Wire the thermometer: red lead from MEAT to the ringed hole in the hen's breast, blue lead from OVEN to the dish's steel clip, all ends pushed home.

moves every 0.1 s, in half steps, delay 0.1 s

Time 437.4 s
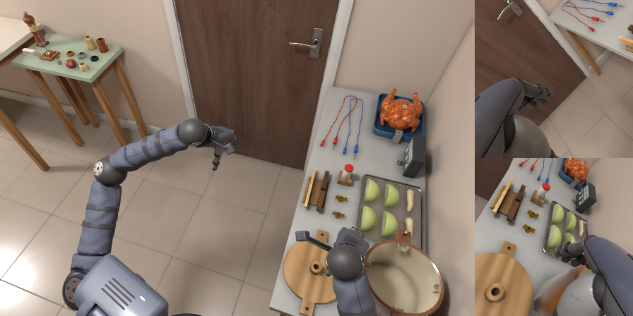C552 R556712335500600500554500584096t515488623i521606624m504606625r487607622l472604602e558710250 L479701413500600500446500416096t515512623i521394624m504394625r487393622l472396602e394691391

hold
B500500502
B502500508
B504500516
B505500525
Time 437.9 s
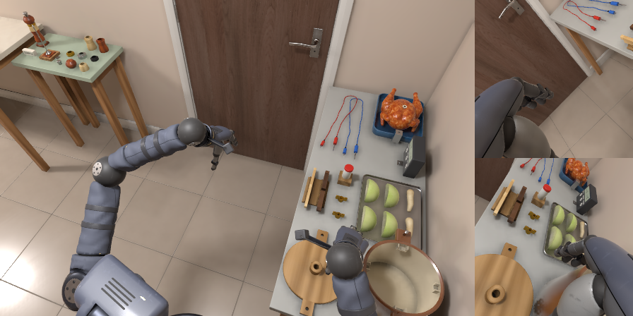C552 R556712337500600500553500585096t515488623i521606624m504606625r487607622l472604602e558710251 L477701414500600500447500415096t515512623i521394624m504394625r487393622l472396602e394691391

R498500504 L497502503 B507500532
B509500539
L498500501 B510500546
L500500503 B511501553
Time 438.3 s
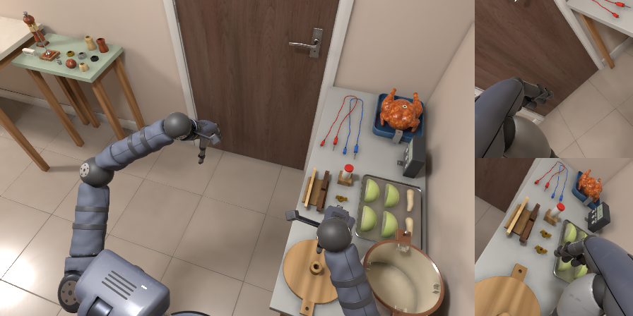C552 R550712353500600500544500590096t515488623i521606624m504606625r487607622l472604602e561710266 L464701422500600500456500410096t515512623i521394624m504394625r487393622l472396602e384691391

R498500501 B513501559
B515501564
B516501568
R498500501 L497500500 B516501573
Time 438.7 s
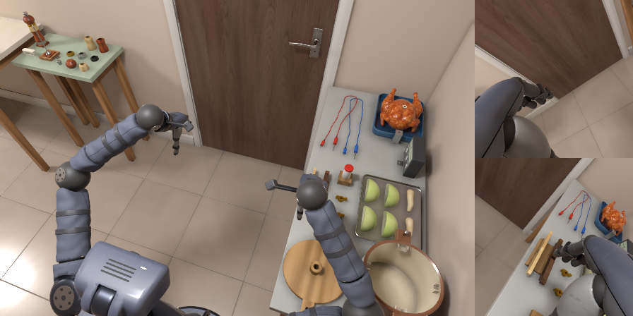C552 R536712381500600500527500596096t515488623i521606624m504606625r487607622l472604602e563710296 L439701433500600500473500404096t515512623i521394624m504394625r487393622l472396602e367691388

B517501576
B518501579
B518501582
R498500501 B518502584
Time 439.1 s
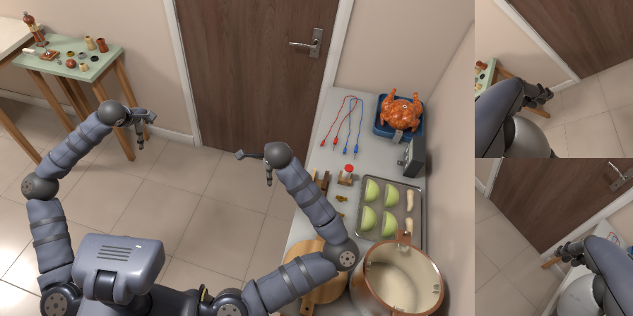C552 R511712411500600500504500600096t515488623i521606624m504606625r487607622l472604602e558709334 L405701439500600500496500400096t515512623i521394624m504394625r487393622l472396602e346691379

B518502584
B519502582
B519502581
L500500500 B518502580
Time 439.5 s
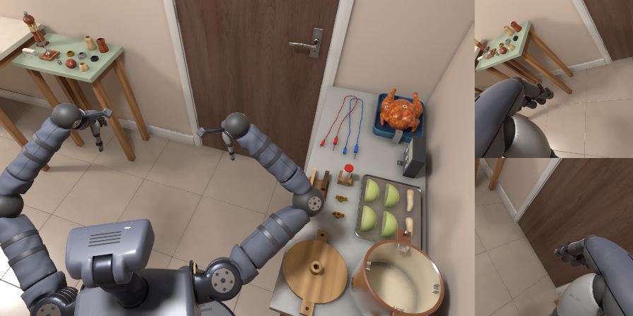C552 R477712437500600500479500598096t515488623i521606624m504606625r487607622l472604602e541709374 L367701437500600500521500402096t515512623i521394624m504394625r487393622l472396602e325691364

B517502577
B516502574
B516501570
B515501565
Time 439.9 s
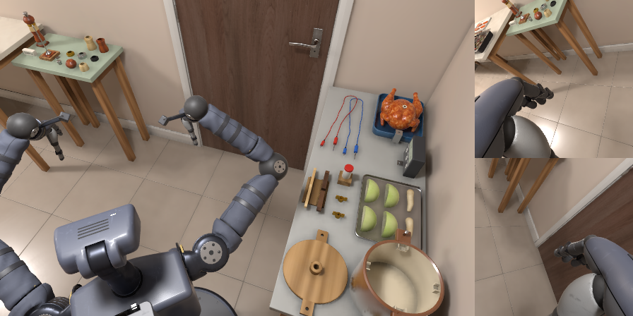C552 R441712452500600500456500590096t515488623i521606624m504606625r487607622l472604602e518709406 L334701426500600500544500410096t515512623i521394624m504394625r487393622l472396602e310691345

L503500500 B514501561
R502500499 B512501556
B511501549
B509501542
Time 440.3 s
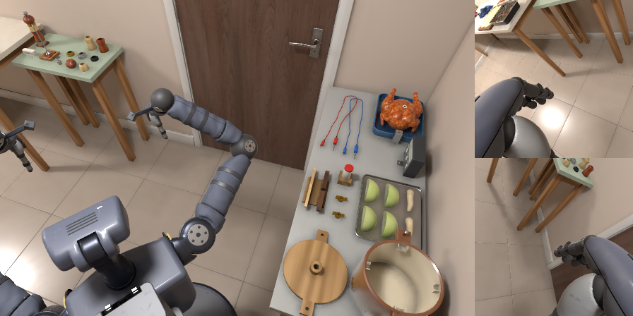C552 R411712458500600500441500581096t515488623i521606624m504606625r487607622l472604602e494709427 L311701414500600500559500419096t515512623i521394624m504394625r487393622l472396602e301691329

R503500500 B507501535
L501498502 B506501528
R504498499 L503498500 B505501520
B503501512
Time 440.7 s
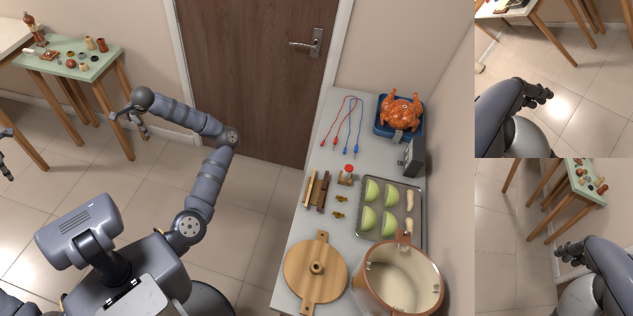C552 R395712459500600500433500575096t515488623i521606624m504606625r487607622l472604602e479710437 L299701405500600500567500425096t515512623i521394624m504394625r487393622l472396602e298691318

L501500502
B501501499
B503501493
L500500500 B505501488
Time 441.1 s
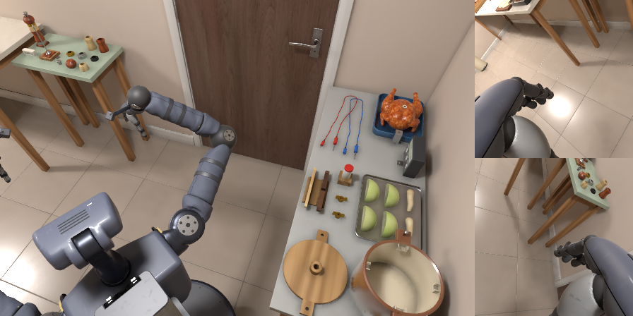C552 R393712459500600500433500574096t515488623i521606624m504606625r487607622l472604602e476710439 L298701404500600500567500426096t515512623i521394624m504394625r487393622l472396602e297691317

B508501481
B510501476
R503500500 L501500502 B512500470
B514500466
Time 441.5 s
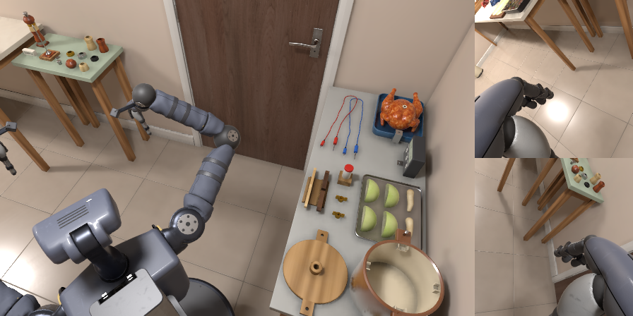C552 R399712463500600500437500577096t515488623i521606624m504606625r487607622l472604602e479710439 L300701413500600500563500423096t515512623i521394624m504394625r487393622l472396602e295691325

R503500500 L501500502 B517500462
B519500456
B520500450
L501500502 B522499445
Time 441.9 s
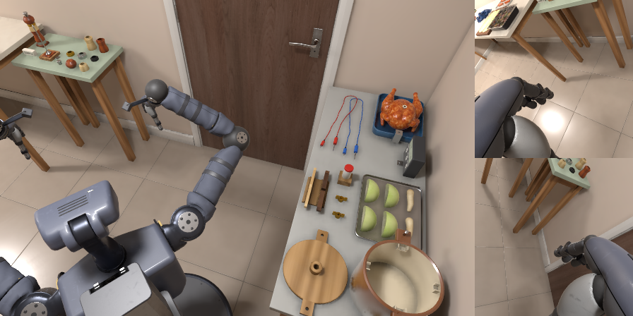C552 R410712470500600500445500584096t515488623i521606624m504606625r487607622l472604602e488710437 L307701431500600500555500416096t515512623i521394624m504394625r487393622l472396602e293691342

R503500500 B524499441
L501500502 B526499436
B528498432
B530498428
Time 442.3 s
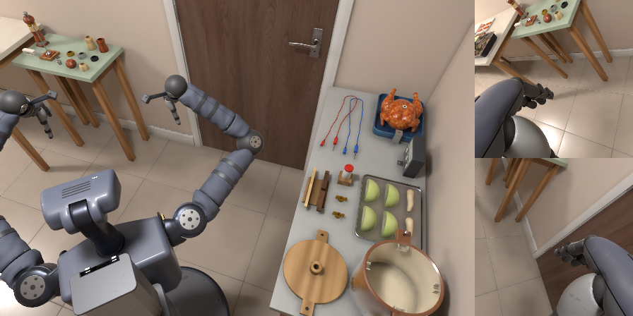C552 R429712477500600500459500591096t515488623i521606624m504606625r487607622l472604602e499710433 L321701456500600500541500409096t515512623i521394624m504394625r487393622l472396602e293691369

R503500500 L503500500 B531498425
L503500500 B532497423
B534497419
B535497419
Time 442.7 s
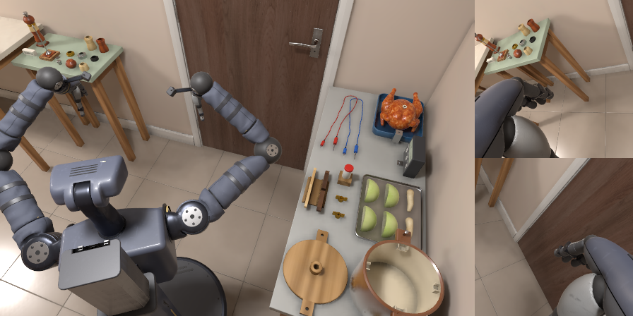C552 R455712482500600500480500598096t515488623i521606624m504606625r487607622l472604602e514710424 L345701484500600500520500402096t515512623i521394624m504394625r487393622l472396602e299691404

B536496418
B537496415
B538496415
B538496415
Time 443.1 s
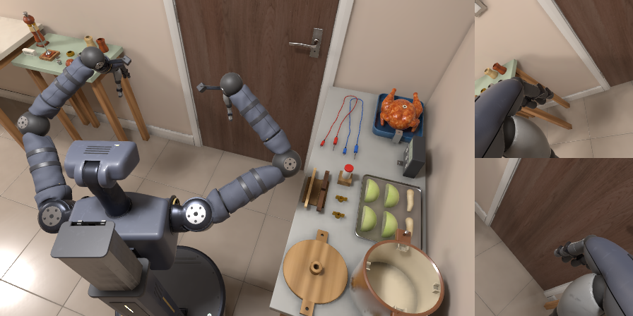C552 R486712480500600500504500600096t515488623i521606624m504606625r487607622l472604602e529710410 L380701509500600500496500400096t515512623i521394624m504394625r487393622l472396602e315691442

R502500499 B539496415
B539495414
B540495414
B540495416
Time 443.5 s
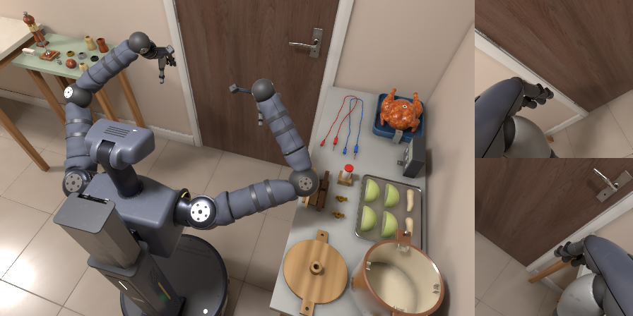C552 R518712470500600500530500595096t515488623i521606624m504606625r487607622l472604602e540710391 L423701526500600500470500405096t515512623i521394624m504394625r487393622l472396602e342691478

B540496418
B539496417
B539496416
B539495416
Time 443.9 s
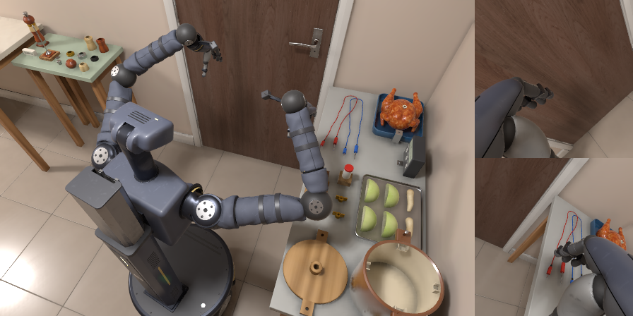C552 R545712453500600500554500584096t515488623i521606624m504606625r487607622l472604602e547710371 L468701532500600500446500416096t515512623i521394624m504394625r487393622l472396602e378691506

B539496417
B538496420
B537496421
B536496422
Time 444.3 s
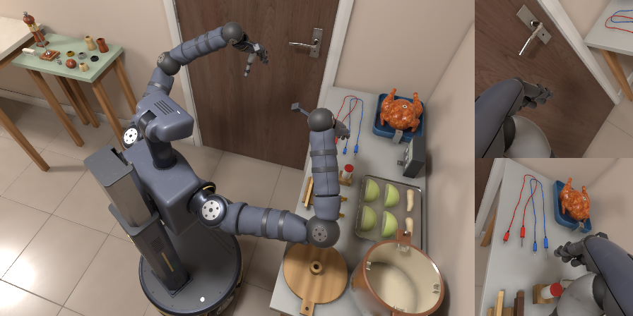C552 R567712430500600500574500568096t515488623i521606624m504606625r487607622l472604602e548710350 L513701525500600500427500432096t515512623i521394624m504394625r487393622l472396602e420691524

B535496425
B534496428
B533496431
B532497435
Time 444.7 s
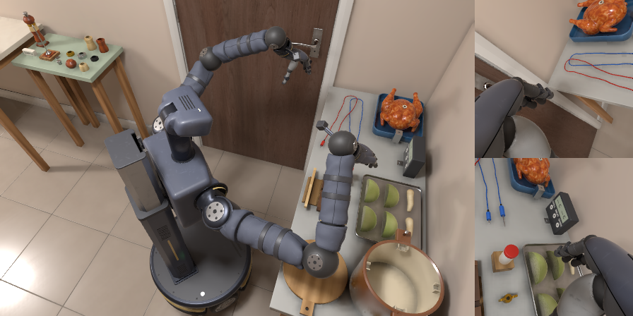C552 R582712403500600500588500548096t515488623i521606624m504606625r487607622l472604602e543710330 L552701509500600500412500452096t515512623i521394624m504394625r487393622l472396602e462691530

R498500501 B531497439
B529497442
B527497445
L497498500 B526498450
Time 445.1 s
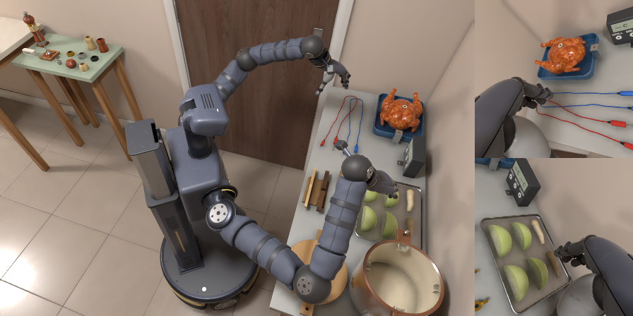C552 R589712378500600500596500529096t515488623i521606624m504606625r487607622l472604602e536710314 L581701488500600500404500471096t515512623i521394624m504394625r487393622l472396602e499691527

B524498455
B522498458
B520498461
R500498500 B519499465
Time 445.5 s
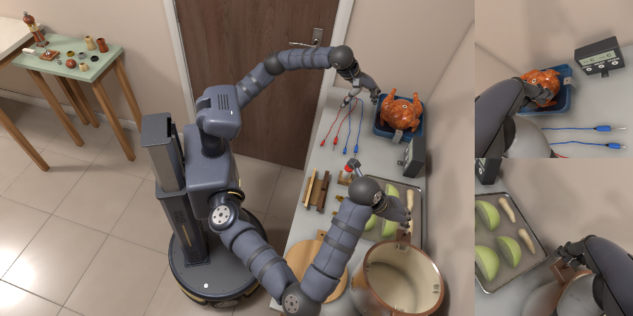C552 R590712358500600500599500513096t515488623i521606624m504606625r487607622l472604602e528710303 L601701468500600500401500487096t515512623i521394624m504394625r487393622l472396602e526691519

B517499470
L500500503 B515499473
B512499475
B510499479
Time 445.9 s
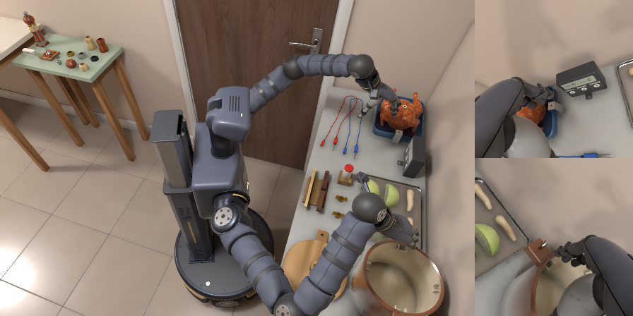C552 R591712345500600500600500503096t515488623i521606624m504606625r487607622l472604602e522710296 L612701453500600500400500497096t515512623i521394624m504394625r487393622l472396602e544691511

B508499483
R500500503 L500500503 B506499487
B504499491
B502499494
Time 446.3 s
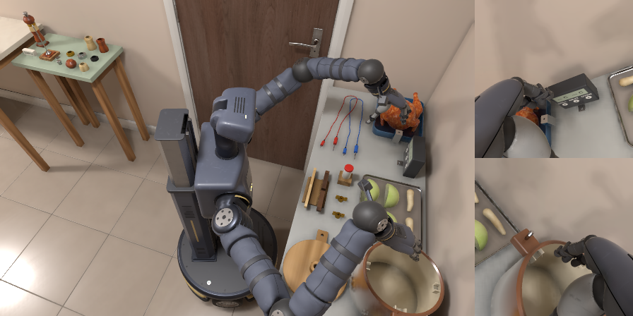C552 R591712339500600500600500498096t515488623i521606624m504606625r487607622l472604602e519710293 L617701446500600500400500502096t515512623i521394624m504394625r487393622l472396602e553691507

hold
hold
hold
hold
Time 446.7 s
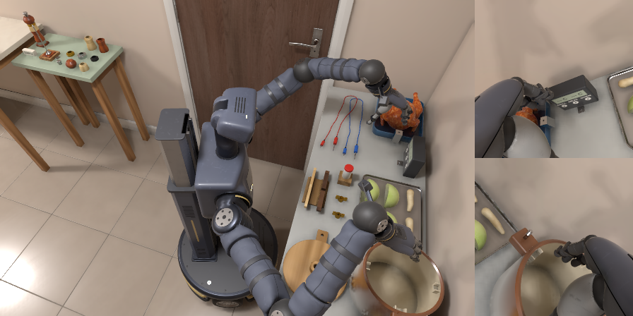C552 R590712339500600500600500498096t515488623i521606624m504606625r487607622l472604602e519710293 L617701446500600500400500502096t515512623i521394624m504394625r487393622l472396602e554691507

hold
hold
hold
hold
B500500500
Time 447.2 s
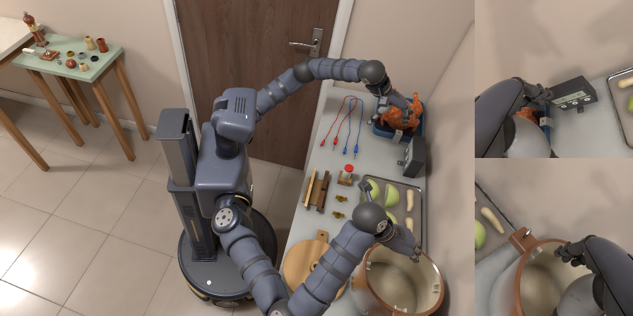C552 R590712339500600500600500497096t515488623i521606624m504606625r487607622l472604602e518710293 L617701445500600500400500503096t515512623i521394624m504394625r487393622l472396602e555691506

Li499500500m500508500r500502501
Li497500500m500530494r500525500l501510505
Li495500500m501553474r501555484l504540505
Li495500500m502552453r502560458l507562484
Lm502532456r502540445l506553458
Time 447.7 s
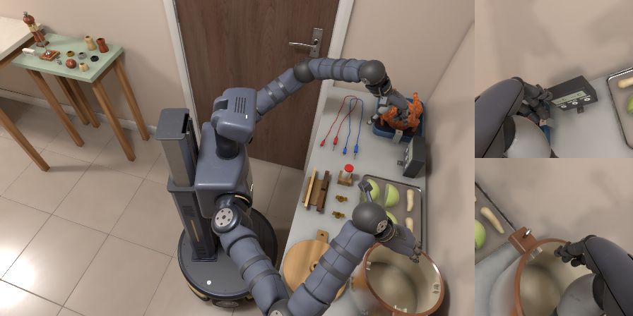C552 R590712339500600500600500497096t515488623i521606624m504606625r487607622l472604602e518710293 L617701445500600500400500503082t515512623i517395624m505436611r488434616l474421610e555691506

Lr501514461l503526457
Lr501502483l500504471
Lr501500496l500500492
Ll501500498
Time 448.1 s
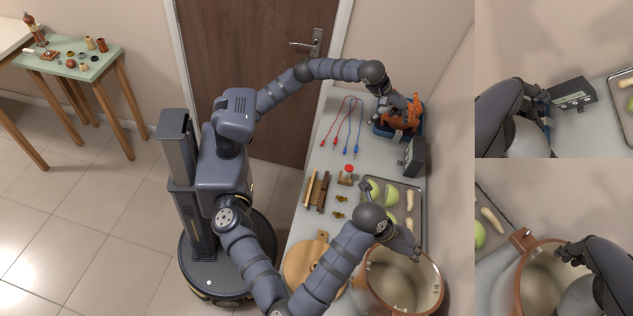C552 R590712339500600500600500497096t515488623i521606624m504606625r487607622l472604602e518710293 L617701445500600500400500503072t515512623i515395624m506457575r490460568l478461563e554691506

L495508507498502501500t500494502i500512502r500500499l501500497
L485526520493504501500t500488501i500517498
L475546539488508502500t500489501i500516497
L461566557483512504500t500489499i500512488
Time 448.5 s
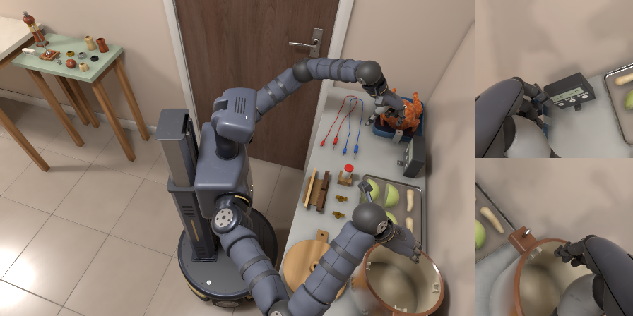C552 R590712338500600500600500497096t515488623i521606624m504606625r487607622l472604602e518710293 L615705448500600497400500505056t515504625i515409624m506457575r490460566l479461560e554693510

L453578566480514504500t500491495i501512484
L453584569478516505500t500489489i501511487
L453584569478516505500t500488484i501510494e431574599
L452584567478516505500t500490486i501510499e418568592
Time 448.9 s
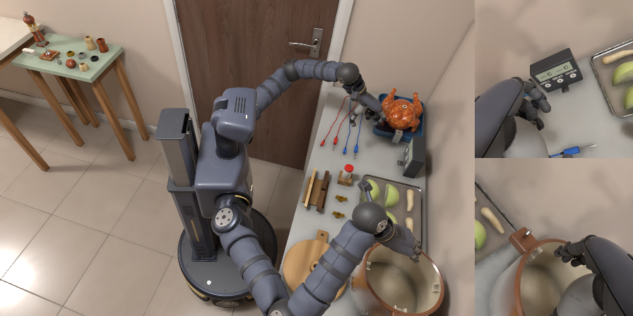C552 R590712339500600500600500497096t515488623i521606624m504606625r487607622l472604602e518710293 L605722461496598482401499516035t516490618i516424608m506457575r490460566l479461559e546709532

L450584569479514506500t501489492i501505500
L450586569479514506500t501490497i501505500
L455586565480516504500t501490499i500503500
L462586554481514502500t500498499i501505498m500500499r500500499
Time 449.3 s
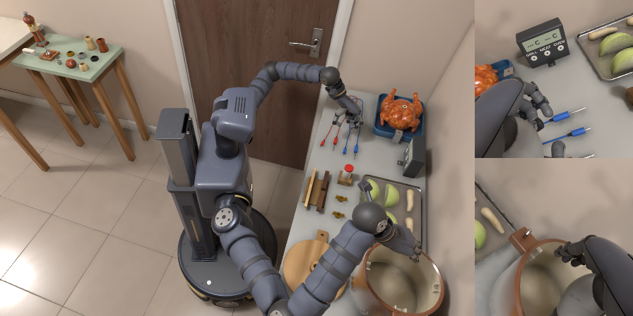C552 R590712339500600500600500497096t515488623i521606624m504606625r487607622l472604602e518710293 L594740476490594468404499527019t517478607i517432608m506457575r490460566l479461559e527723550

L473582540484510503500t500504500i500501500r500500499
L486568521490508503500t500499500r500499500
L496548508494506502500t501497500r500500501
L500524503m500500501
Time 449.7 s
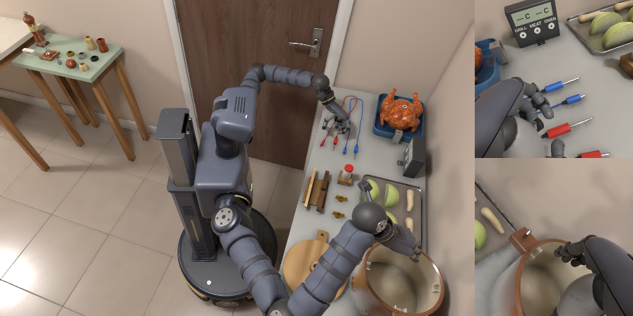C552 R590712339500600500600500497096t515488623i521606624m504606625r487607622l472604602e518710293 L589756482486590459406500534016t517476607i518434608m506457574r490460566l479461559e511730557

Lt501497498i501504498m499500500r500500499
Lt501490496i502512495m500500497r500500497l500499498
Lt500499500i500499500m500499500r500500499l500500501
L506506498i499496502m500500501r500500501l500500501
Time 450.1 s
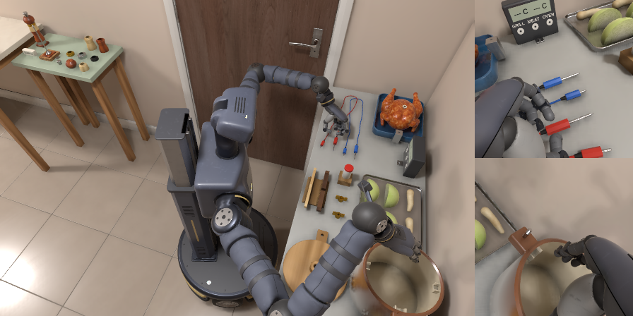C552 R590712339500600500600500497096t515488623i521606624m504606625r487607622l472604602e518710293 L589758483485590459406500535005t518469604i519441605m506457572r490460565l479461558e510730557

L515522493
L521536491498500501500
L516542495
L509536498
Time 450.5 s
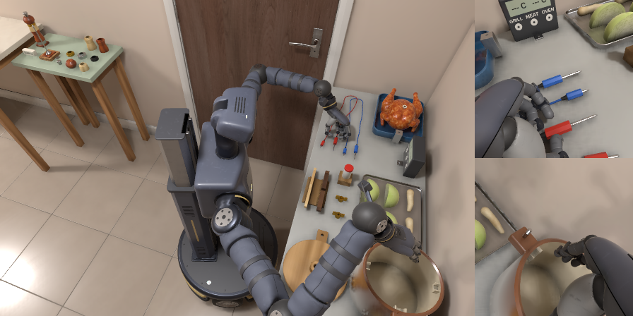C552 R590712339500600500600500497096t515488623i521606624m504606625r487607622l472604602e518710293 L593763481484590458406500535012t517472606i517434608m506457574r490460566l479461560e512731557

L502524499
L499514498
hold
L500504500
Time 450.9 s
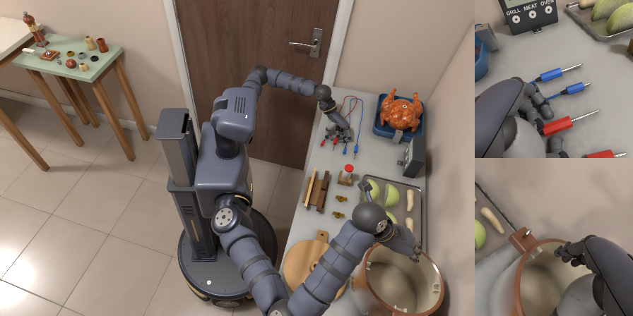C552 R590712339500600500600500497096t515488623i521606624m504606625r487607622l472604602e518710293 L593767481485590458406500535012t517472606i518434608m506457574r490460566l479461560e513733556

Lt500500501
hold
Li500501500
Lt500495500i501505500
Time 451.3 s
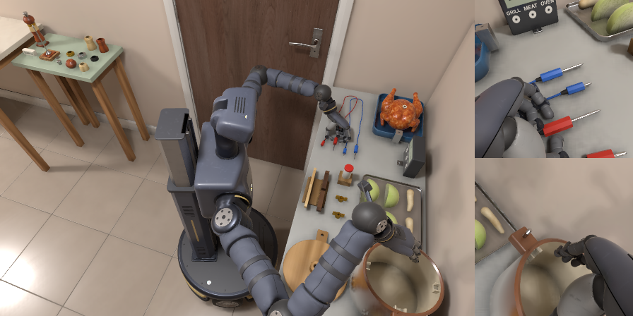C552 R590712339500600500600500497096t515488623i521606624m504606625r487607622l472604602e518710293 L593767481485590458406500535012t518472606i518434608m506457574r490460566l479461560e513733556

hold
Li500505500
Li500505500
Li500505500
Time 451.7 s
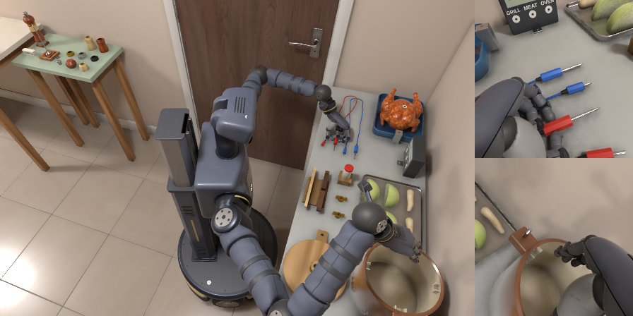C552 R590712339500600500600500497096t515488623i521606624m504606625r487607622l472604602e518710293 L593768481485590459406500535006t518468606i518439608m506457574r490460566l479461560e513733556

Lt499502500i500505500
Lt499499499i500503499r500500499l500500499
Lt500494497i501506497m500500497r500500497l500500498
Lt501490496i502508495l501500497
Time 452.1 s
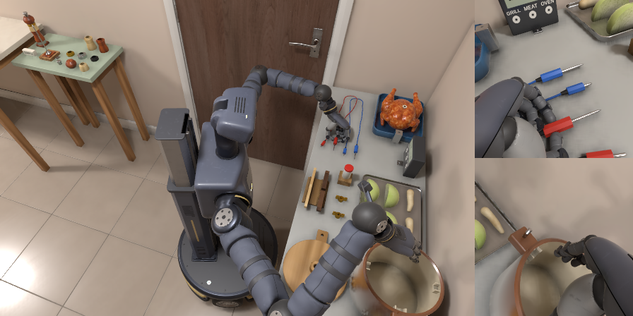C552 R590712338500600500600500497096t515488623i521606624m504606625r487607622l472604602e518710293 L593768481485590458406500535005t518469606i518442608m506457574r490460566l479461559e513733556

Lm500500497r500500497
Lm500500497r500500497l501499497
Lt500492497m500500497r500500497
Lm500500497r500500497l500500498
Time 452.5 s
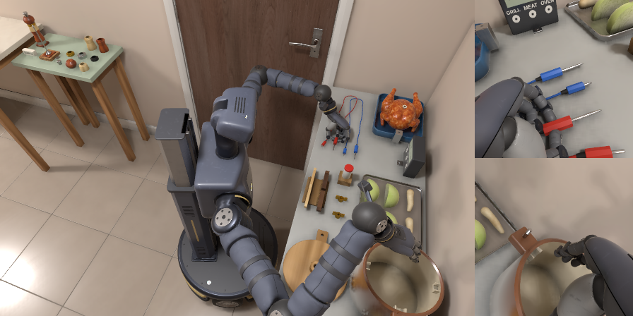C552 R590712339500600500600500497096t515488623i521606624m504606625r487607622l472604602e518710293 L593768481485590458406500535002t518466605i519442607m506457570r490460562l479460556e513733556

Li501509496m500500497r500500497l500500498
hold
L500500500m500500497r500499497l500499498
L500486500503500497500
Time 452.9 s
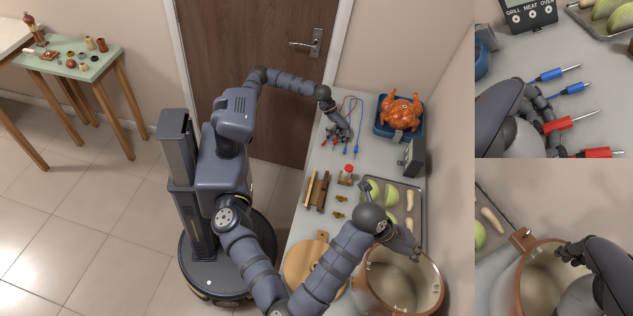C552 R590712339500600500600500497096t515488623i521606624m504606625r487607622l472604602e518710293 L593768481485590458406500535002t518466606i519442608m506457567r491460559l479460554e513733556

L503462500506502495500m500499497l500499498
L515434503513506487500t500494497i501508496r499499499e517482496
L529416507522512480500t500496499i500505498l500499499e532476489
L542408510527516473500t500497499m500499500r499498500e542476482
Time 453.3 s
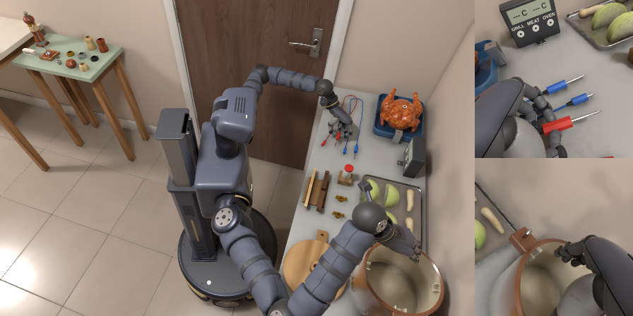C552 R590712339500600500600500497096t515488623i521606624m504606625r487607622l472604602e518710293 L596758482490593466407504538003t518466606i518442608m506456563r490459557l478459552e514731556

L548406512532516469500i501505498e548476479
L550406514533516468500e548474477
L548406515533516468500l500500501e541466477
L551410515532518466500e540468476
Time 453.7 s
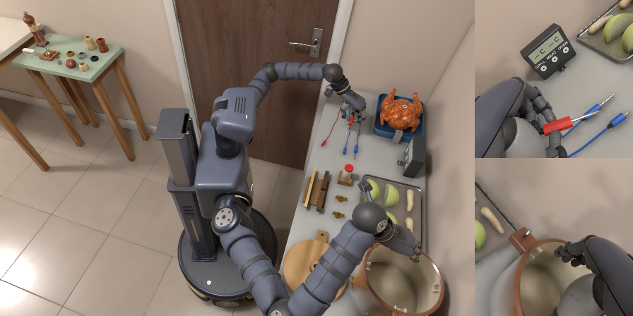C552 R590712339500600500600500497096t515488623i521606624m504606625r487607622l472604602e518710293 L607738486509599488415514551004t518467607i518442608m506455564r490457557l478458551e524725552

L554416516532518466500
L561430518535516467500t501495497i501506497l501500500
L569444521535516467500i501507497r500500499
L577462525534518465500t500493497i501507496l501500499
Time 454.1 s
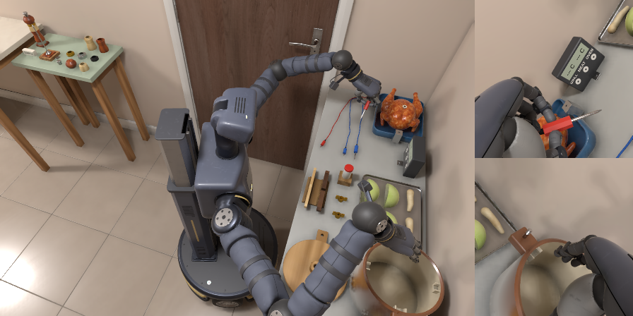C552 R590712339500600500600500497096t515488623i521606624m504606625r487607622l472604602e518710293 L620721490533594510427519565004t518467606i518442608m506455564r490457557l478458552e533719546

L585480529534518465500t500493497i501508496m500500499l500500499
L590496532534518465500t501492496i502509495
L595504534534518465500t501491496e520504484
L597508534534518465500e522508482
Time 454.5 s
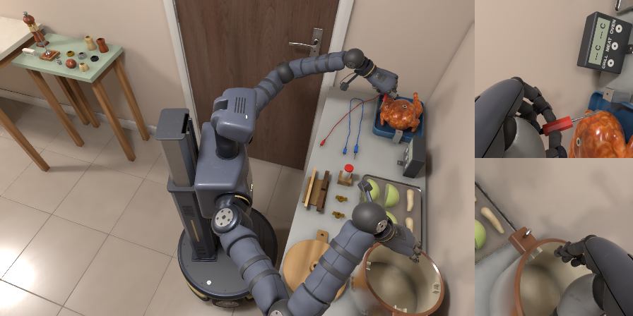C552 R590712339500600500600500497096t515488623i521606624m504606625r487607622l472604602e518710293 L640716497557578525441517579003t518467606i518442608m506455563r490457556l478458551e539719541

L597508534534516465500
L595514534532516466500
L590516532530516468500
L564524522524514475500
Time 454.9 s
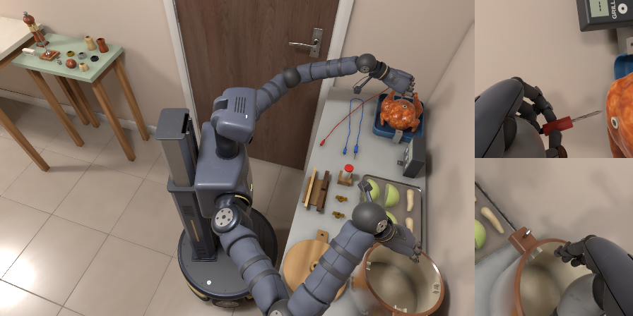C552 R590712339500600500600500497096t515488623i521606624m504606625r487607622l472604602e518710293 L662717505577554533455509589003t518466606i519442608m506455563r490457556l478458551e545721536

L532534510515508483500
L509528505508504491500t501492496
Lt501495498i501506497r500499499
Lt500496499i500505498
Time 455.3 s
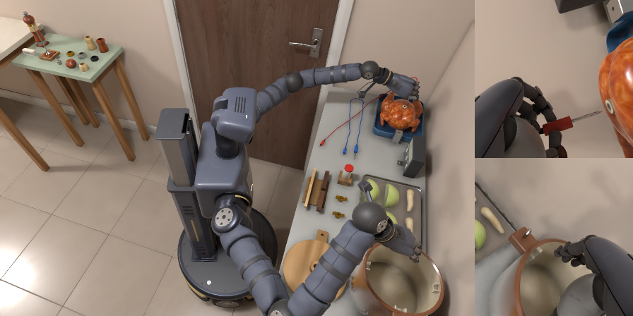C552 R590712339500600500600500497096t515488623i521606624m504606625r487607622l472604602e518710293 L669722508584542534461504592003t518466606i519442608m506455563r490457556l478458551e548726534

Lm500500501r500500501
Lt500496498l501500501
L496502498
L493504495
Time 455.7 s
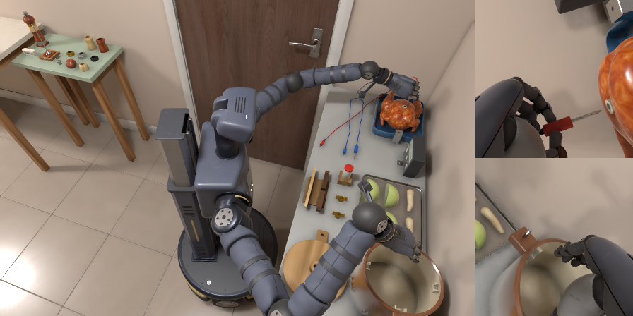C552 R590712339500600500600500497096t515488623i521606624m504606625r487607622l472604602e518710293 L669722507584542534461504592004t517467607i518442609m506455563r490457557l478458551e548726534

L493508495
L496510498
L498512501
L500514500
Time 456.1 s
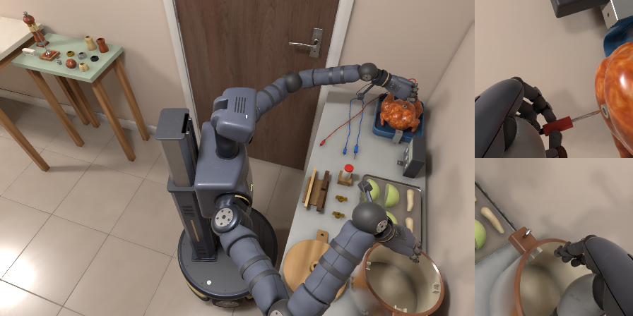C552 R590712339500600500600500497096t515488623i521606624m504606625r487607622l472604602e518710293 L667724507584542534461504592004t517467607i518442609m506455563r490457557l478458552e547727535

L500510500
hold
hold
L500500500
L500502500t501493497i502508496m500501501
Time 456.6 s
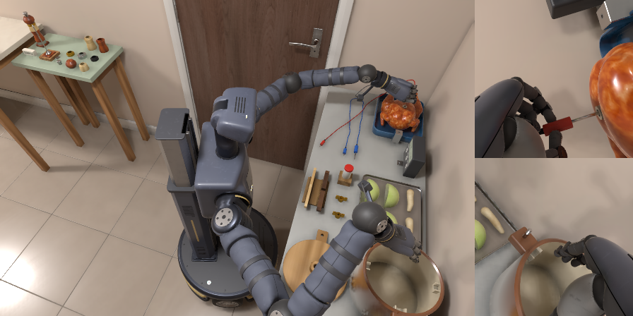C552 R590712339500600500600500497096t515488623i521606624m504606625r487607622l472604602e518710293 L667726507584542534461504592004t517467607i518442609m506455564r490457557l478458552e547728535

L500506500t501489494i502511493
L501508502t501488494i502512493
L500514503m500499499r500500499
L498520501499500498500t502488494l500500499
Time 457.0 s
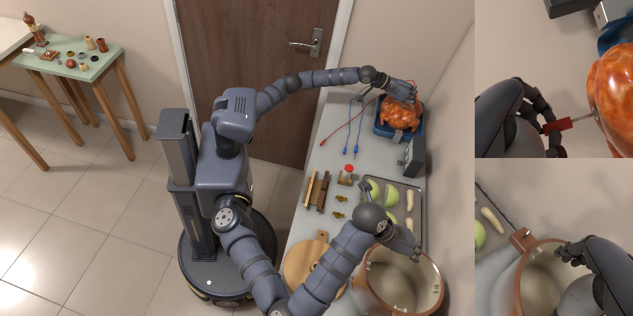C552 R590712339500600500600500497096t515488623i521606624m504606625r487607622l472604602e518710293 L668727507584542534461504592002t517466606i518443608m506456564r490457557l478458552e547728535

L500522500
L500528500498500501500t502487494i503513493
L500534500t503485492i504515491
L500538500t504482490i504517489
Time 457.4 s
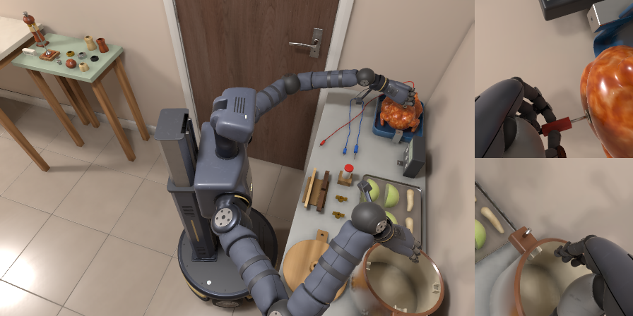C552 R590712338500600500600500497096t515488623i521606624m504606625r487607622l472604602e518710293 L667731507585541533461506592003t516466606i518442608m506455563r490457556l478458551e546730536

L500538500t504480488i504519487e492506506
L500540500t505478487i505521486
L501532502t505476485i505523484
L500528500
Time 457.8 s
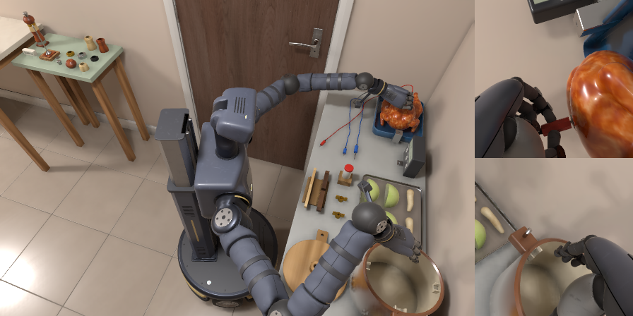C552 R590712338500600500600500497096t515488623i521606624m504606625r487607622l472604602e518710293 L668736507585541533461506592002t516466606i518443608m506455563r490457556l478458551e545731536

hold
L500524500500500503500
hold
hold
L501512502t503487493i503513492
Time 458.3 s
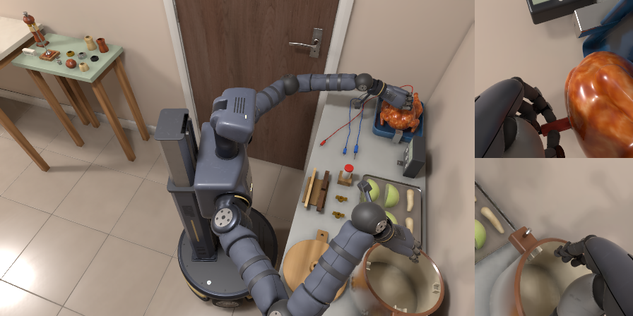C552 R590712338500600500600500497096t515488623i521606624m504606625r487607622l472604602e518710293 L667736507585541533461507592002t515465606i518442609m506455563r490457556l478458551e545732537

L501502502t501500500i500501500
L501500502t500502500i500499500
L498500501t500503501i500498500
L494498499t500504500i500497499
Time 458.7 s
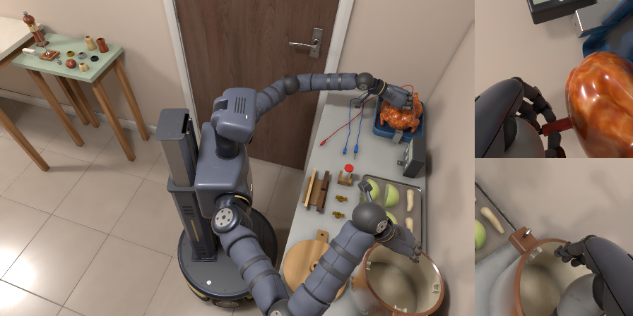C552 R590712338500600500600500497096t515488623i521606624m504606625r487607622l472604602e518710293 L668736507584542533461506592005t516467607i518441609m506455563r490457556l478458551e545731536

L489494496t500506500i499493499m500501503r500501502l500501501
L474480490498500501500t501503499m500501506r500501504l501503503
L455468482497498505500i499497499m500502507l501502505
L433458477490496513500m500501507r500503504
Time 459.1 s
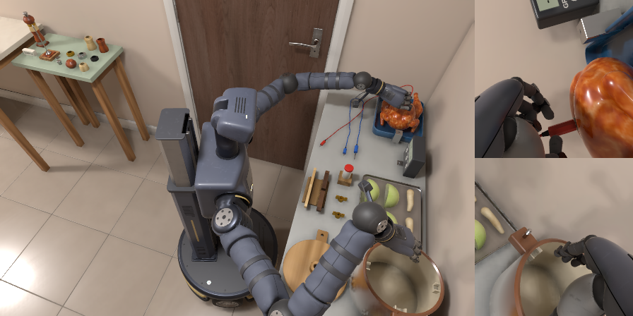C552 R590712339500600500600500497096t515488623i521606624m504606625r487607622l472604602e518710293 L663733505584543533461506592012t516472607i517434608m506456567r490458559l478460553e543731538

L416456473484494521500t501499500i500501500m500500505r500501505l500500502
L406464476478492530500r500501505l500499503
L404476480475490539500
L405484481470490542500m500500501l500500503e477474516
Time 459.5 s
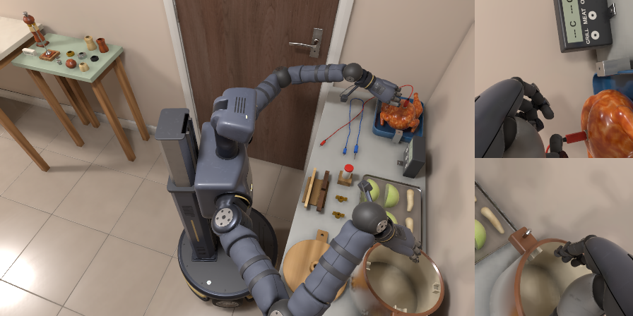C552 R590712339500600500600500497096t515488623i521606624m504606625r487607622l472604602e518710293 L645726500573561530455510589011t517471606i517434608m506457573r490460565l478460557e537726543

L405484481468490544500r500500501e474472516
L405486484470490542500
L405486484471490544500
L407488483470490545500
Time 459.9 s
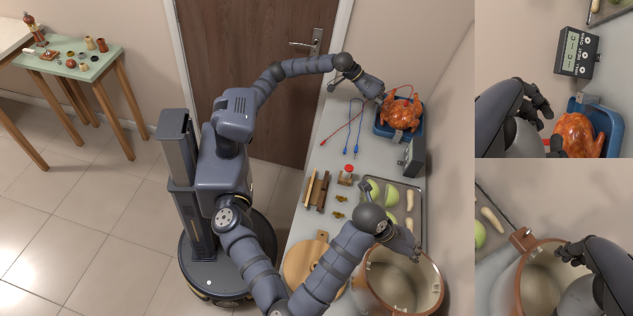C552 R590712338500600500600500497096t515488623i521606624m504606625r487607622l472604602e518710293 L623724496548585519444513582011t517471606i517435608m506457574r490460566l478461559e531722547

L407494483468490544500
L410506481470490542500
L414524480471490544500
L421548476472490541500
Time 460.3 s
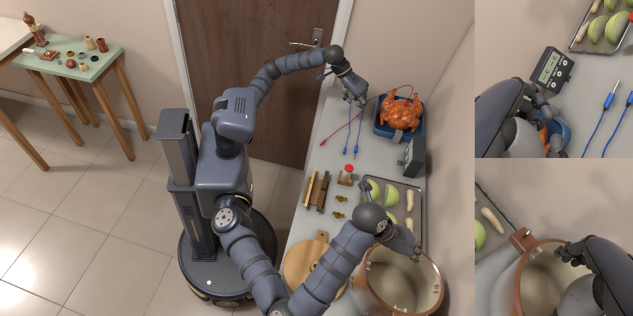C552 R590712339500600500600500497096t515488623i521606624m504606625r487607622l472604602e518710293 L602724492518598501434512574011t517471606i517435608m506457574r490460566l478461559e526721550

L429568475473490540500
L439582475475492536500
L446590474475492533500
L451590475478492530500
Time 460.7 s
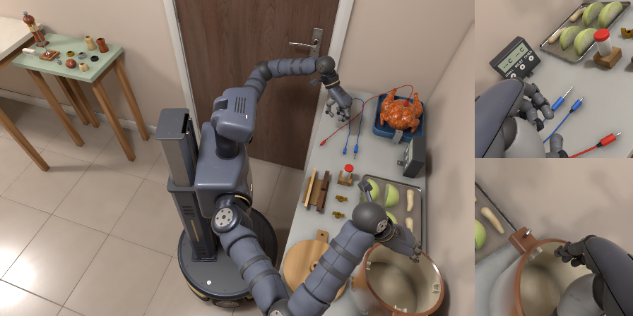C552 R590712339500600500600500497096t515488623i521606624m504606625r487607622l472604602e518710293 L587740486492598482427506568011t517471606i517435608m506457574r490460566l478461559e518726555

L453586477481494528500
L464568481485494523500
L474546487489496514500
L488522494493498508500
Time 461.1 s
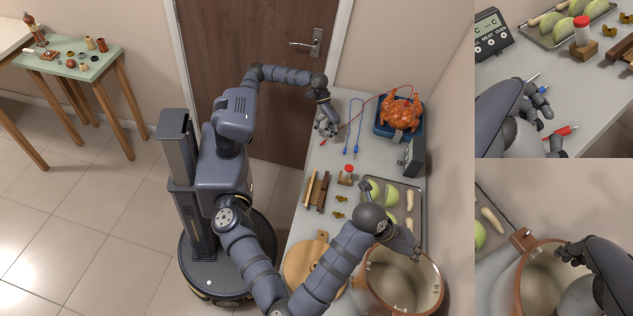C552 R590712339500600500600500497096t515488623i521606624m504606625r487607622l472604602e518710293 L577756481475592469423500563011t517471606i517435608m506457574r490460566l478461559e509730557

L496506498
hold
hold
L511518494502502499500e512500498
L520536489502504499500e517504496
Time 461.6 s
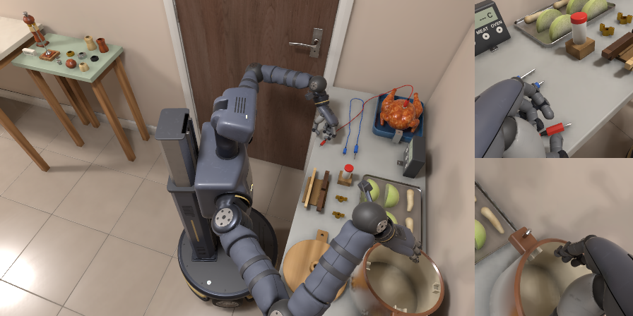C552 R590712339500600500600500497096t515488623i521606624m504606625r487607622l472604602e518710293 L576758480473591467422500563011t517471606i517435608m506457574r490460566l478461559e508730558

L518544491500504500500e515508496
L509540495e507504499
L503528497e500502500
L502514499e500502500
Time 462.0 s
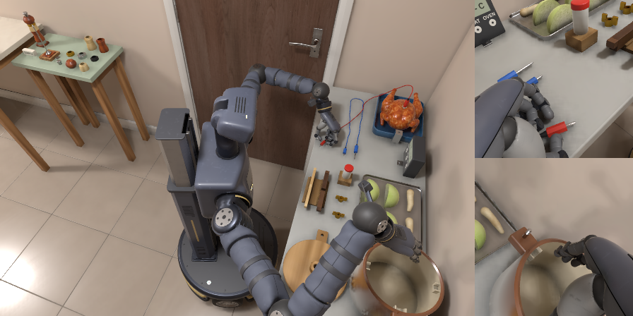C552 R590712339500600500600500497096t515488623i521606624m504606625r487607622l472604602e518710293 L579766478472591468424499565011t517471606i517435608m506457574r490460566l478461559e511731557

L500508500e500500500
Le500500500
hold
L498506501500500500500
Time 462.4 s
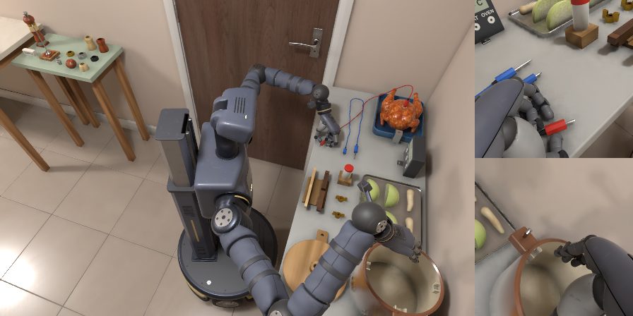C552 R590712338500600500600500497096t515488623i521606624m504606625r487607622l472604602e518710293 L579768478473591468424500565011t518471606i517435608m506457574r490460566l478461559e511731557

hold
Lt500496500i501504500
Li501505500
hold
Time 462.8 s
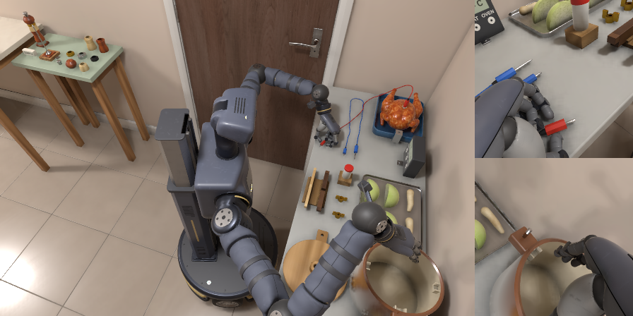C552 R590712338500600500600500497096t515488623i521606624m504606625r487607622l472604602e518710293 L579768478473591468424500565010t518471606i518435608m506457574r490460566l478461559e511731557

L500504500t499497501i500505501
Li500504501
Li500505500
Lt500501499i500501499
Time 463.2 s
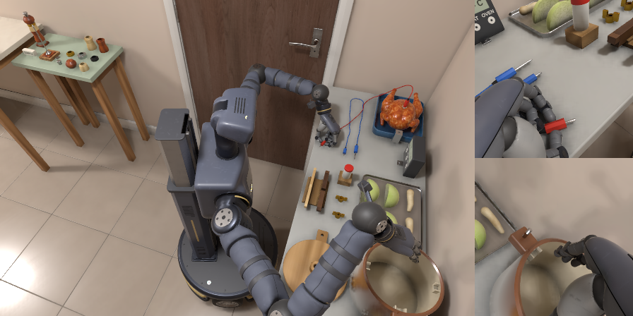C552 R590712338500600500600500497096t515488623i521606624m504606625r487607622l472604602e518710293 L579767478473591468424500565003t518467606i518441608m506457574r490460566l478461559e511731557

Lt500498498i501504498m500500499r500500498l501500499
Lt500494496i501506496m500500497r500500497l501500497
Lt500493497i501507497
Lt500492497i501508497m500500497r500500497
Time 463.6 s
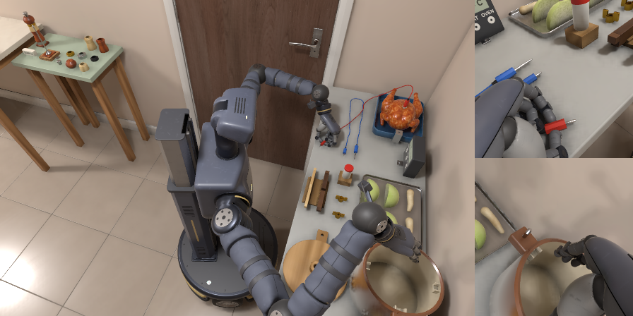C552 R590712338500600500600500497096t515488623i521606624m504606625r487607622l472604602e518710293 L579768478473591468424500565002t518466605i519443607m506457573r490460565l479461558e511731557

Lm500500497r500500497l501499498
Lm500500497l501499498
Lm500500497r500500497l500499498
hold
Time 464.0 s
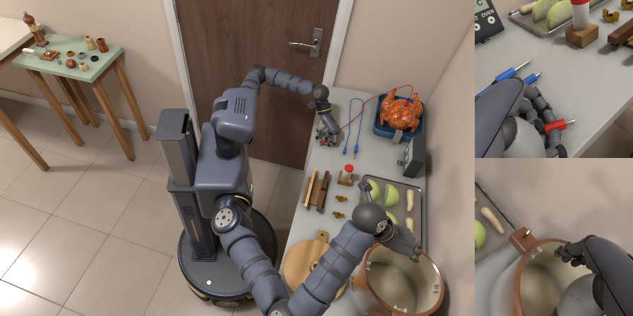C552 R590712338500600500600500497096t515488623i521606624m504606625r487607622l472604602e519710293 L579768478473591468424500565001t518466606i519443607m506457569r490460561l479460555e511731557

L498500501m500500497r500499497l500500498
L500480500500494500500
L506456498502486499500m500500497r500499498l500499498
L519448492502472496500t501495498i501505498m500499498r500499498l500499498
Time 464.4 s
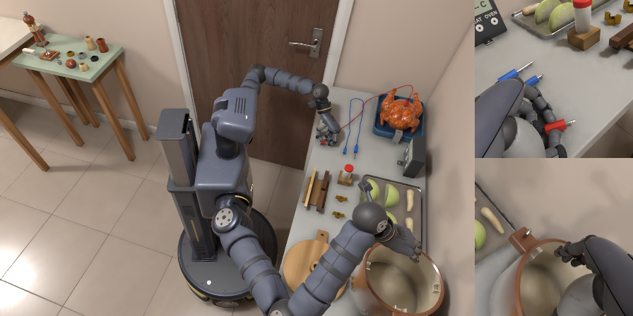C552 R590712339500600500600500497096t515488623i521606624m504606625r487607622l472604602e519710293 L580765478474591467422500562001t518466606i519443608m506457565r490459558l479460553e511731557

L534456485501458494500t501498499i501503499m500499498
L545464482502450493500r499498499
L546468481503448495500m500499500
L548472479502446493500t500497498i500504497l500500501
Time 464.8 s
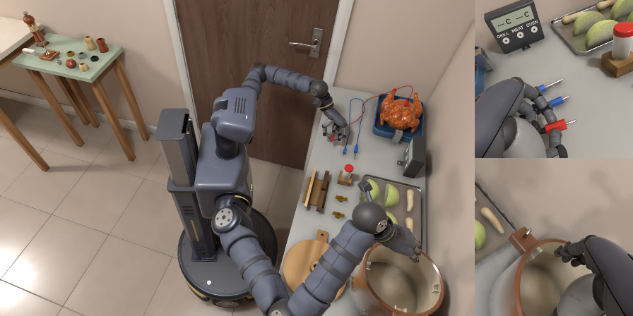C552 R590712339500600500600500497096t515488623i521606624m504606625r487607622l472604602e519710293 L588756475489592463406503535002t518466606i519443608m506456563r490458556l478459551e513729556

L550476480502446493500i500504498m500500501r500500501
L550484480502448493500t500496498
L552492478502448493500t500497499r500500499
L554500477502446493500m500500499r500499499l500500499
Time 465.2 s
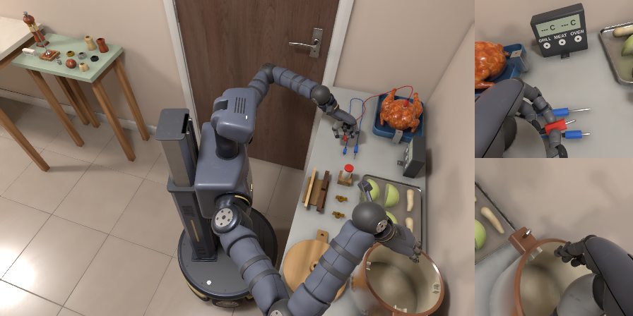C552 R590712339500600500600500497096t515488623i521606624m504606625r487607622l472604602e519710293 L599751471508593464400507497002t518466606i518443608m506455564r490458557l478459552e523728552

L555504476502446493500
L555506476502448493500t500496498i501505497
L557506475502448493500t500495498i501506497
L557506475502446493500t500494497i501507496e579490423
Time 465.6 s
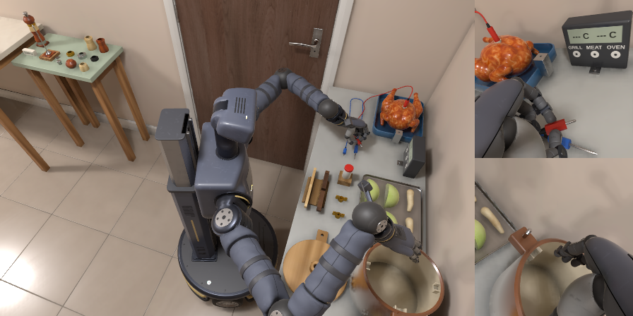C552 R590712339500600500600500497096t515488623i521606624m504606625r487607622l472604602e519710293 L612752466525593472409512459002t518466606i518443608m506455563r490457556l478459551e539727542

L557506475502446493500t501493496
L557506475502448493500t501492496i501508496
L557508475502448493500
L557508475502448493500
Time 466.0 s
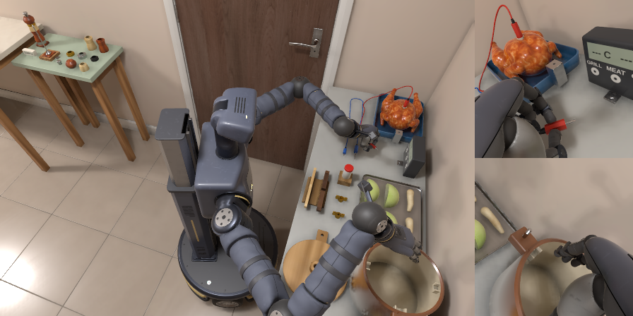C552 R590712339500600500600500497096t515488623i521606624m504606625r487607622l472604602e518710293 L625753461538591486433516428002t518466606i518443608m506455563r490457556l478459551e555726525

L558510473503450495500
L563514472503456495500e541498395
L565518473503464495500e530500401
L555518479502476496500e520506422
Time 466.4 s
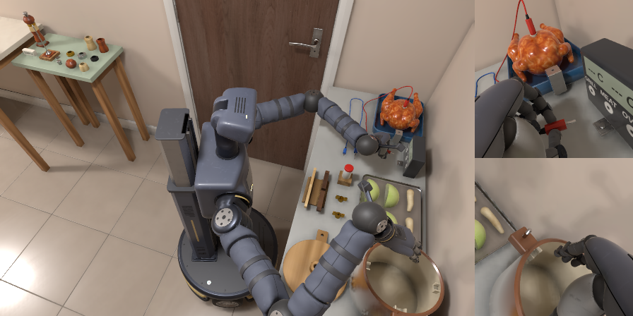C552 R590712338500600500600500497096t515488623i521606624m504606625r487607622l472604602e518710293 L638756455544590502463520409002t518466606i518444608m506455563r490457556l478459551e566726503

L541518484500486497500e510508446
L522510492
Lt501494497i501506497
Lt501496498i501504498r500500499
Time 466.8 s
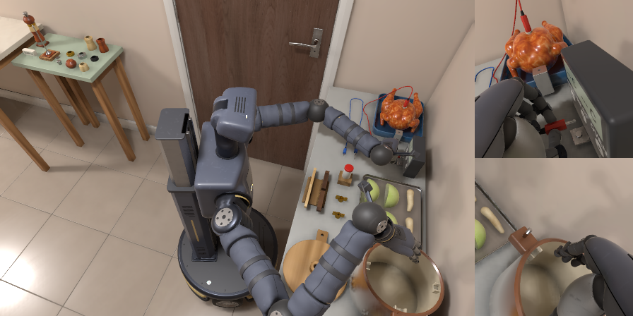C552 R590712338500600500600500497096t515488623i521606624m504606625r487607622l472604602e518710293 L646759453545589507472521406002t518466606i518444608m506455563r490457556l478459551e569727489

Lt501497499i501503499r499500500
Lm500500501l501500501
L504500499500498500500i500503498r500500501
L509500498499494498500
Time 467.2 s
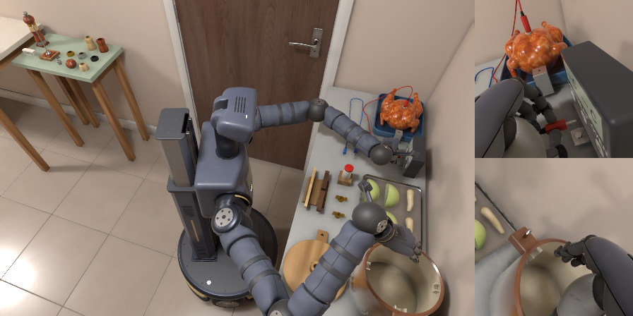C552 R590712339500600500600500497096t515488623i521606624m504606625r487607622l472604602e518709293 L646759453545589507472521406002t518466606i519443608m506455563r489457556l478459551e569727490

L512500496
L510500497
L510500497
L510500497
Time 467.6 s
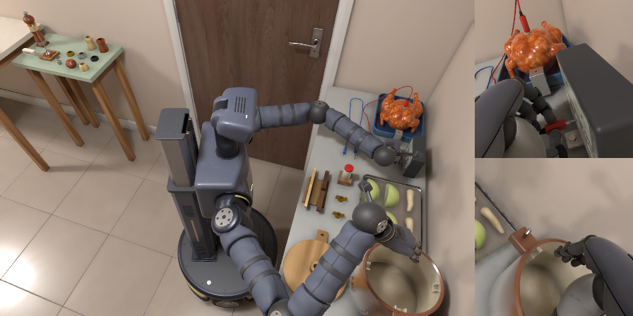C552 R590712338500600500600500497096t515488623i521606624m504606625r487607622l472604602e518709293 L648759452545589508474521406002t518466606i518443608m506455564r490457557l478459552e569727487

hold
hold
Lt501496498i501505498
Lt501497498i501504498
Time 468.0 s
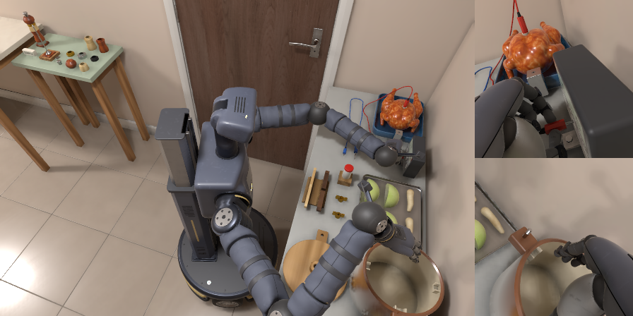C552 R590712339500600500600500497096t515488623i521606624m504606625r487607622l472604602e518709293 L649759452545589507474521406002t518466606i518443608m506455564r490457557l478459552e569727485

Lt501496498i501505498
L502500499500498500500t501491496i502509495m500500501r500501501
Lt502485492i503515491
L506502498500498500500t503480488i504518487r500500499
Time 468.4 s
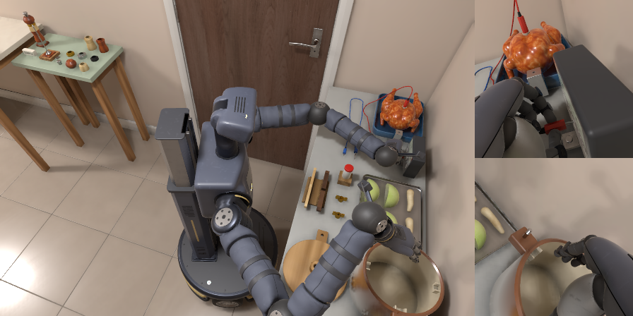C552 R590712339500600500600500497096t515488623i521606624m504606625r487607622l472604602e518709293 L649759452545589508475521405001t518466606i519443608m506455564r490457557l478459552e569727485

L507502497500498500500t503478486i504519486m500500499
L512502496500496500500i505520485l500500499
L518500493t504478486
L521500494500498500500m500500499
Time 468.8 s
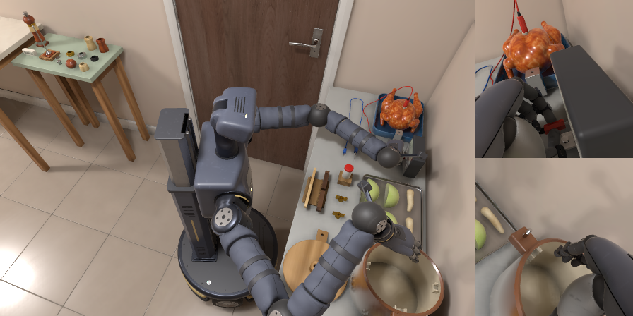C552 R590712339500600500600500497096t515488623i521606624m504606625r487607622l472604602e518709293 L651759451545589509477521405000t517465606i519444607m506455564r490457556l478459551e569727483

L522500492499498498500
L522502492
L521500494500498497500
L521500494
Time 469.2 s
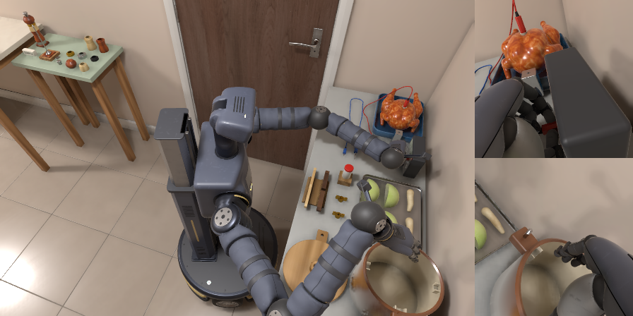C552 R589712339500600500600500497096t515488623i521606624m504606625r487607622l472604602e518709293 L653759451545589509479521405000t514464605i519444607m506455563r490457556l478459551e569728479

hold
hold
hold
L509500498t504489494i502512493
L502500499t501500500i500501500
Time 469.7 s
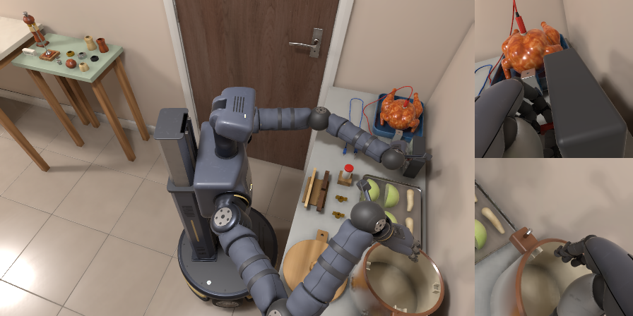C552 R589712339500600500600500497096t515488623i521606624m504606625r487607622l472604602e518709293 L653759450546588510480521404000t513464605i519443608m506455563r490457556l478459551e569728478

L500500500t499502500i499499500
Lt500503500i496498499
L497496500t500505501i499497499
L490486498500502503500t501508501i498492499m500501503r500501502l500501501
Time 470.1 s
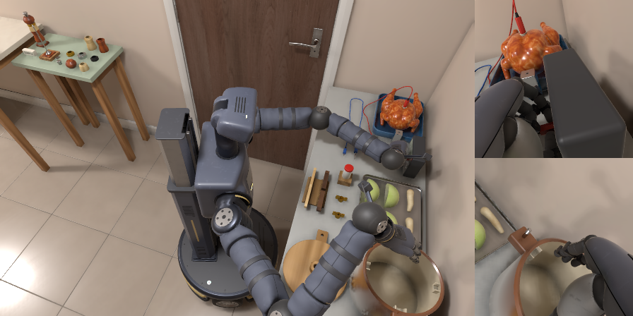C552 R590712338500600500600500497096t515488623i521606624m504606625r487607622l472604602e518709293 L653759450546588509479521405003t513466605i519441608m506455563r490457556l478459551e570728479

L477464500500508503500t503505501i498492500m500500506r500502504l501503503
L467448504498518501500i499495500m500502507r500501503l501502505e496470555
R500498503 L460454511497532503500t503500500m500500506r500501506l501501503e490472583
R500498503 L455472518497544505500t502500500i500501500m500500505r500501505l500500502
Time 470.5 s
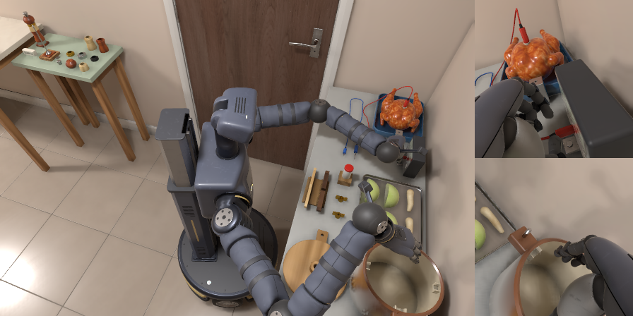C552 R590712338500600500600500497096t515488623i521606624m504606625r487607622l472604602e518710293 L648751450546589504470520407012t515472606i517433608m506457569r490459560l479461555e569724485

L458486521496550508500m500499504r500501505l500499503
L460494524496552508500r500500502
R499500498 L462496523495552507500r500500502l500499503
L462496523495552507500
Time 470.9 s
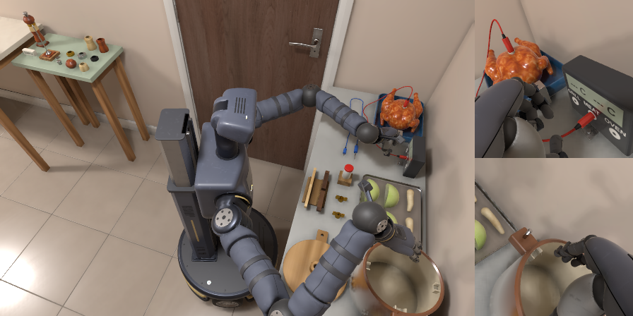C552 R590712339500600500600500497096t515488623i521606624m504606625r487607622l472604602e519710293 L638748454540591486437516424012t517472606i517434608m506456574r490460565l478460558e564723508

L462496526495550507500l500500501e453502585
L463496525495550507500
L462498523495552507500
L462504523496552508500l501501501
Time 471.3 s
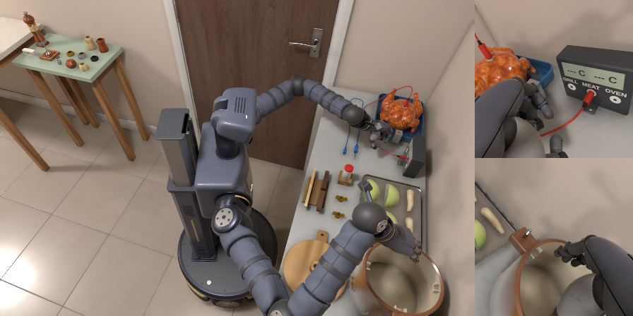C552 R590712339500600500600500497096t515488623i521606624m504606625r487607622l472604602e518710293 L630747459527592470412510453012t517472606i517434608m506456574r490460566l478460559e554725526

L462510526496552508500
L462512526495552507500
L459520526495552507500
L456526525497550505500
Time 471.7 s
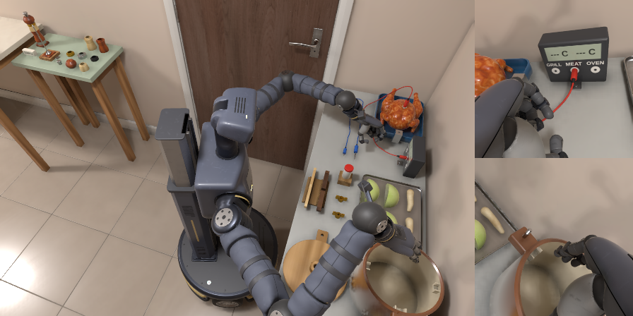C552 R590712339500600500600500497096t515488623i521606624m504606625r487607622l472604602e518710293 L621750464508592461401505490012t517472606i517434608m506456574r490460566l479461560e543728539

L459530526497550505500
L460530524495548507500
L468524518497538505500
L478516510498526504500e485504510
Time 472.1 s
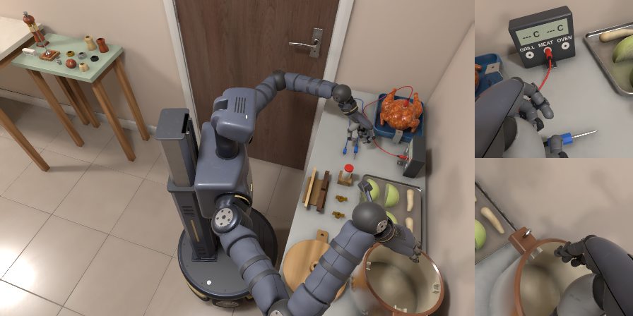C552 R590712339500600500600500497096t515488623i521606624m504606625r487607622l472604602e518710293 L611756469490590458403501525012t517472606i517434608m506456574r490460566l479461560e534733546

L489508506498514501500e495496504
hold
hold
hold
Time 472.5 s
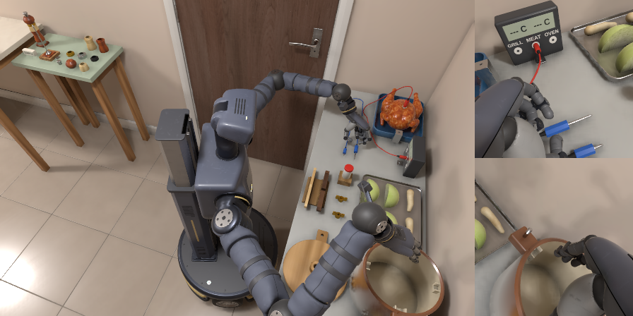C552 R590712339500600500600500497096t515488623i521606624m504606625r487607622l472604602e519710293 L609758470485590458406500534012t517472606i517434608m506456574r490460566l479461560e532733547

L507520497501498502500
L518538493
L518546493
L510540497
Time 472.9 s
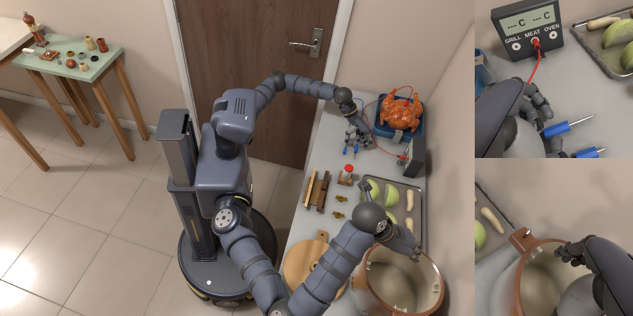C552 R590712339500600500600500497096t515488623i521606624m504606625r487607622l472604602e519710293 L611763469485590459406499533012t517472606i517434608m506456574r490460566l479461560e533734546

L502528499
L500516500
L500508500
hold
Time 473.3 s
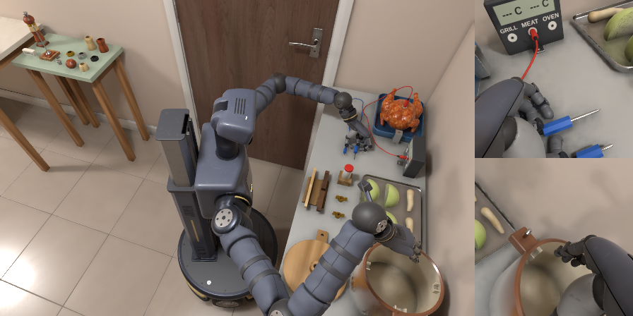C552 R590712339500600500600500497096t515488623i521606624m504606625r487607622l472604602e519710293 L612768469485590459406500533012t517472606i517434607m506456574r490460566l479461560e534737546

hold
Lt500500501
hold
Lt500496501i500504501
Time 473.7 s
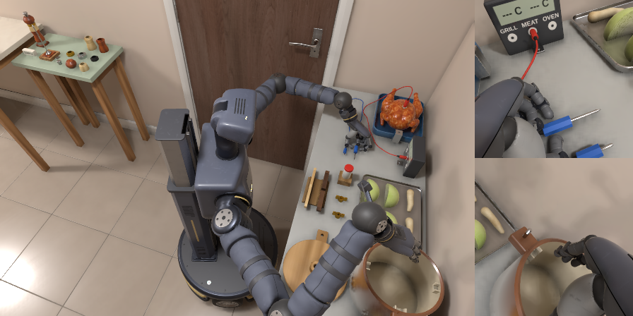C552 R590712339500600500600500497096t515488623i521606624m504606625r487607622l472604602e519710293 L612768469485590459406500533012t517472606i517434607m506456574r490460566l479461560e534737546

Lt500495500
Li501505500
Li501505500
Li501505500
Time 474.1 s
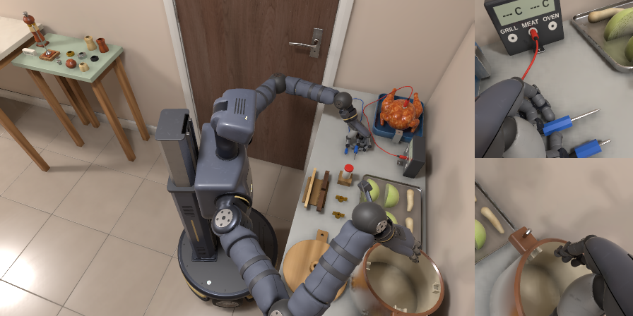C552 R590712338500600500600500497096t515488623i521606624m504606625r487607622l472604602e519710293 L612767469485590459406500533007t518468606i518438608m506456574r490460566l479461560e534737546

Lt499498500i500505500
Lt500500499i500502499
Lt500496498i501505497m500500498r500500498l500500498
Lt501492497i502508496m500500497r500500497
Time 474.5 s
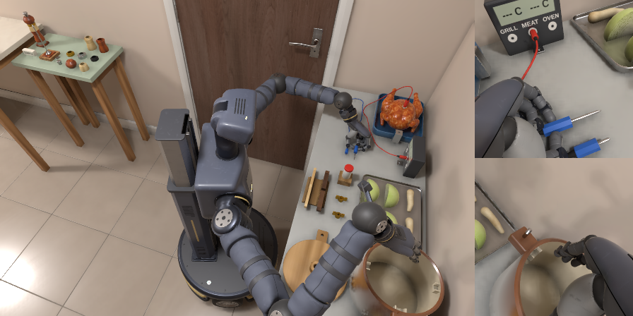C552 R590712338500600500600500497096t515488623i521606624m504606625r487607622l472604602e519710293 L612768469485590459406500533005t518468606i518442608m506456574r490460566l479461560e534737546

Lt500491496i501509496m500500497l501500497
Lt500492497m500500497r500500497
Lm500500497r500500497l501499497
Lm500500497
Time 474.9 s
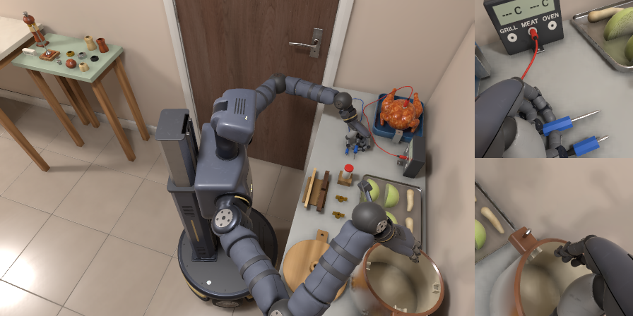C552 R590712338500600500600500497096t515488623i521606624m504606625r487607622l472604602e519710293 L612768469485590459406500533003t518467606i518443607m506456570r490460563l479461557e534737546

Lt501492496m500500497r500500497l500500498
Li502509496m500500497r500500497l500500498
L500500500502500499500
L501478502505502496500m500500497r500499497l500499498
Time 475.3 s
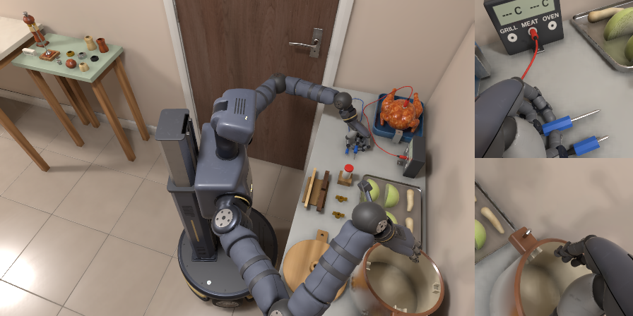C552 R590712339500600500600500497096t515488623i521606624m504606625r487607622l472604602e519710293 L612768469485590459406500533003t518466606i519442607m507456566r490460559l479460554e534737546

L504450502509504492500t500493497i501508496m500500497l500499498
L516426507521510481500t500496498i500506497
L528416513530516470500t500497499i500505498m500499499r499499499l500499499
L537414517535518467500r499498500e520456484
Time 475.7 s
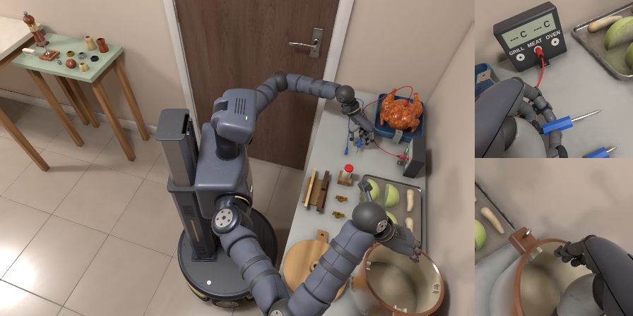C552 R590712339500600500600500497096t515488623i521606624m504606625r487607622l472604602e519710293 L615756470493595470408505538003t518466606i518442608m507456563r490459557l479459552e535733545

L538418518536520465500m500500501
L536420519537520463500t500496498m500500501
L535422518537520463500
L539432517536518465500
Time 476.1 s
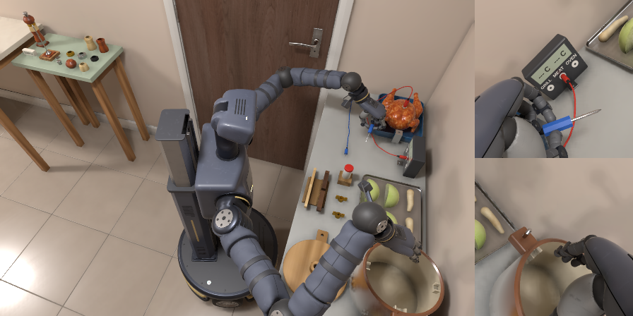C552 R590712338500600500600500497096t515488623i521606624m504606625r487607622l472604602e519710293 L624739475517598496418517554004t518467607i518442608m507455564r490458557l478459551e540725541

L543446512536520465500
L546462509538520464500
L549476507537520463500t500495497i501507497
L552490504537520463500t500494497i501507496m500500499r500499499
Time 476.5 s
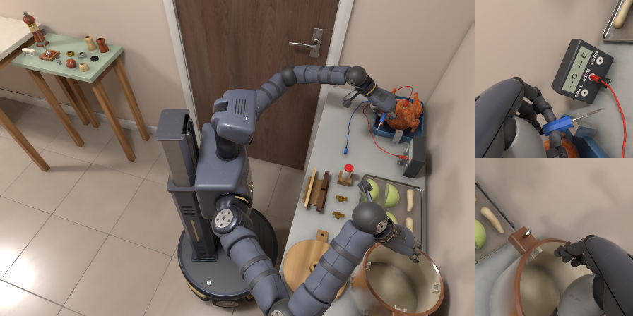C552 R590712339500600500600500497096t515488623i521606624m504606625r487607622l472604602e519710293 L634728479543589518432519571004t518467607i518442608m507455564r490458557l478459551e544720537

L554502500535518464500t500493497i501508496e509506492
L556508499535518464500t501492496i502509495e509508492
L556512499538520464500t501491496e509512492
L556512499536520465500i502509495e511518491
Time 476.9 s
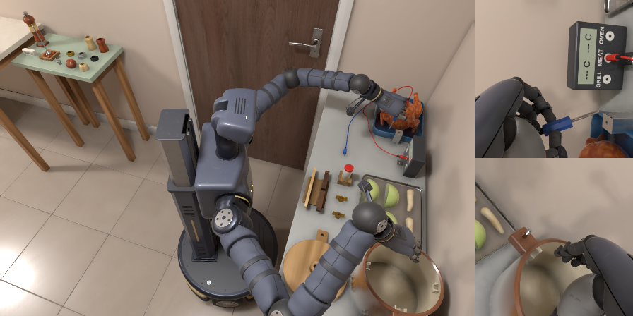C552 R590712339500600500600500497096t515488623i521606624m504606625r487607622l472604602e519710293 L647727479568567531448514584003t518467606i518442608m507455563r490457556l478459551e546721535

L551514500532518466500e509518492
L534526501524514475500e502518499
L516536500516508485500
L504524502507504492500t501494497i501507497r500500499
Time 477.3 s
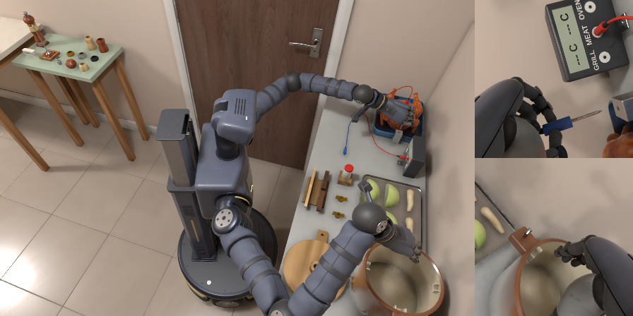C552 R590712338500600500600500497096t515488623i521606624m504606625r487607622l472604602e519711293 L657731479583544534460504592003t518467606i519442608m507455563r490457556l478459551e548725533

Lt500496498i500505498
Lr500501500
Lm500500501
Lr500500501
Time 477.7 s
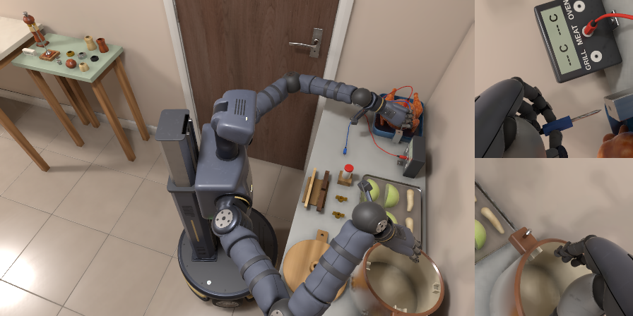C552 R590712339500600500600500497096t515488623i521606624m504606625r487607622l472604602e519711293 L657733480585541534462504592003t518467606i518442609m507455563r490458556l478459551e547727534

L500502500
L500506500501500502500
L501510502503500503500
L501512502
L500512500
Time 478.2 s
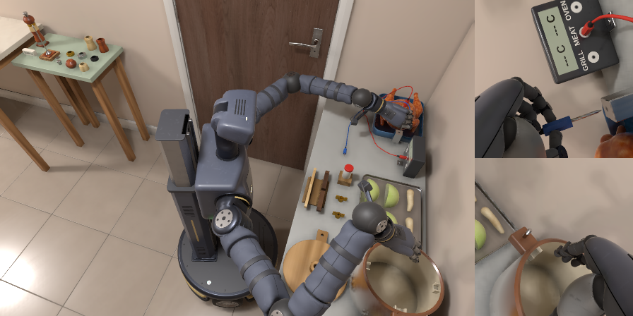C552 R590712339500600500600500497096t515488623i521606624m504606625r487607622l472604602e519711293 L658734480584542534461503592003t518467606i518442609m507455564r490457557l478459551e547727534

L499512498
L500510500
L500506500
hold
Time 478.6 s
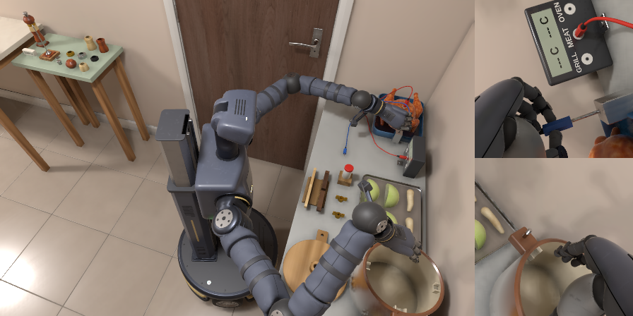C552 R590712339500600500600500497096t515488623i521606624m504606625r487607622l472604602e519711293 L658737480584542534461502592003t518467606i518442609m507455564r490457557l478459551e547728534

hold
L500500500
L501502502t501493497i502508496m500500501l500500501
L501506502t501489495i502511494
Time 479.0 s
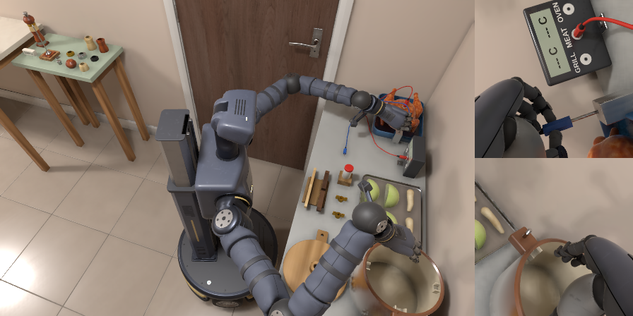C552 R590712339500600500600500497096t515488623i521606624m504606625r487607622l472604602e519711293 L658737480584542534461502592003t518467606i518442609m507455564r490457557l478459551e547728534

L498510501t501489494i502512493m500500499
L498514501499500498500t501488494i502512493r500500499l500500499
L500518500
L500522500
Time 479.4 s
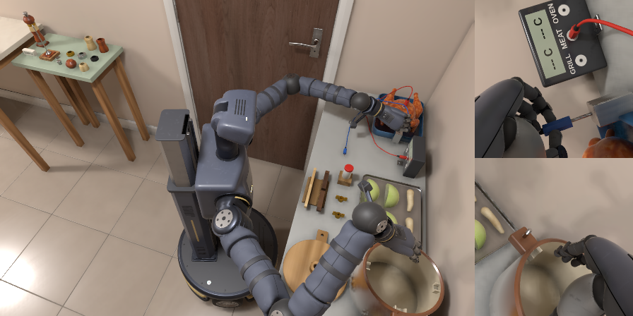C552 R590712339500600500600500497096t515488623i521606624m504606625r487607622l472604602e519711293 L658740480584542534461503592003t518466606i518443608m507455563r490457557l478459552e547729534

L500524500
L501526502
L501528502t502487494i503513492
L501532502t502485492i503515490
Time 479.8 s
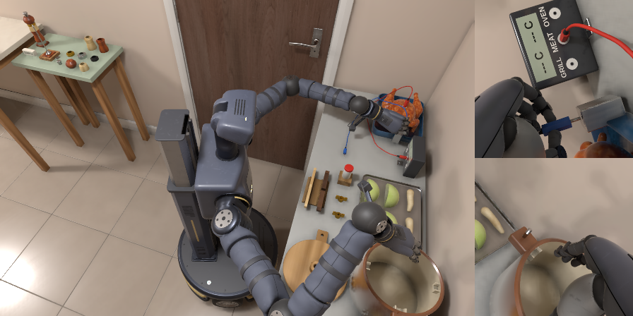C552 R590712338500600500600500497096t515488623i521606624m504606625r487607622l472604602e519711293 L658744480584542534462503592003t517466606i518442608m507455563r490457556l478459551e547732535

L501530502498500501500t503483491i504517489
L501526502t503480489i504519488
L501524502t504479487i505521486
L501524502t505477486i505522484
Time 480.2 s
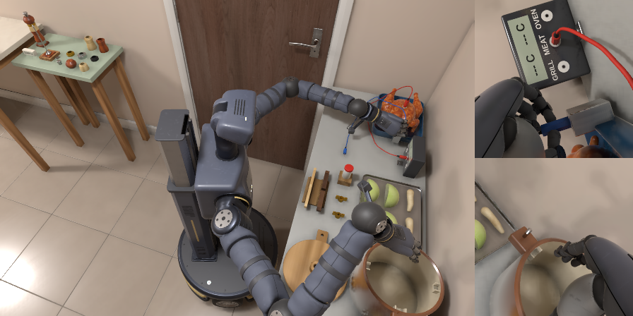C552 R590712338500600500600500497096t515488623i521606624m504606625r487607622l472604602e519711293 L658747480585542533462505592002t516466606i518443608m507455563r490457556l478459551e547734535

L501524502501498502500
hold
hold
L501512502t504482490i504518489
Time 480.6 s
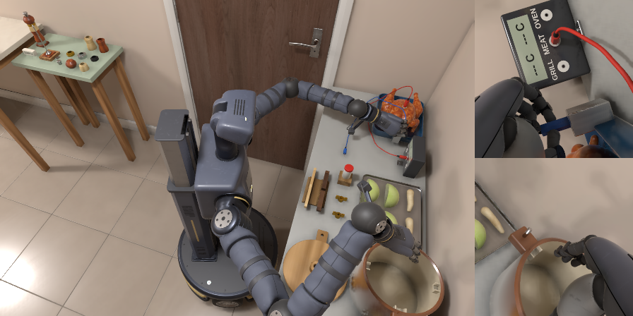C552 R590712338500600500600500497096t515488623i521606624m504606625r487607622l472604602e519711293 L658747480585541534461505592002t516465606i518443608m507455563r490457556l478459551e547734535

L501502502t501494497i501507497
L501500502t500501500i500499500
L500500500t500502500i500498500
L496498498t500504501i500498500
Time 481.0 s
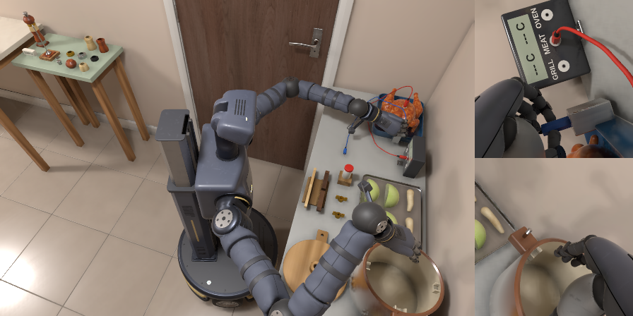C552 R590712338500600500600500497096t515488623i521606624m504606625r487607622l472604602e519711293 L658747480584542534461504592004t516466606i518441608m507455563r490457556l478459551e547734535

L488496494498500501500t499504500i499497499
L467488488497498503500t500506501i499494499m500501505r500501502l500500503
L448480480492496506500t501502500m500500506r500502506l500501503
L432478480483492517500i499497500m500500506r500501505l501502506e486484514
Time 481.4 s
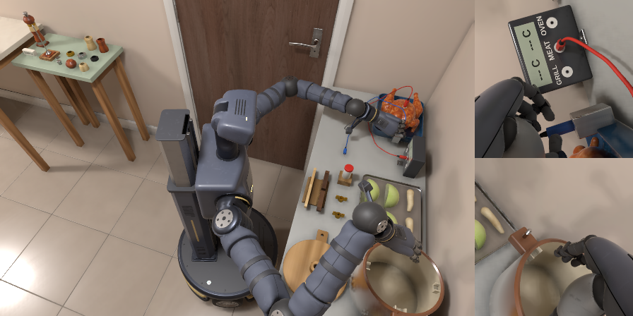C552 R590712339500600500600500497096t515488623i521606624m504606625r487607622l472604602e519711293 L653745478583544534460505591011t516472607i518436607m507456566r490458557l478459552e546734536

L428482484473486527500m500500506r500501503e486478514
L438490493470482532500i500501500m500501505r500500502l500500503e490480513
L452498501466482535500r500500502l500500502
L458500506465482536500r500500502
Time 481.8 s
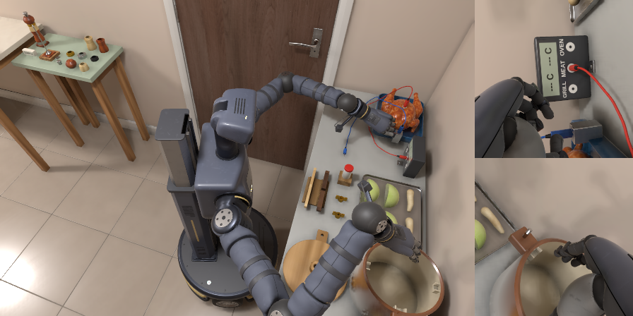C552 R590712338500600500600500497096t515488623i521606624m504606625r487607622l472604602e519710293 L638743475569566531449514585011t517472607i517434608m507457573r490459562l478460557e542730539

L458502508463482537500r500500502
L458502508463480537500r500500502l501500501
L458502506465480536500
L458504506465482536500r500500502
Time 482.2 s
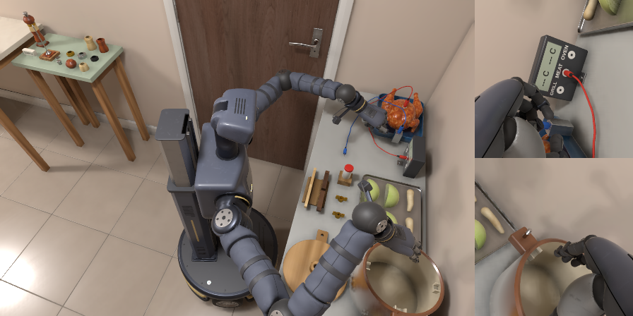C552 R590712339500600500600500497096t515488623i521606624m504606625r487607622l472604602e519710293 L628744476544588518433519572011t517471606i517435608m507457574r490459565l478461559e540729541

L455506505464482535500r500501501
L452512501465480536500
L449520495465480536500m500500501
L445528486465482536500
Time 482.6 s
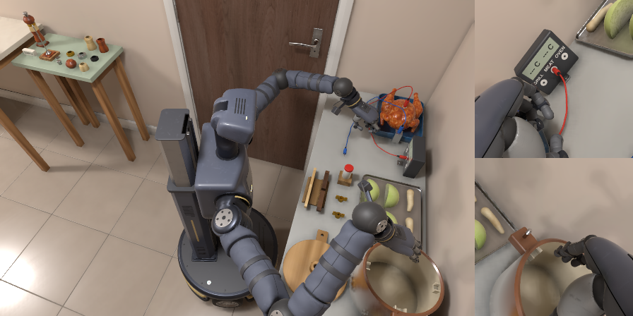C552 R590712339500600500600500497096t515488623i521606624m504606625r487607622l472604602e519710293 L617747476518598497419516556011t517471606i517435608m507457574r490460566l479460559e536729544

L439532482465482536500
L438538478466482535500e466510522
L440538477467482532500
L450530479473486527500
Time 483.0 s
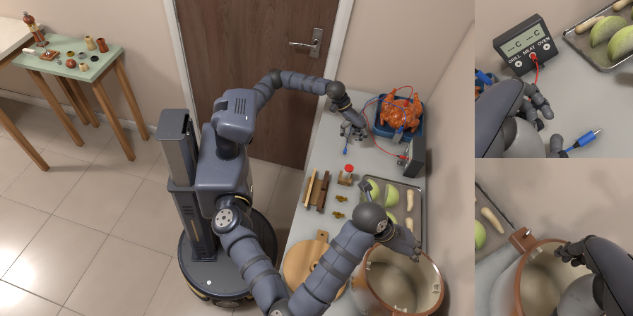C552 R590712339500600500600500497096t515488623i521606624m504606625r487607622l472604602e519710293 L603754471494596472409506541011t517471606i517435608m507457574r490460566l479460559e530732548

L465522485481492518500
L484512493492496509500
hold
L500500500500500500500
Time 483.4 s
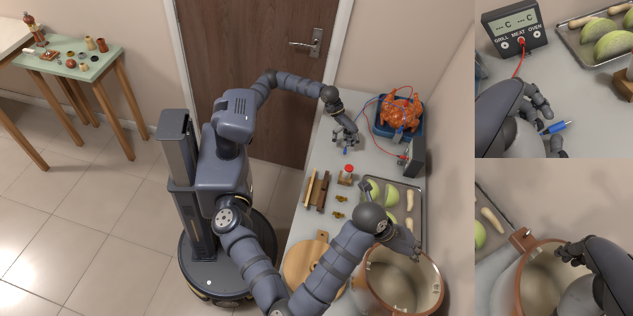C552 R590712339500600500600500497096t515488623i521606624m504606625r487607622l472604602e519710293 L596758468485591461406500535011t517471606i517435608m507457574r490460566l479460559e525734551

hold
hold
L512516496500498500500
L521534491498494501500
L519544492
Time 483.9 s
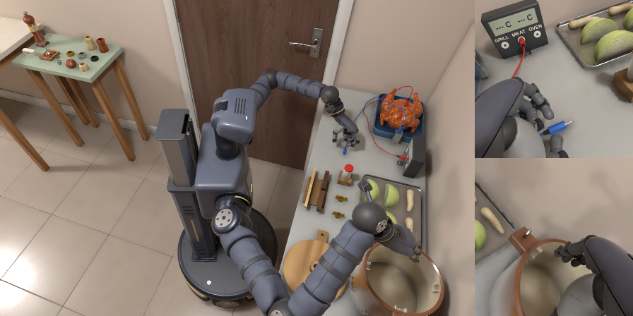C552 R590712339500600500600500497096t515488623i521606624m504606625r487607622l472604602e519710293 L597759467486591461406500534011t517471606i517435608m507457574r490460566l479460559e526735551

L510540497500496500500
L503528497
L500516500
hold
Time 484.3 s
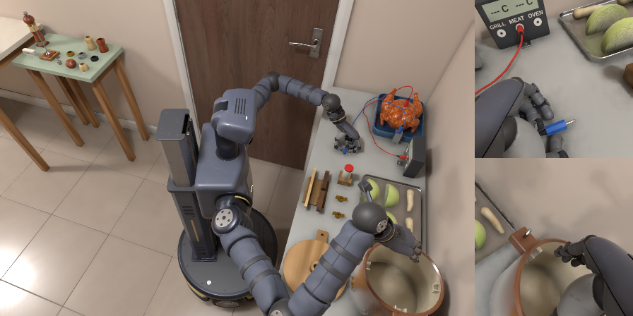C552 R590712339500600500600500497096t515488623i521606624m504606625r487607622l472604602e519710293 L600767466486591460405500531011t517471606i517435608m507457574r490460566l479460559e527737550

L500504500
hold
hold
Lt500495500i501505500
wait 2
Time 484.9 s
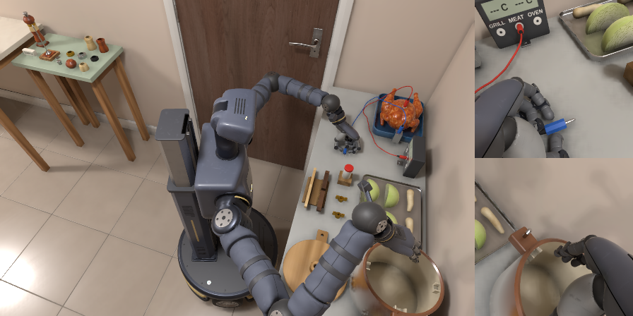C552 R590712339500600500600500497096t515488623i521606624m504606625r487607622l472604602e519710293 L600768466487591460405500531008t518469606i518437607m507457574r490460566l479460559e527738550

Li500504500
Li500504501
Lt499499501i500504501
Lt499501499i500501499
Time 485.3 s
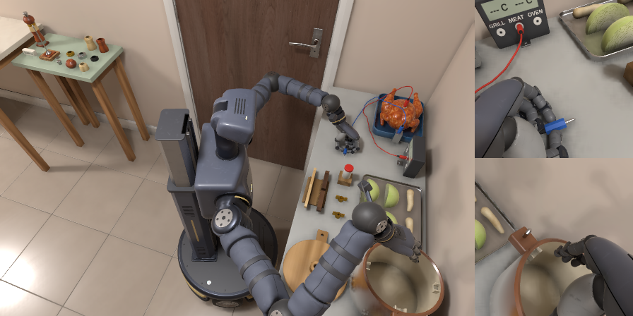C552 R590712338500600500600500497096t515488623i521606624m504606625r487607622l472604602e519710293 L600768466487591460405500531003t518467606i518441608m507457574r490460566l479460559e527738550

Lt500497497i501503497m500500497r500499498l500500498
Lt500493496i501506496r500500497
Lt501493497m500500497l501500497
Lt501494498i501506498m500500497r500500497
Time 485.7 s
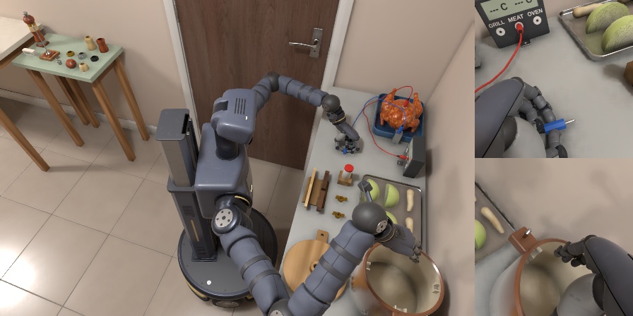C552 R590712339500600500600500497096t515488623i521606624m504606625r487607622l472604602e519710293 L600768466487591460405500531001t518466605i519443606m507457572r490460564l479460557e527738550

Lt501494498i501506498m500500497r500500497l501499498
Li501507498m500500497l500500498
Lt500493497m500500497r500500497l500500498
Lt500492497i501508497m500500497l500500498
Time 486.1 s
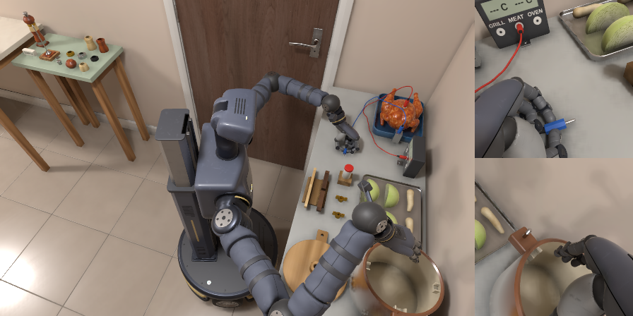C552 R590712339500600500600500497096t515488623i521606624m504606625r487607622l472604602e519710293 L600768466487591460405500531001t518465605i519443607m507457568r490460561l479460555e527738550

L500488500500498500500
L502464499502492499500t501492497m500500497r500499497l500499498
L509448492502480496500t501493497i501506497
L519446485503464495500t501496498i501504498m500499498l500499498
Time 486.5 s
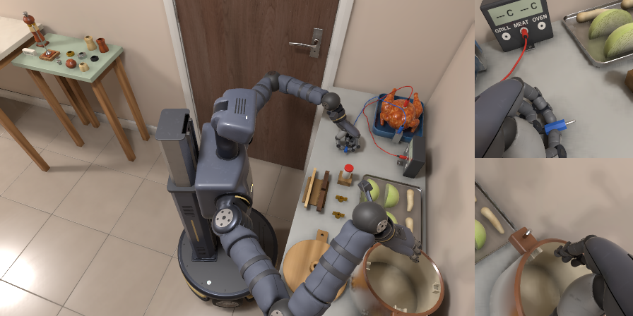C552 R590712339500600500600500497096t515488623i521606624m504606625r487607622l472604602e519710293 L601763466489591460404500527000t517465606i518443608m507457565r490459558l479459552e527737550

L528454480505452493500t501497499i501503499r499499499l500499499
L532462476505448491500t501496498i501504498r499498500e546474471
L535470477505446491500t501495498r499498500e554478462
L535476477504446492500t500496498m500499499r500498499e562482450
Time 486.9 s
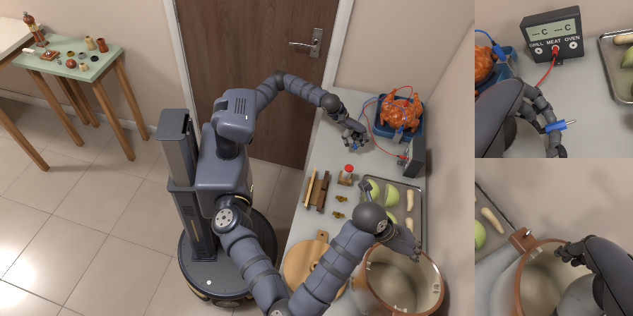C552 R590712339500600500600500497096t515488623i521606624m504606625r487607622l472604602e519710293 L608754462508592463400506492002t518466606i519443608m507456564r490458557l478458551e535732545

L535488474504446492500t501495498r500499499
L539498471505448491500t501494497i501506497
L539504471507448492500t501493497
L539508471505446493500i501507496
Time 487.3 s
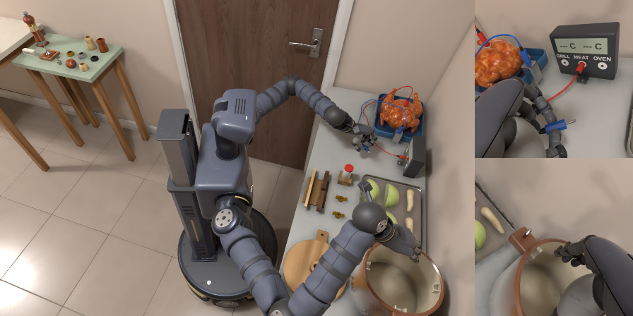C552 R590712339500600500600500497096t515488623i521606624m504606625r487607622l472604602e519710293 L616752456527592473412513455002t518466606i519443608m507455563r490457556l478458551e548730533

L540508470505446491500t501492496i501508495
L540510470505448491500
L540510470507448492500t501491496e546490404
L540510470505448493500t501492497i501507497e539476396
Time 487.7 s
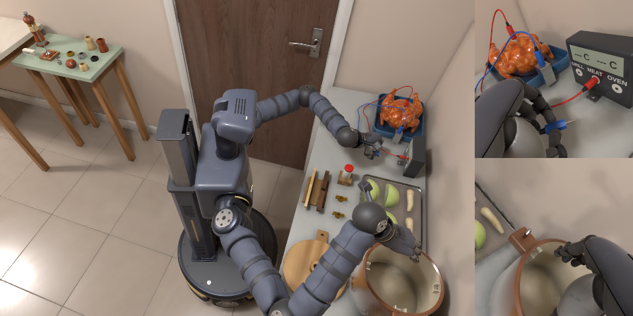C552 R590712339500600500600500497096t515488623i521606624m504606625r487607622l472604602e519710293 L626753451540591490437519425002t518465606i519443607m507455563r490457556l478458551e561729514

L547512469504452492500i501508496e531466395
L557518469505460493500i501507497e522474397
L557518475503470495500t501493497e515490408
L549520481502482496500e509508431
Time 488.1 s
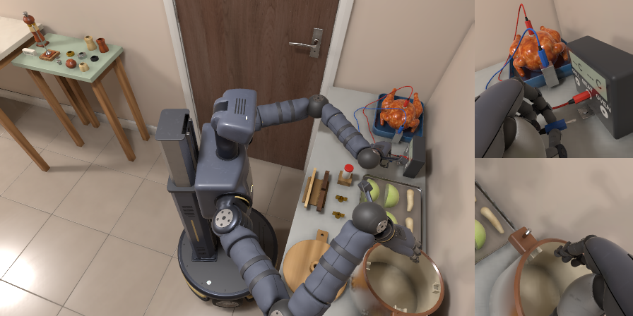C552 R590712338500600500600500497096t515488623i521606624m504606625r487607622l472604602e519710293 L637756445545589507466525409002t518465606i518443608m507455563r490457556l478458551e568724491

L532514489500492497500t501492496i502508496e504506458
L515506496t501491496i502509495e502502483
L503502500500500500500t501492496i501507496
Lt501495498i500505498
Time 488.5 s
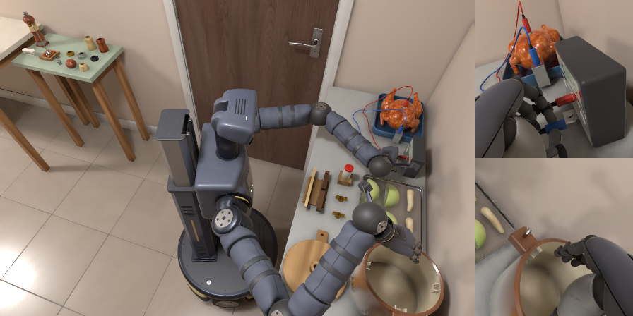C552 R590712338500600500600500497096t515488623i521606624m504606625r487607622l472604602e519710293 L643759443546588511472526407001t518465606i519443608m507455563r490457556l478458551e569724481

Lt501496498i501504498
Li501504498m500500501
Lr500500501l500500501
L503500500
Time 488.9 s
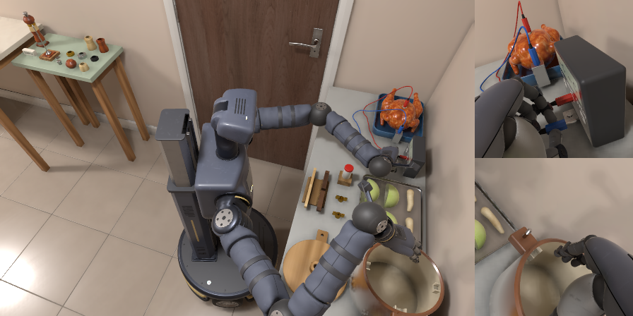C552 R590712339500600500600500497096t515488623i521606624m504606625r487607622l472604602e519710293 L643759443546588511472526408002t518466606i519443608m507455563r490457556l478458551e569725481

L509500498499502498500
L510500497
L509500498
L509500498
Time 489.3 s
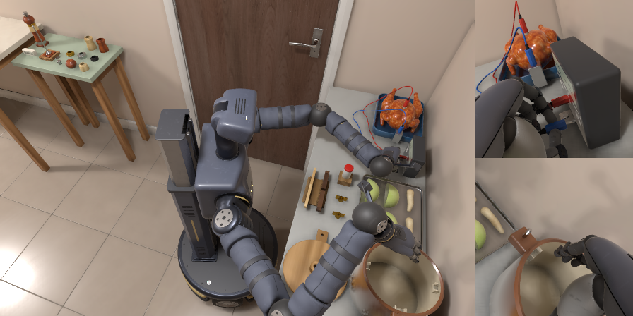C552 R590712339500600500600500497096t515488623i521606624m504606625r487607622l472604602e519710293 L644759442547588510471525408002t518466606i519443608m507455564r490457557l478458552e569725481

L509500498
L506500498
hold
hold
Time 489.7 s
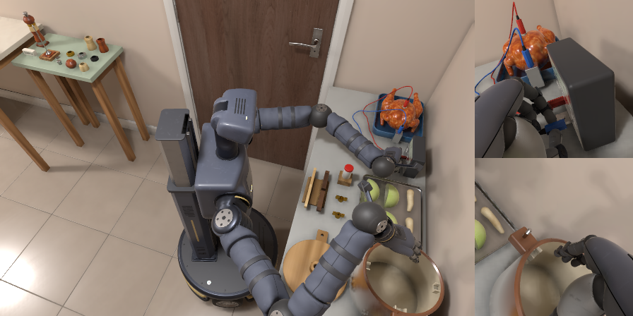C552 R590712339500600500600500497096t515488623i521606624m504606625r487607622l472604602e519710293 L646759442547588510471526408002t518466606i519443608m507455564r490457557l478458552e569725479

hold
L502500499500498500500t501493497i501507496m500501501r500501500l501501501
L506500498t501489494i502511493
L507502497500498500500t502484491i503515490l501500500
L512502496499496498500t503481490i504517489m500500499r500500499
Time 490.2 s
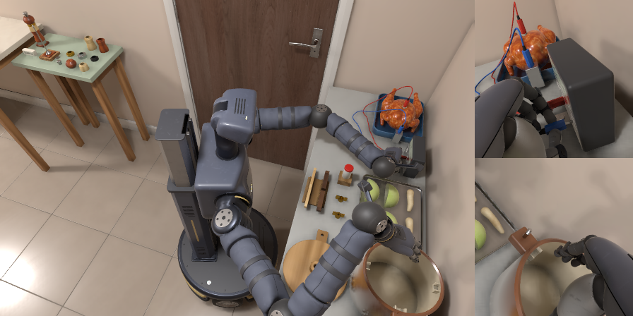C552 R590712339500600500600500497096t515488623i521606624m504606625r487607622l472604602e519710293 L646759442547588510472526407001t518465606i518443608m507456564r490458558l478459553e569725478

L516502495t503480488i504519487m500499499r500499499l500499499
L518500493t504478486i505521485
L522500492502498499500t505477485i505521484m500499499r500499499l500500499
L521502494
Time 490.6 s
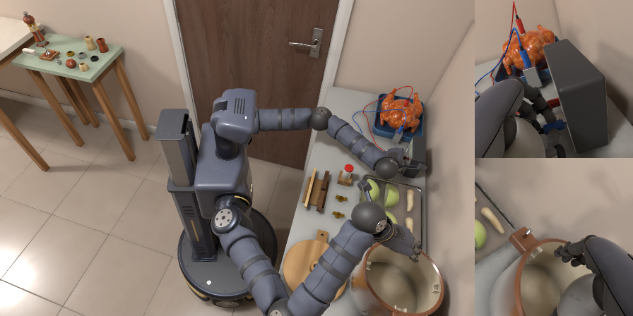C552 R590712339500600500600500497096t515488623i521606624m504606625r487607622l472604602e519710293 L648759441547588511474525407000t517465606i519443608m507455563r490457557l478458552e569725475

L521500494499498498500t505477485
hold
L517502496500500500500
hold
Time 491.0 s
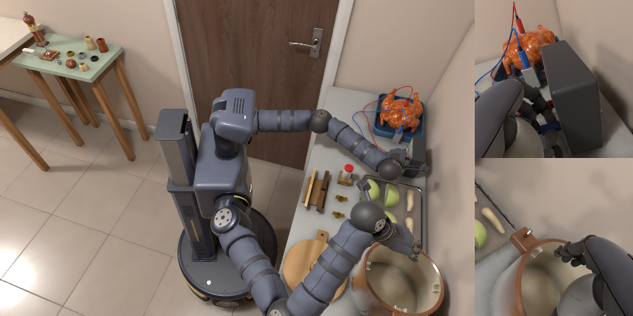C552 R589712339500600500600500497096t515488623i521606624m504606625r487607622l472604602e519710293 L649759441547587512476525406000t514464605i518443608m507455563r490457556l478458551e569726472

hold
L509502498t504488494i503512493
L501502502t501500500i500501500
L501502502t500502500i500499500
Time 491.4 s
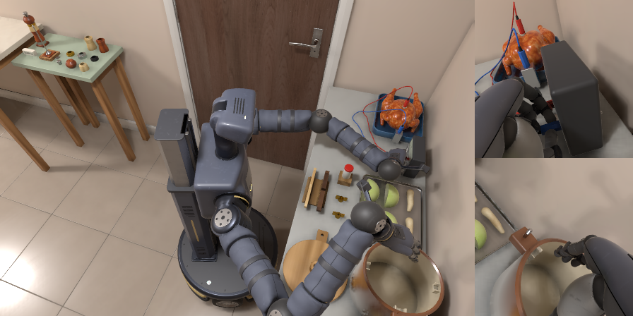C552 R590712339500600500600500497096t515488623i521606624m504606625r487607622l472604602e519710293 L649759440548587512476525406000t513464605i518443608m507455563r490457556l478458551e569726472

L501502502t500503501i500498500
L499498498t500504501i500497500
L494490499t500508500i499491499m500501503r500501502l500501501
R501500502 L483472498t501516502i498482499m500501506r500500504l501503503
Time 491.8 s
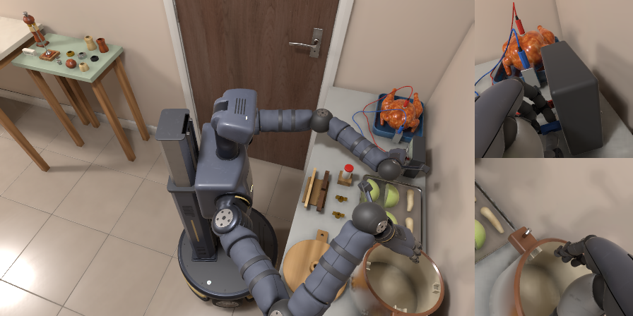C552 R590712338500600500600500497096t515488623i521606624m504606625r487607622l472604602e519710293 L649759440547587512476525406006t513468606i518439608m507455563r490457556l478458551e569726473

L473454501500502500500t500518508i497477507r500501505l500502505
L461440516500510500500t499518512i498484511m500500506r500501503l500501503e497464554
L452434536500520500500t500511509m499500505r500503504l500500502e492458589
R498498501 L450438553500526500500i500496505m499501505r500502504l501500502e484462608
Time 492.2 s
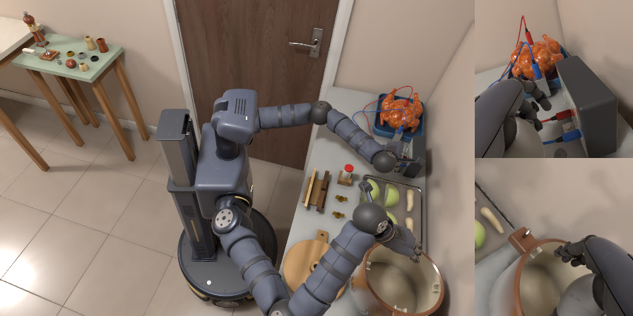C552 R590712338500600500600500497096t515488623i521606624m504606625r487607622l472604602e519710293 L643748442548587509471526408037t513488615i515416616m507456570r490458561l478461555e569721479

L455446559501528502500t500503502i500498502
L465458549500524503500t501502501r500500502
L475474533498518501500r500500502l500500502
L490488516
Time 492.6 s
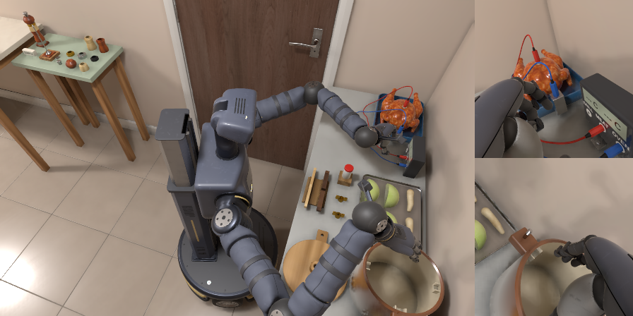C552 R590712339500600500600500497096t515488623i521606624m504606625r487607622l472604602e519710293 L634738453549587500454525415043t514493618i515414619m506457574r490460565l479461557e565714501

L498496504t501500500l500500502
hold
L500500500
hold
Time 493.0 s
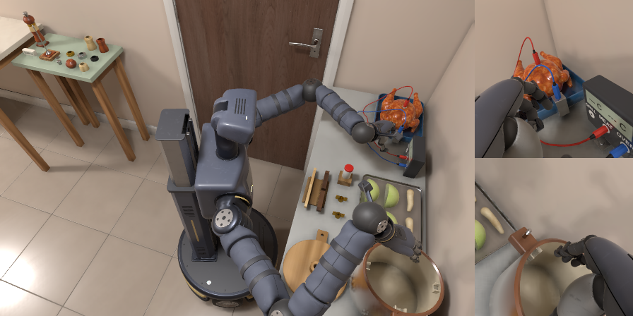C552 R590712338500600500600500497096t515488623i521606624m504606625r487607622l472604602e519710293 L633737454549587499452525416043t515493618i515414620m506457574r490460566l479461559e563714505

hold
hold
hold
hold
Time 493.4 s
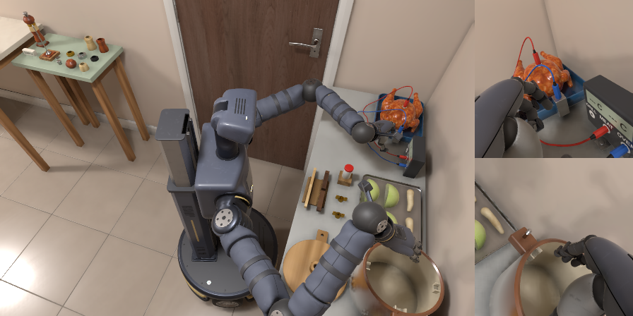C552 R590712339500600500600500497096t515488623i521606624m504606625r487607622l472604602e519710293 L633737454549587499453525416043t515493618i515414620m506457574r490460566l479461559e563714505

hold
hold
hold
hold
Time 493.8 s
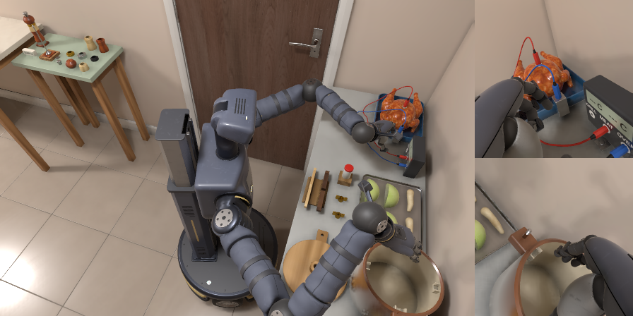C552 R590712339500600500600500497096t515488623i521606624m504606625r487607622l472604602e519710293 L633737454549587499453525416043t515493618i515414620m506457574r490460566l479461559e563714505

done
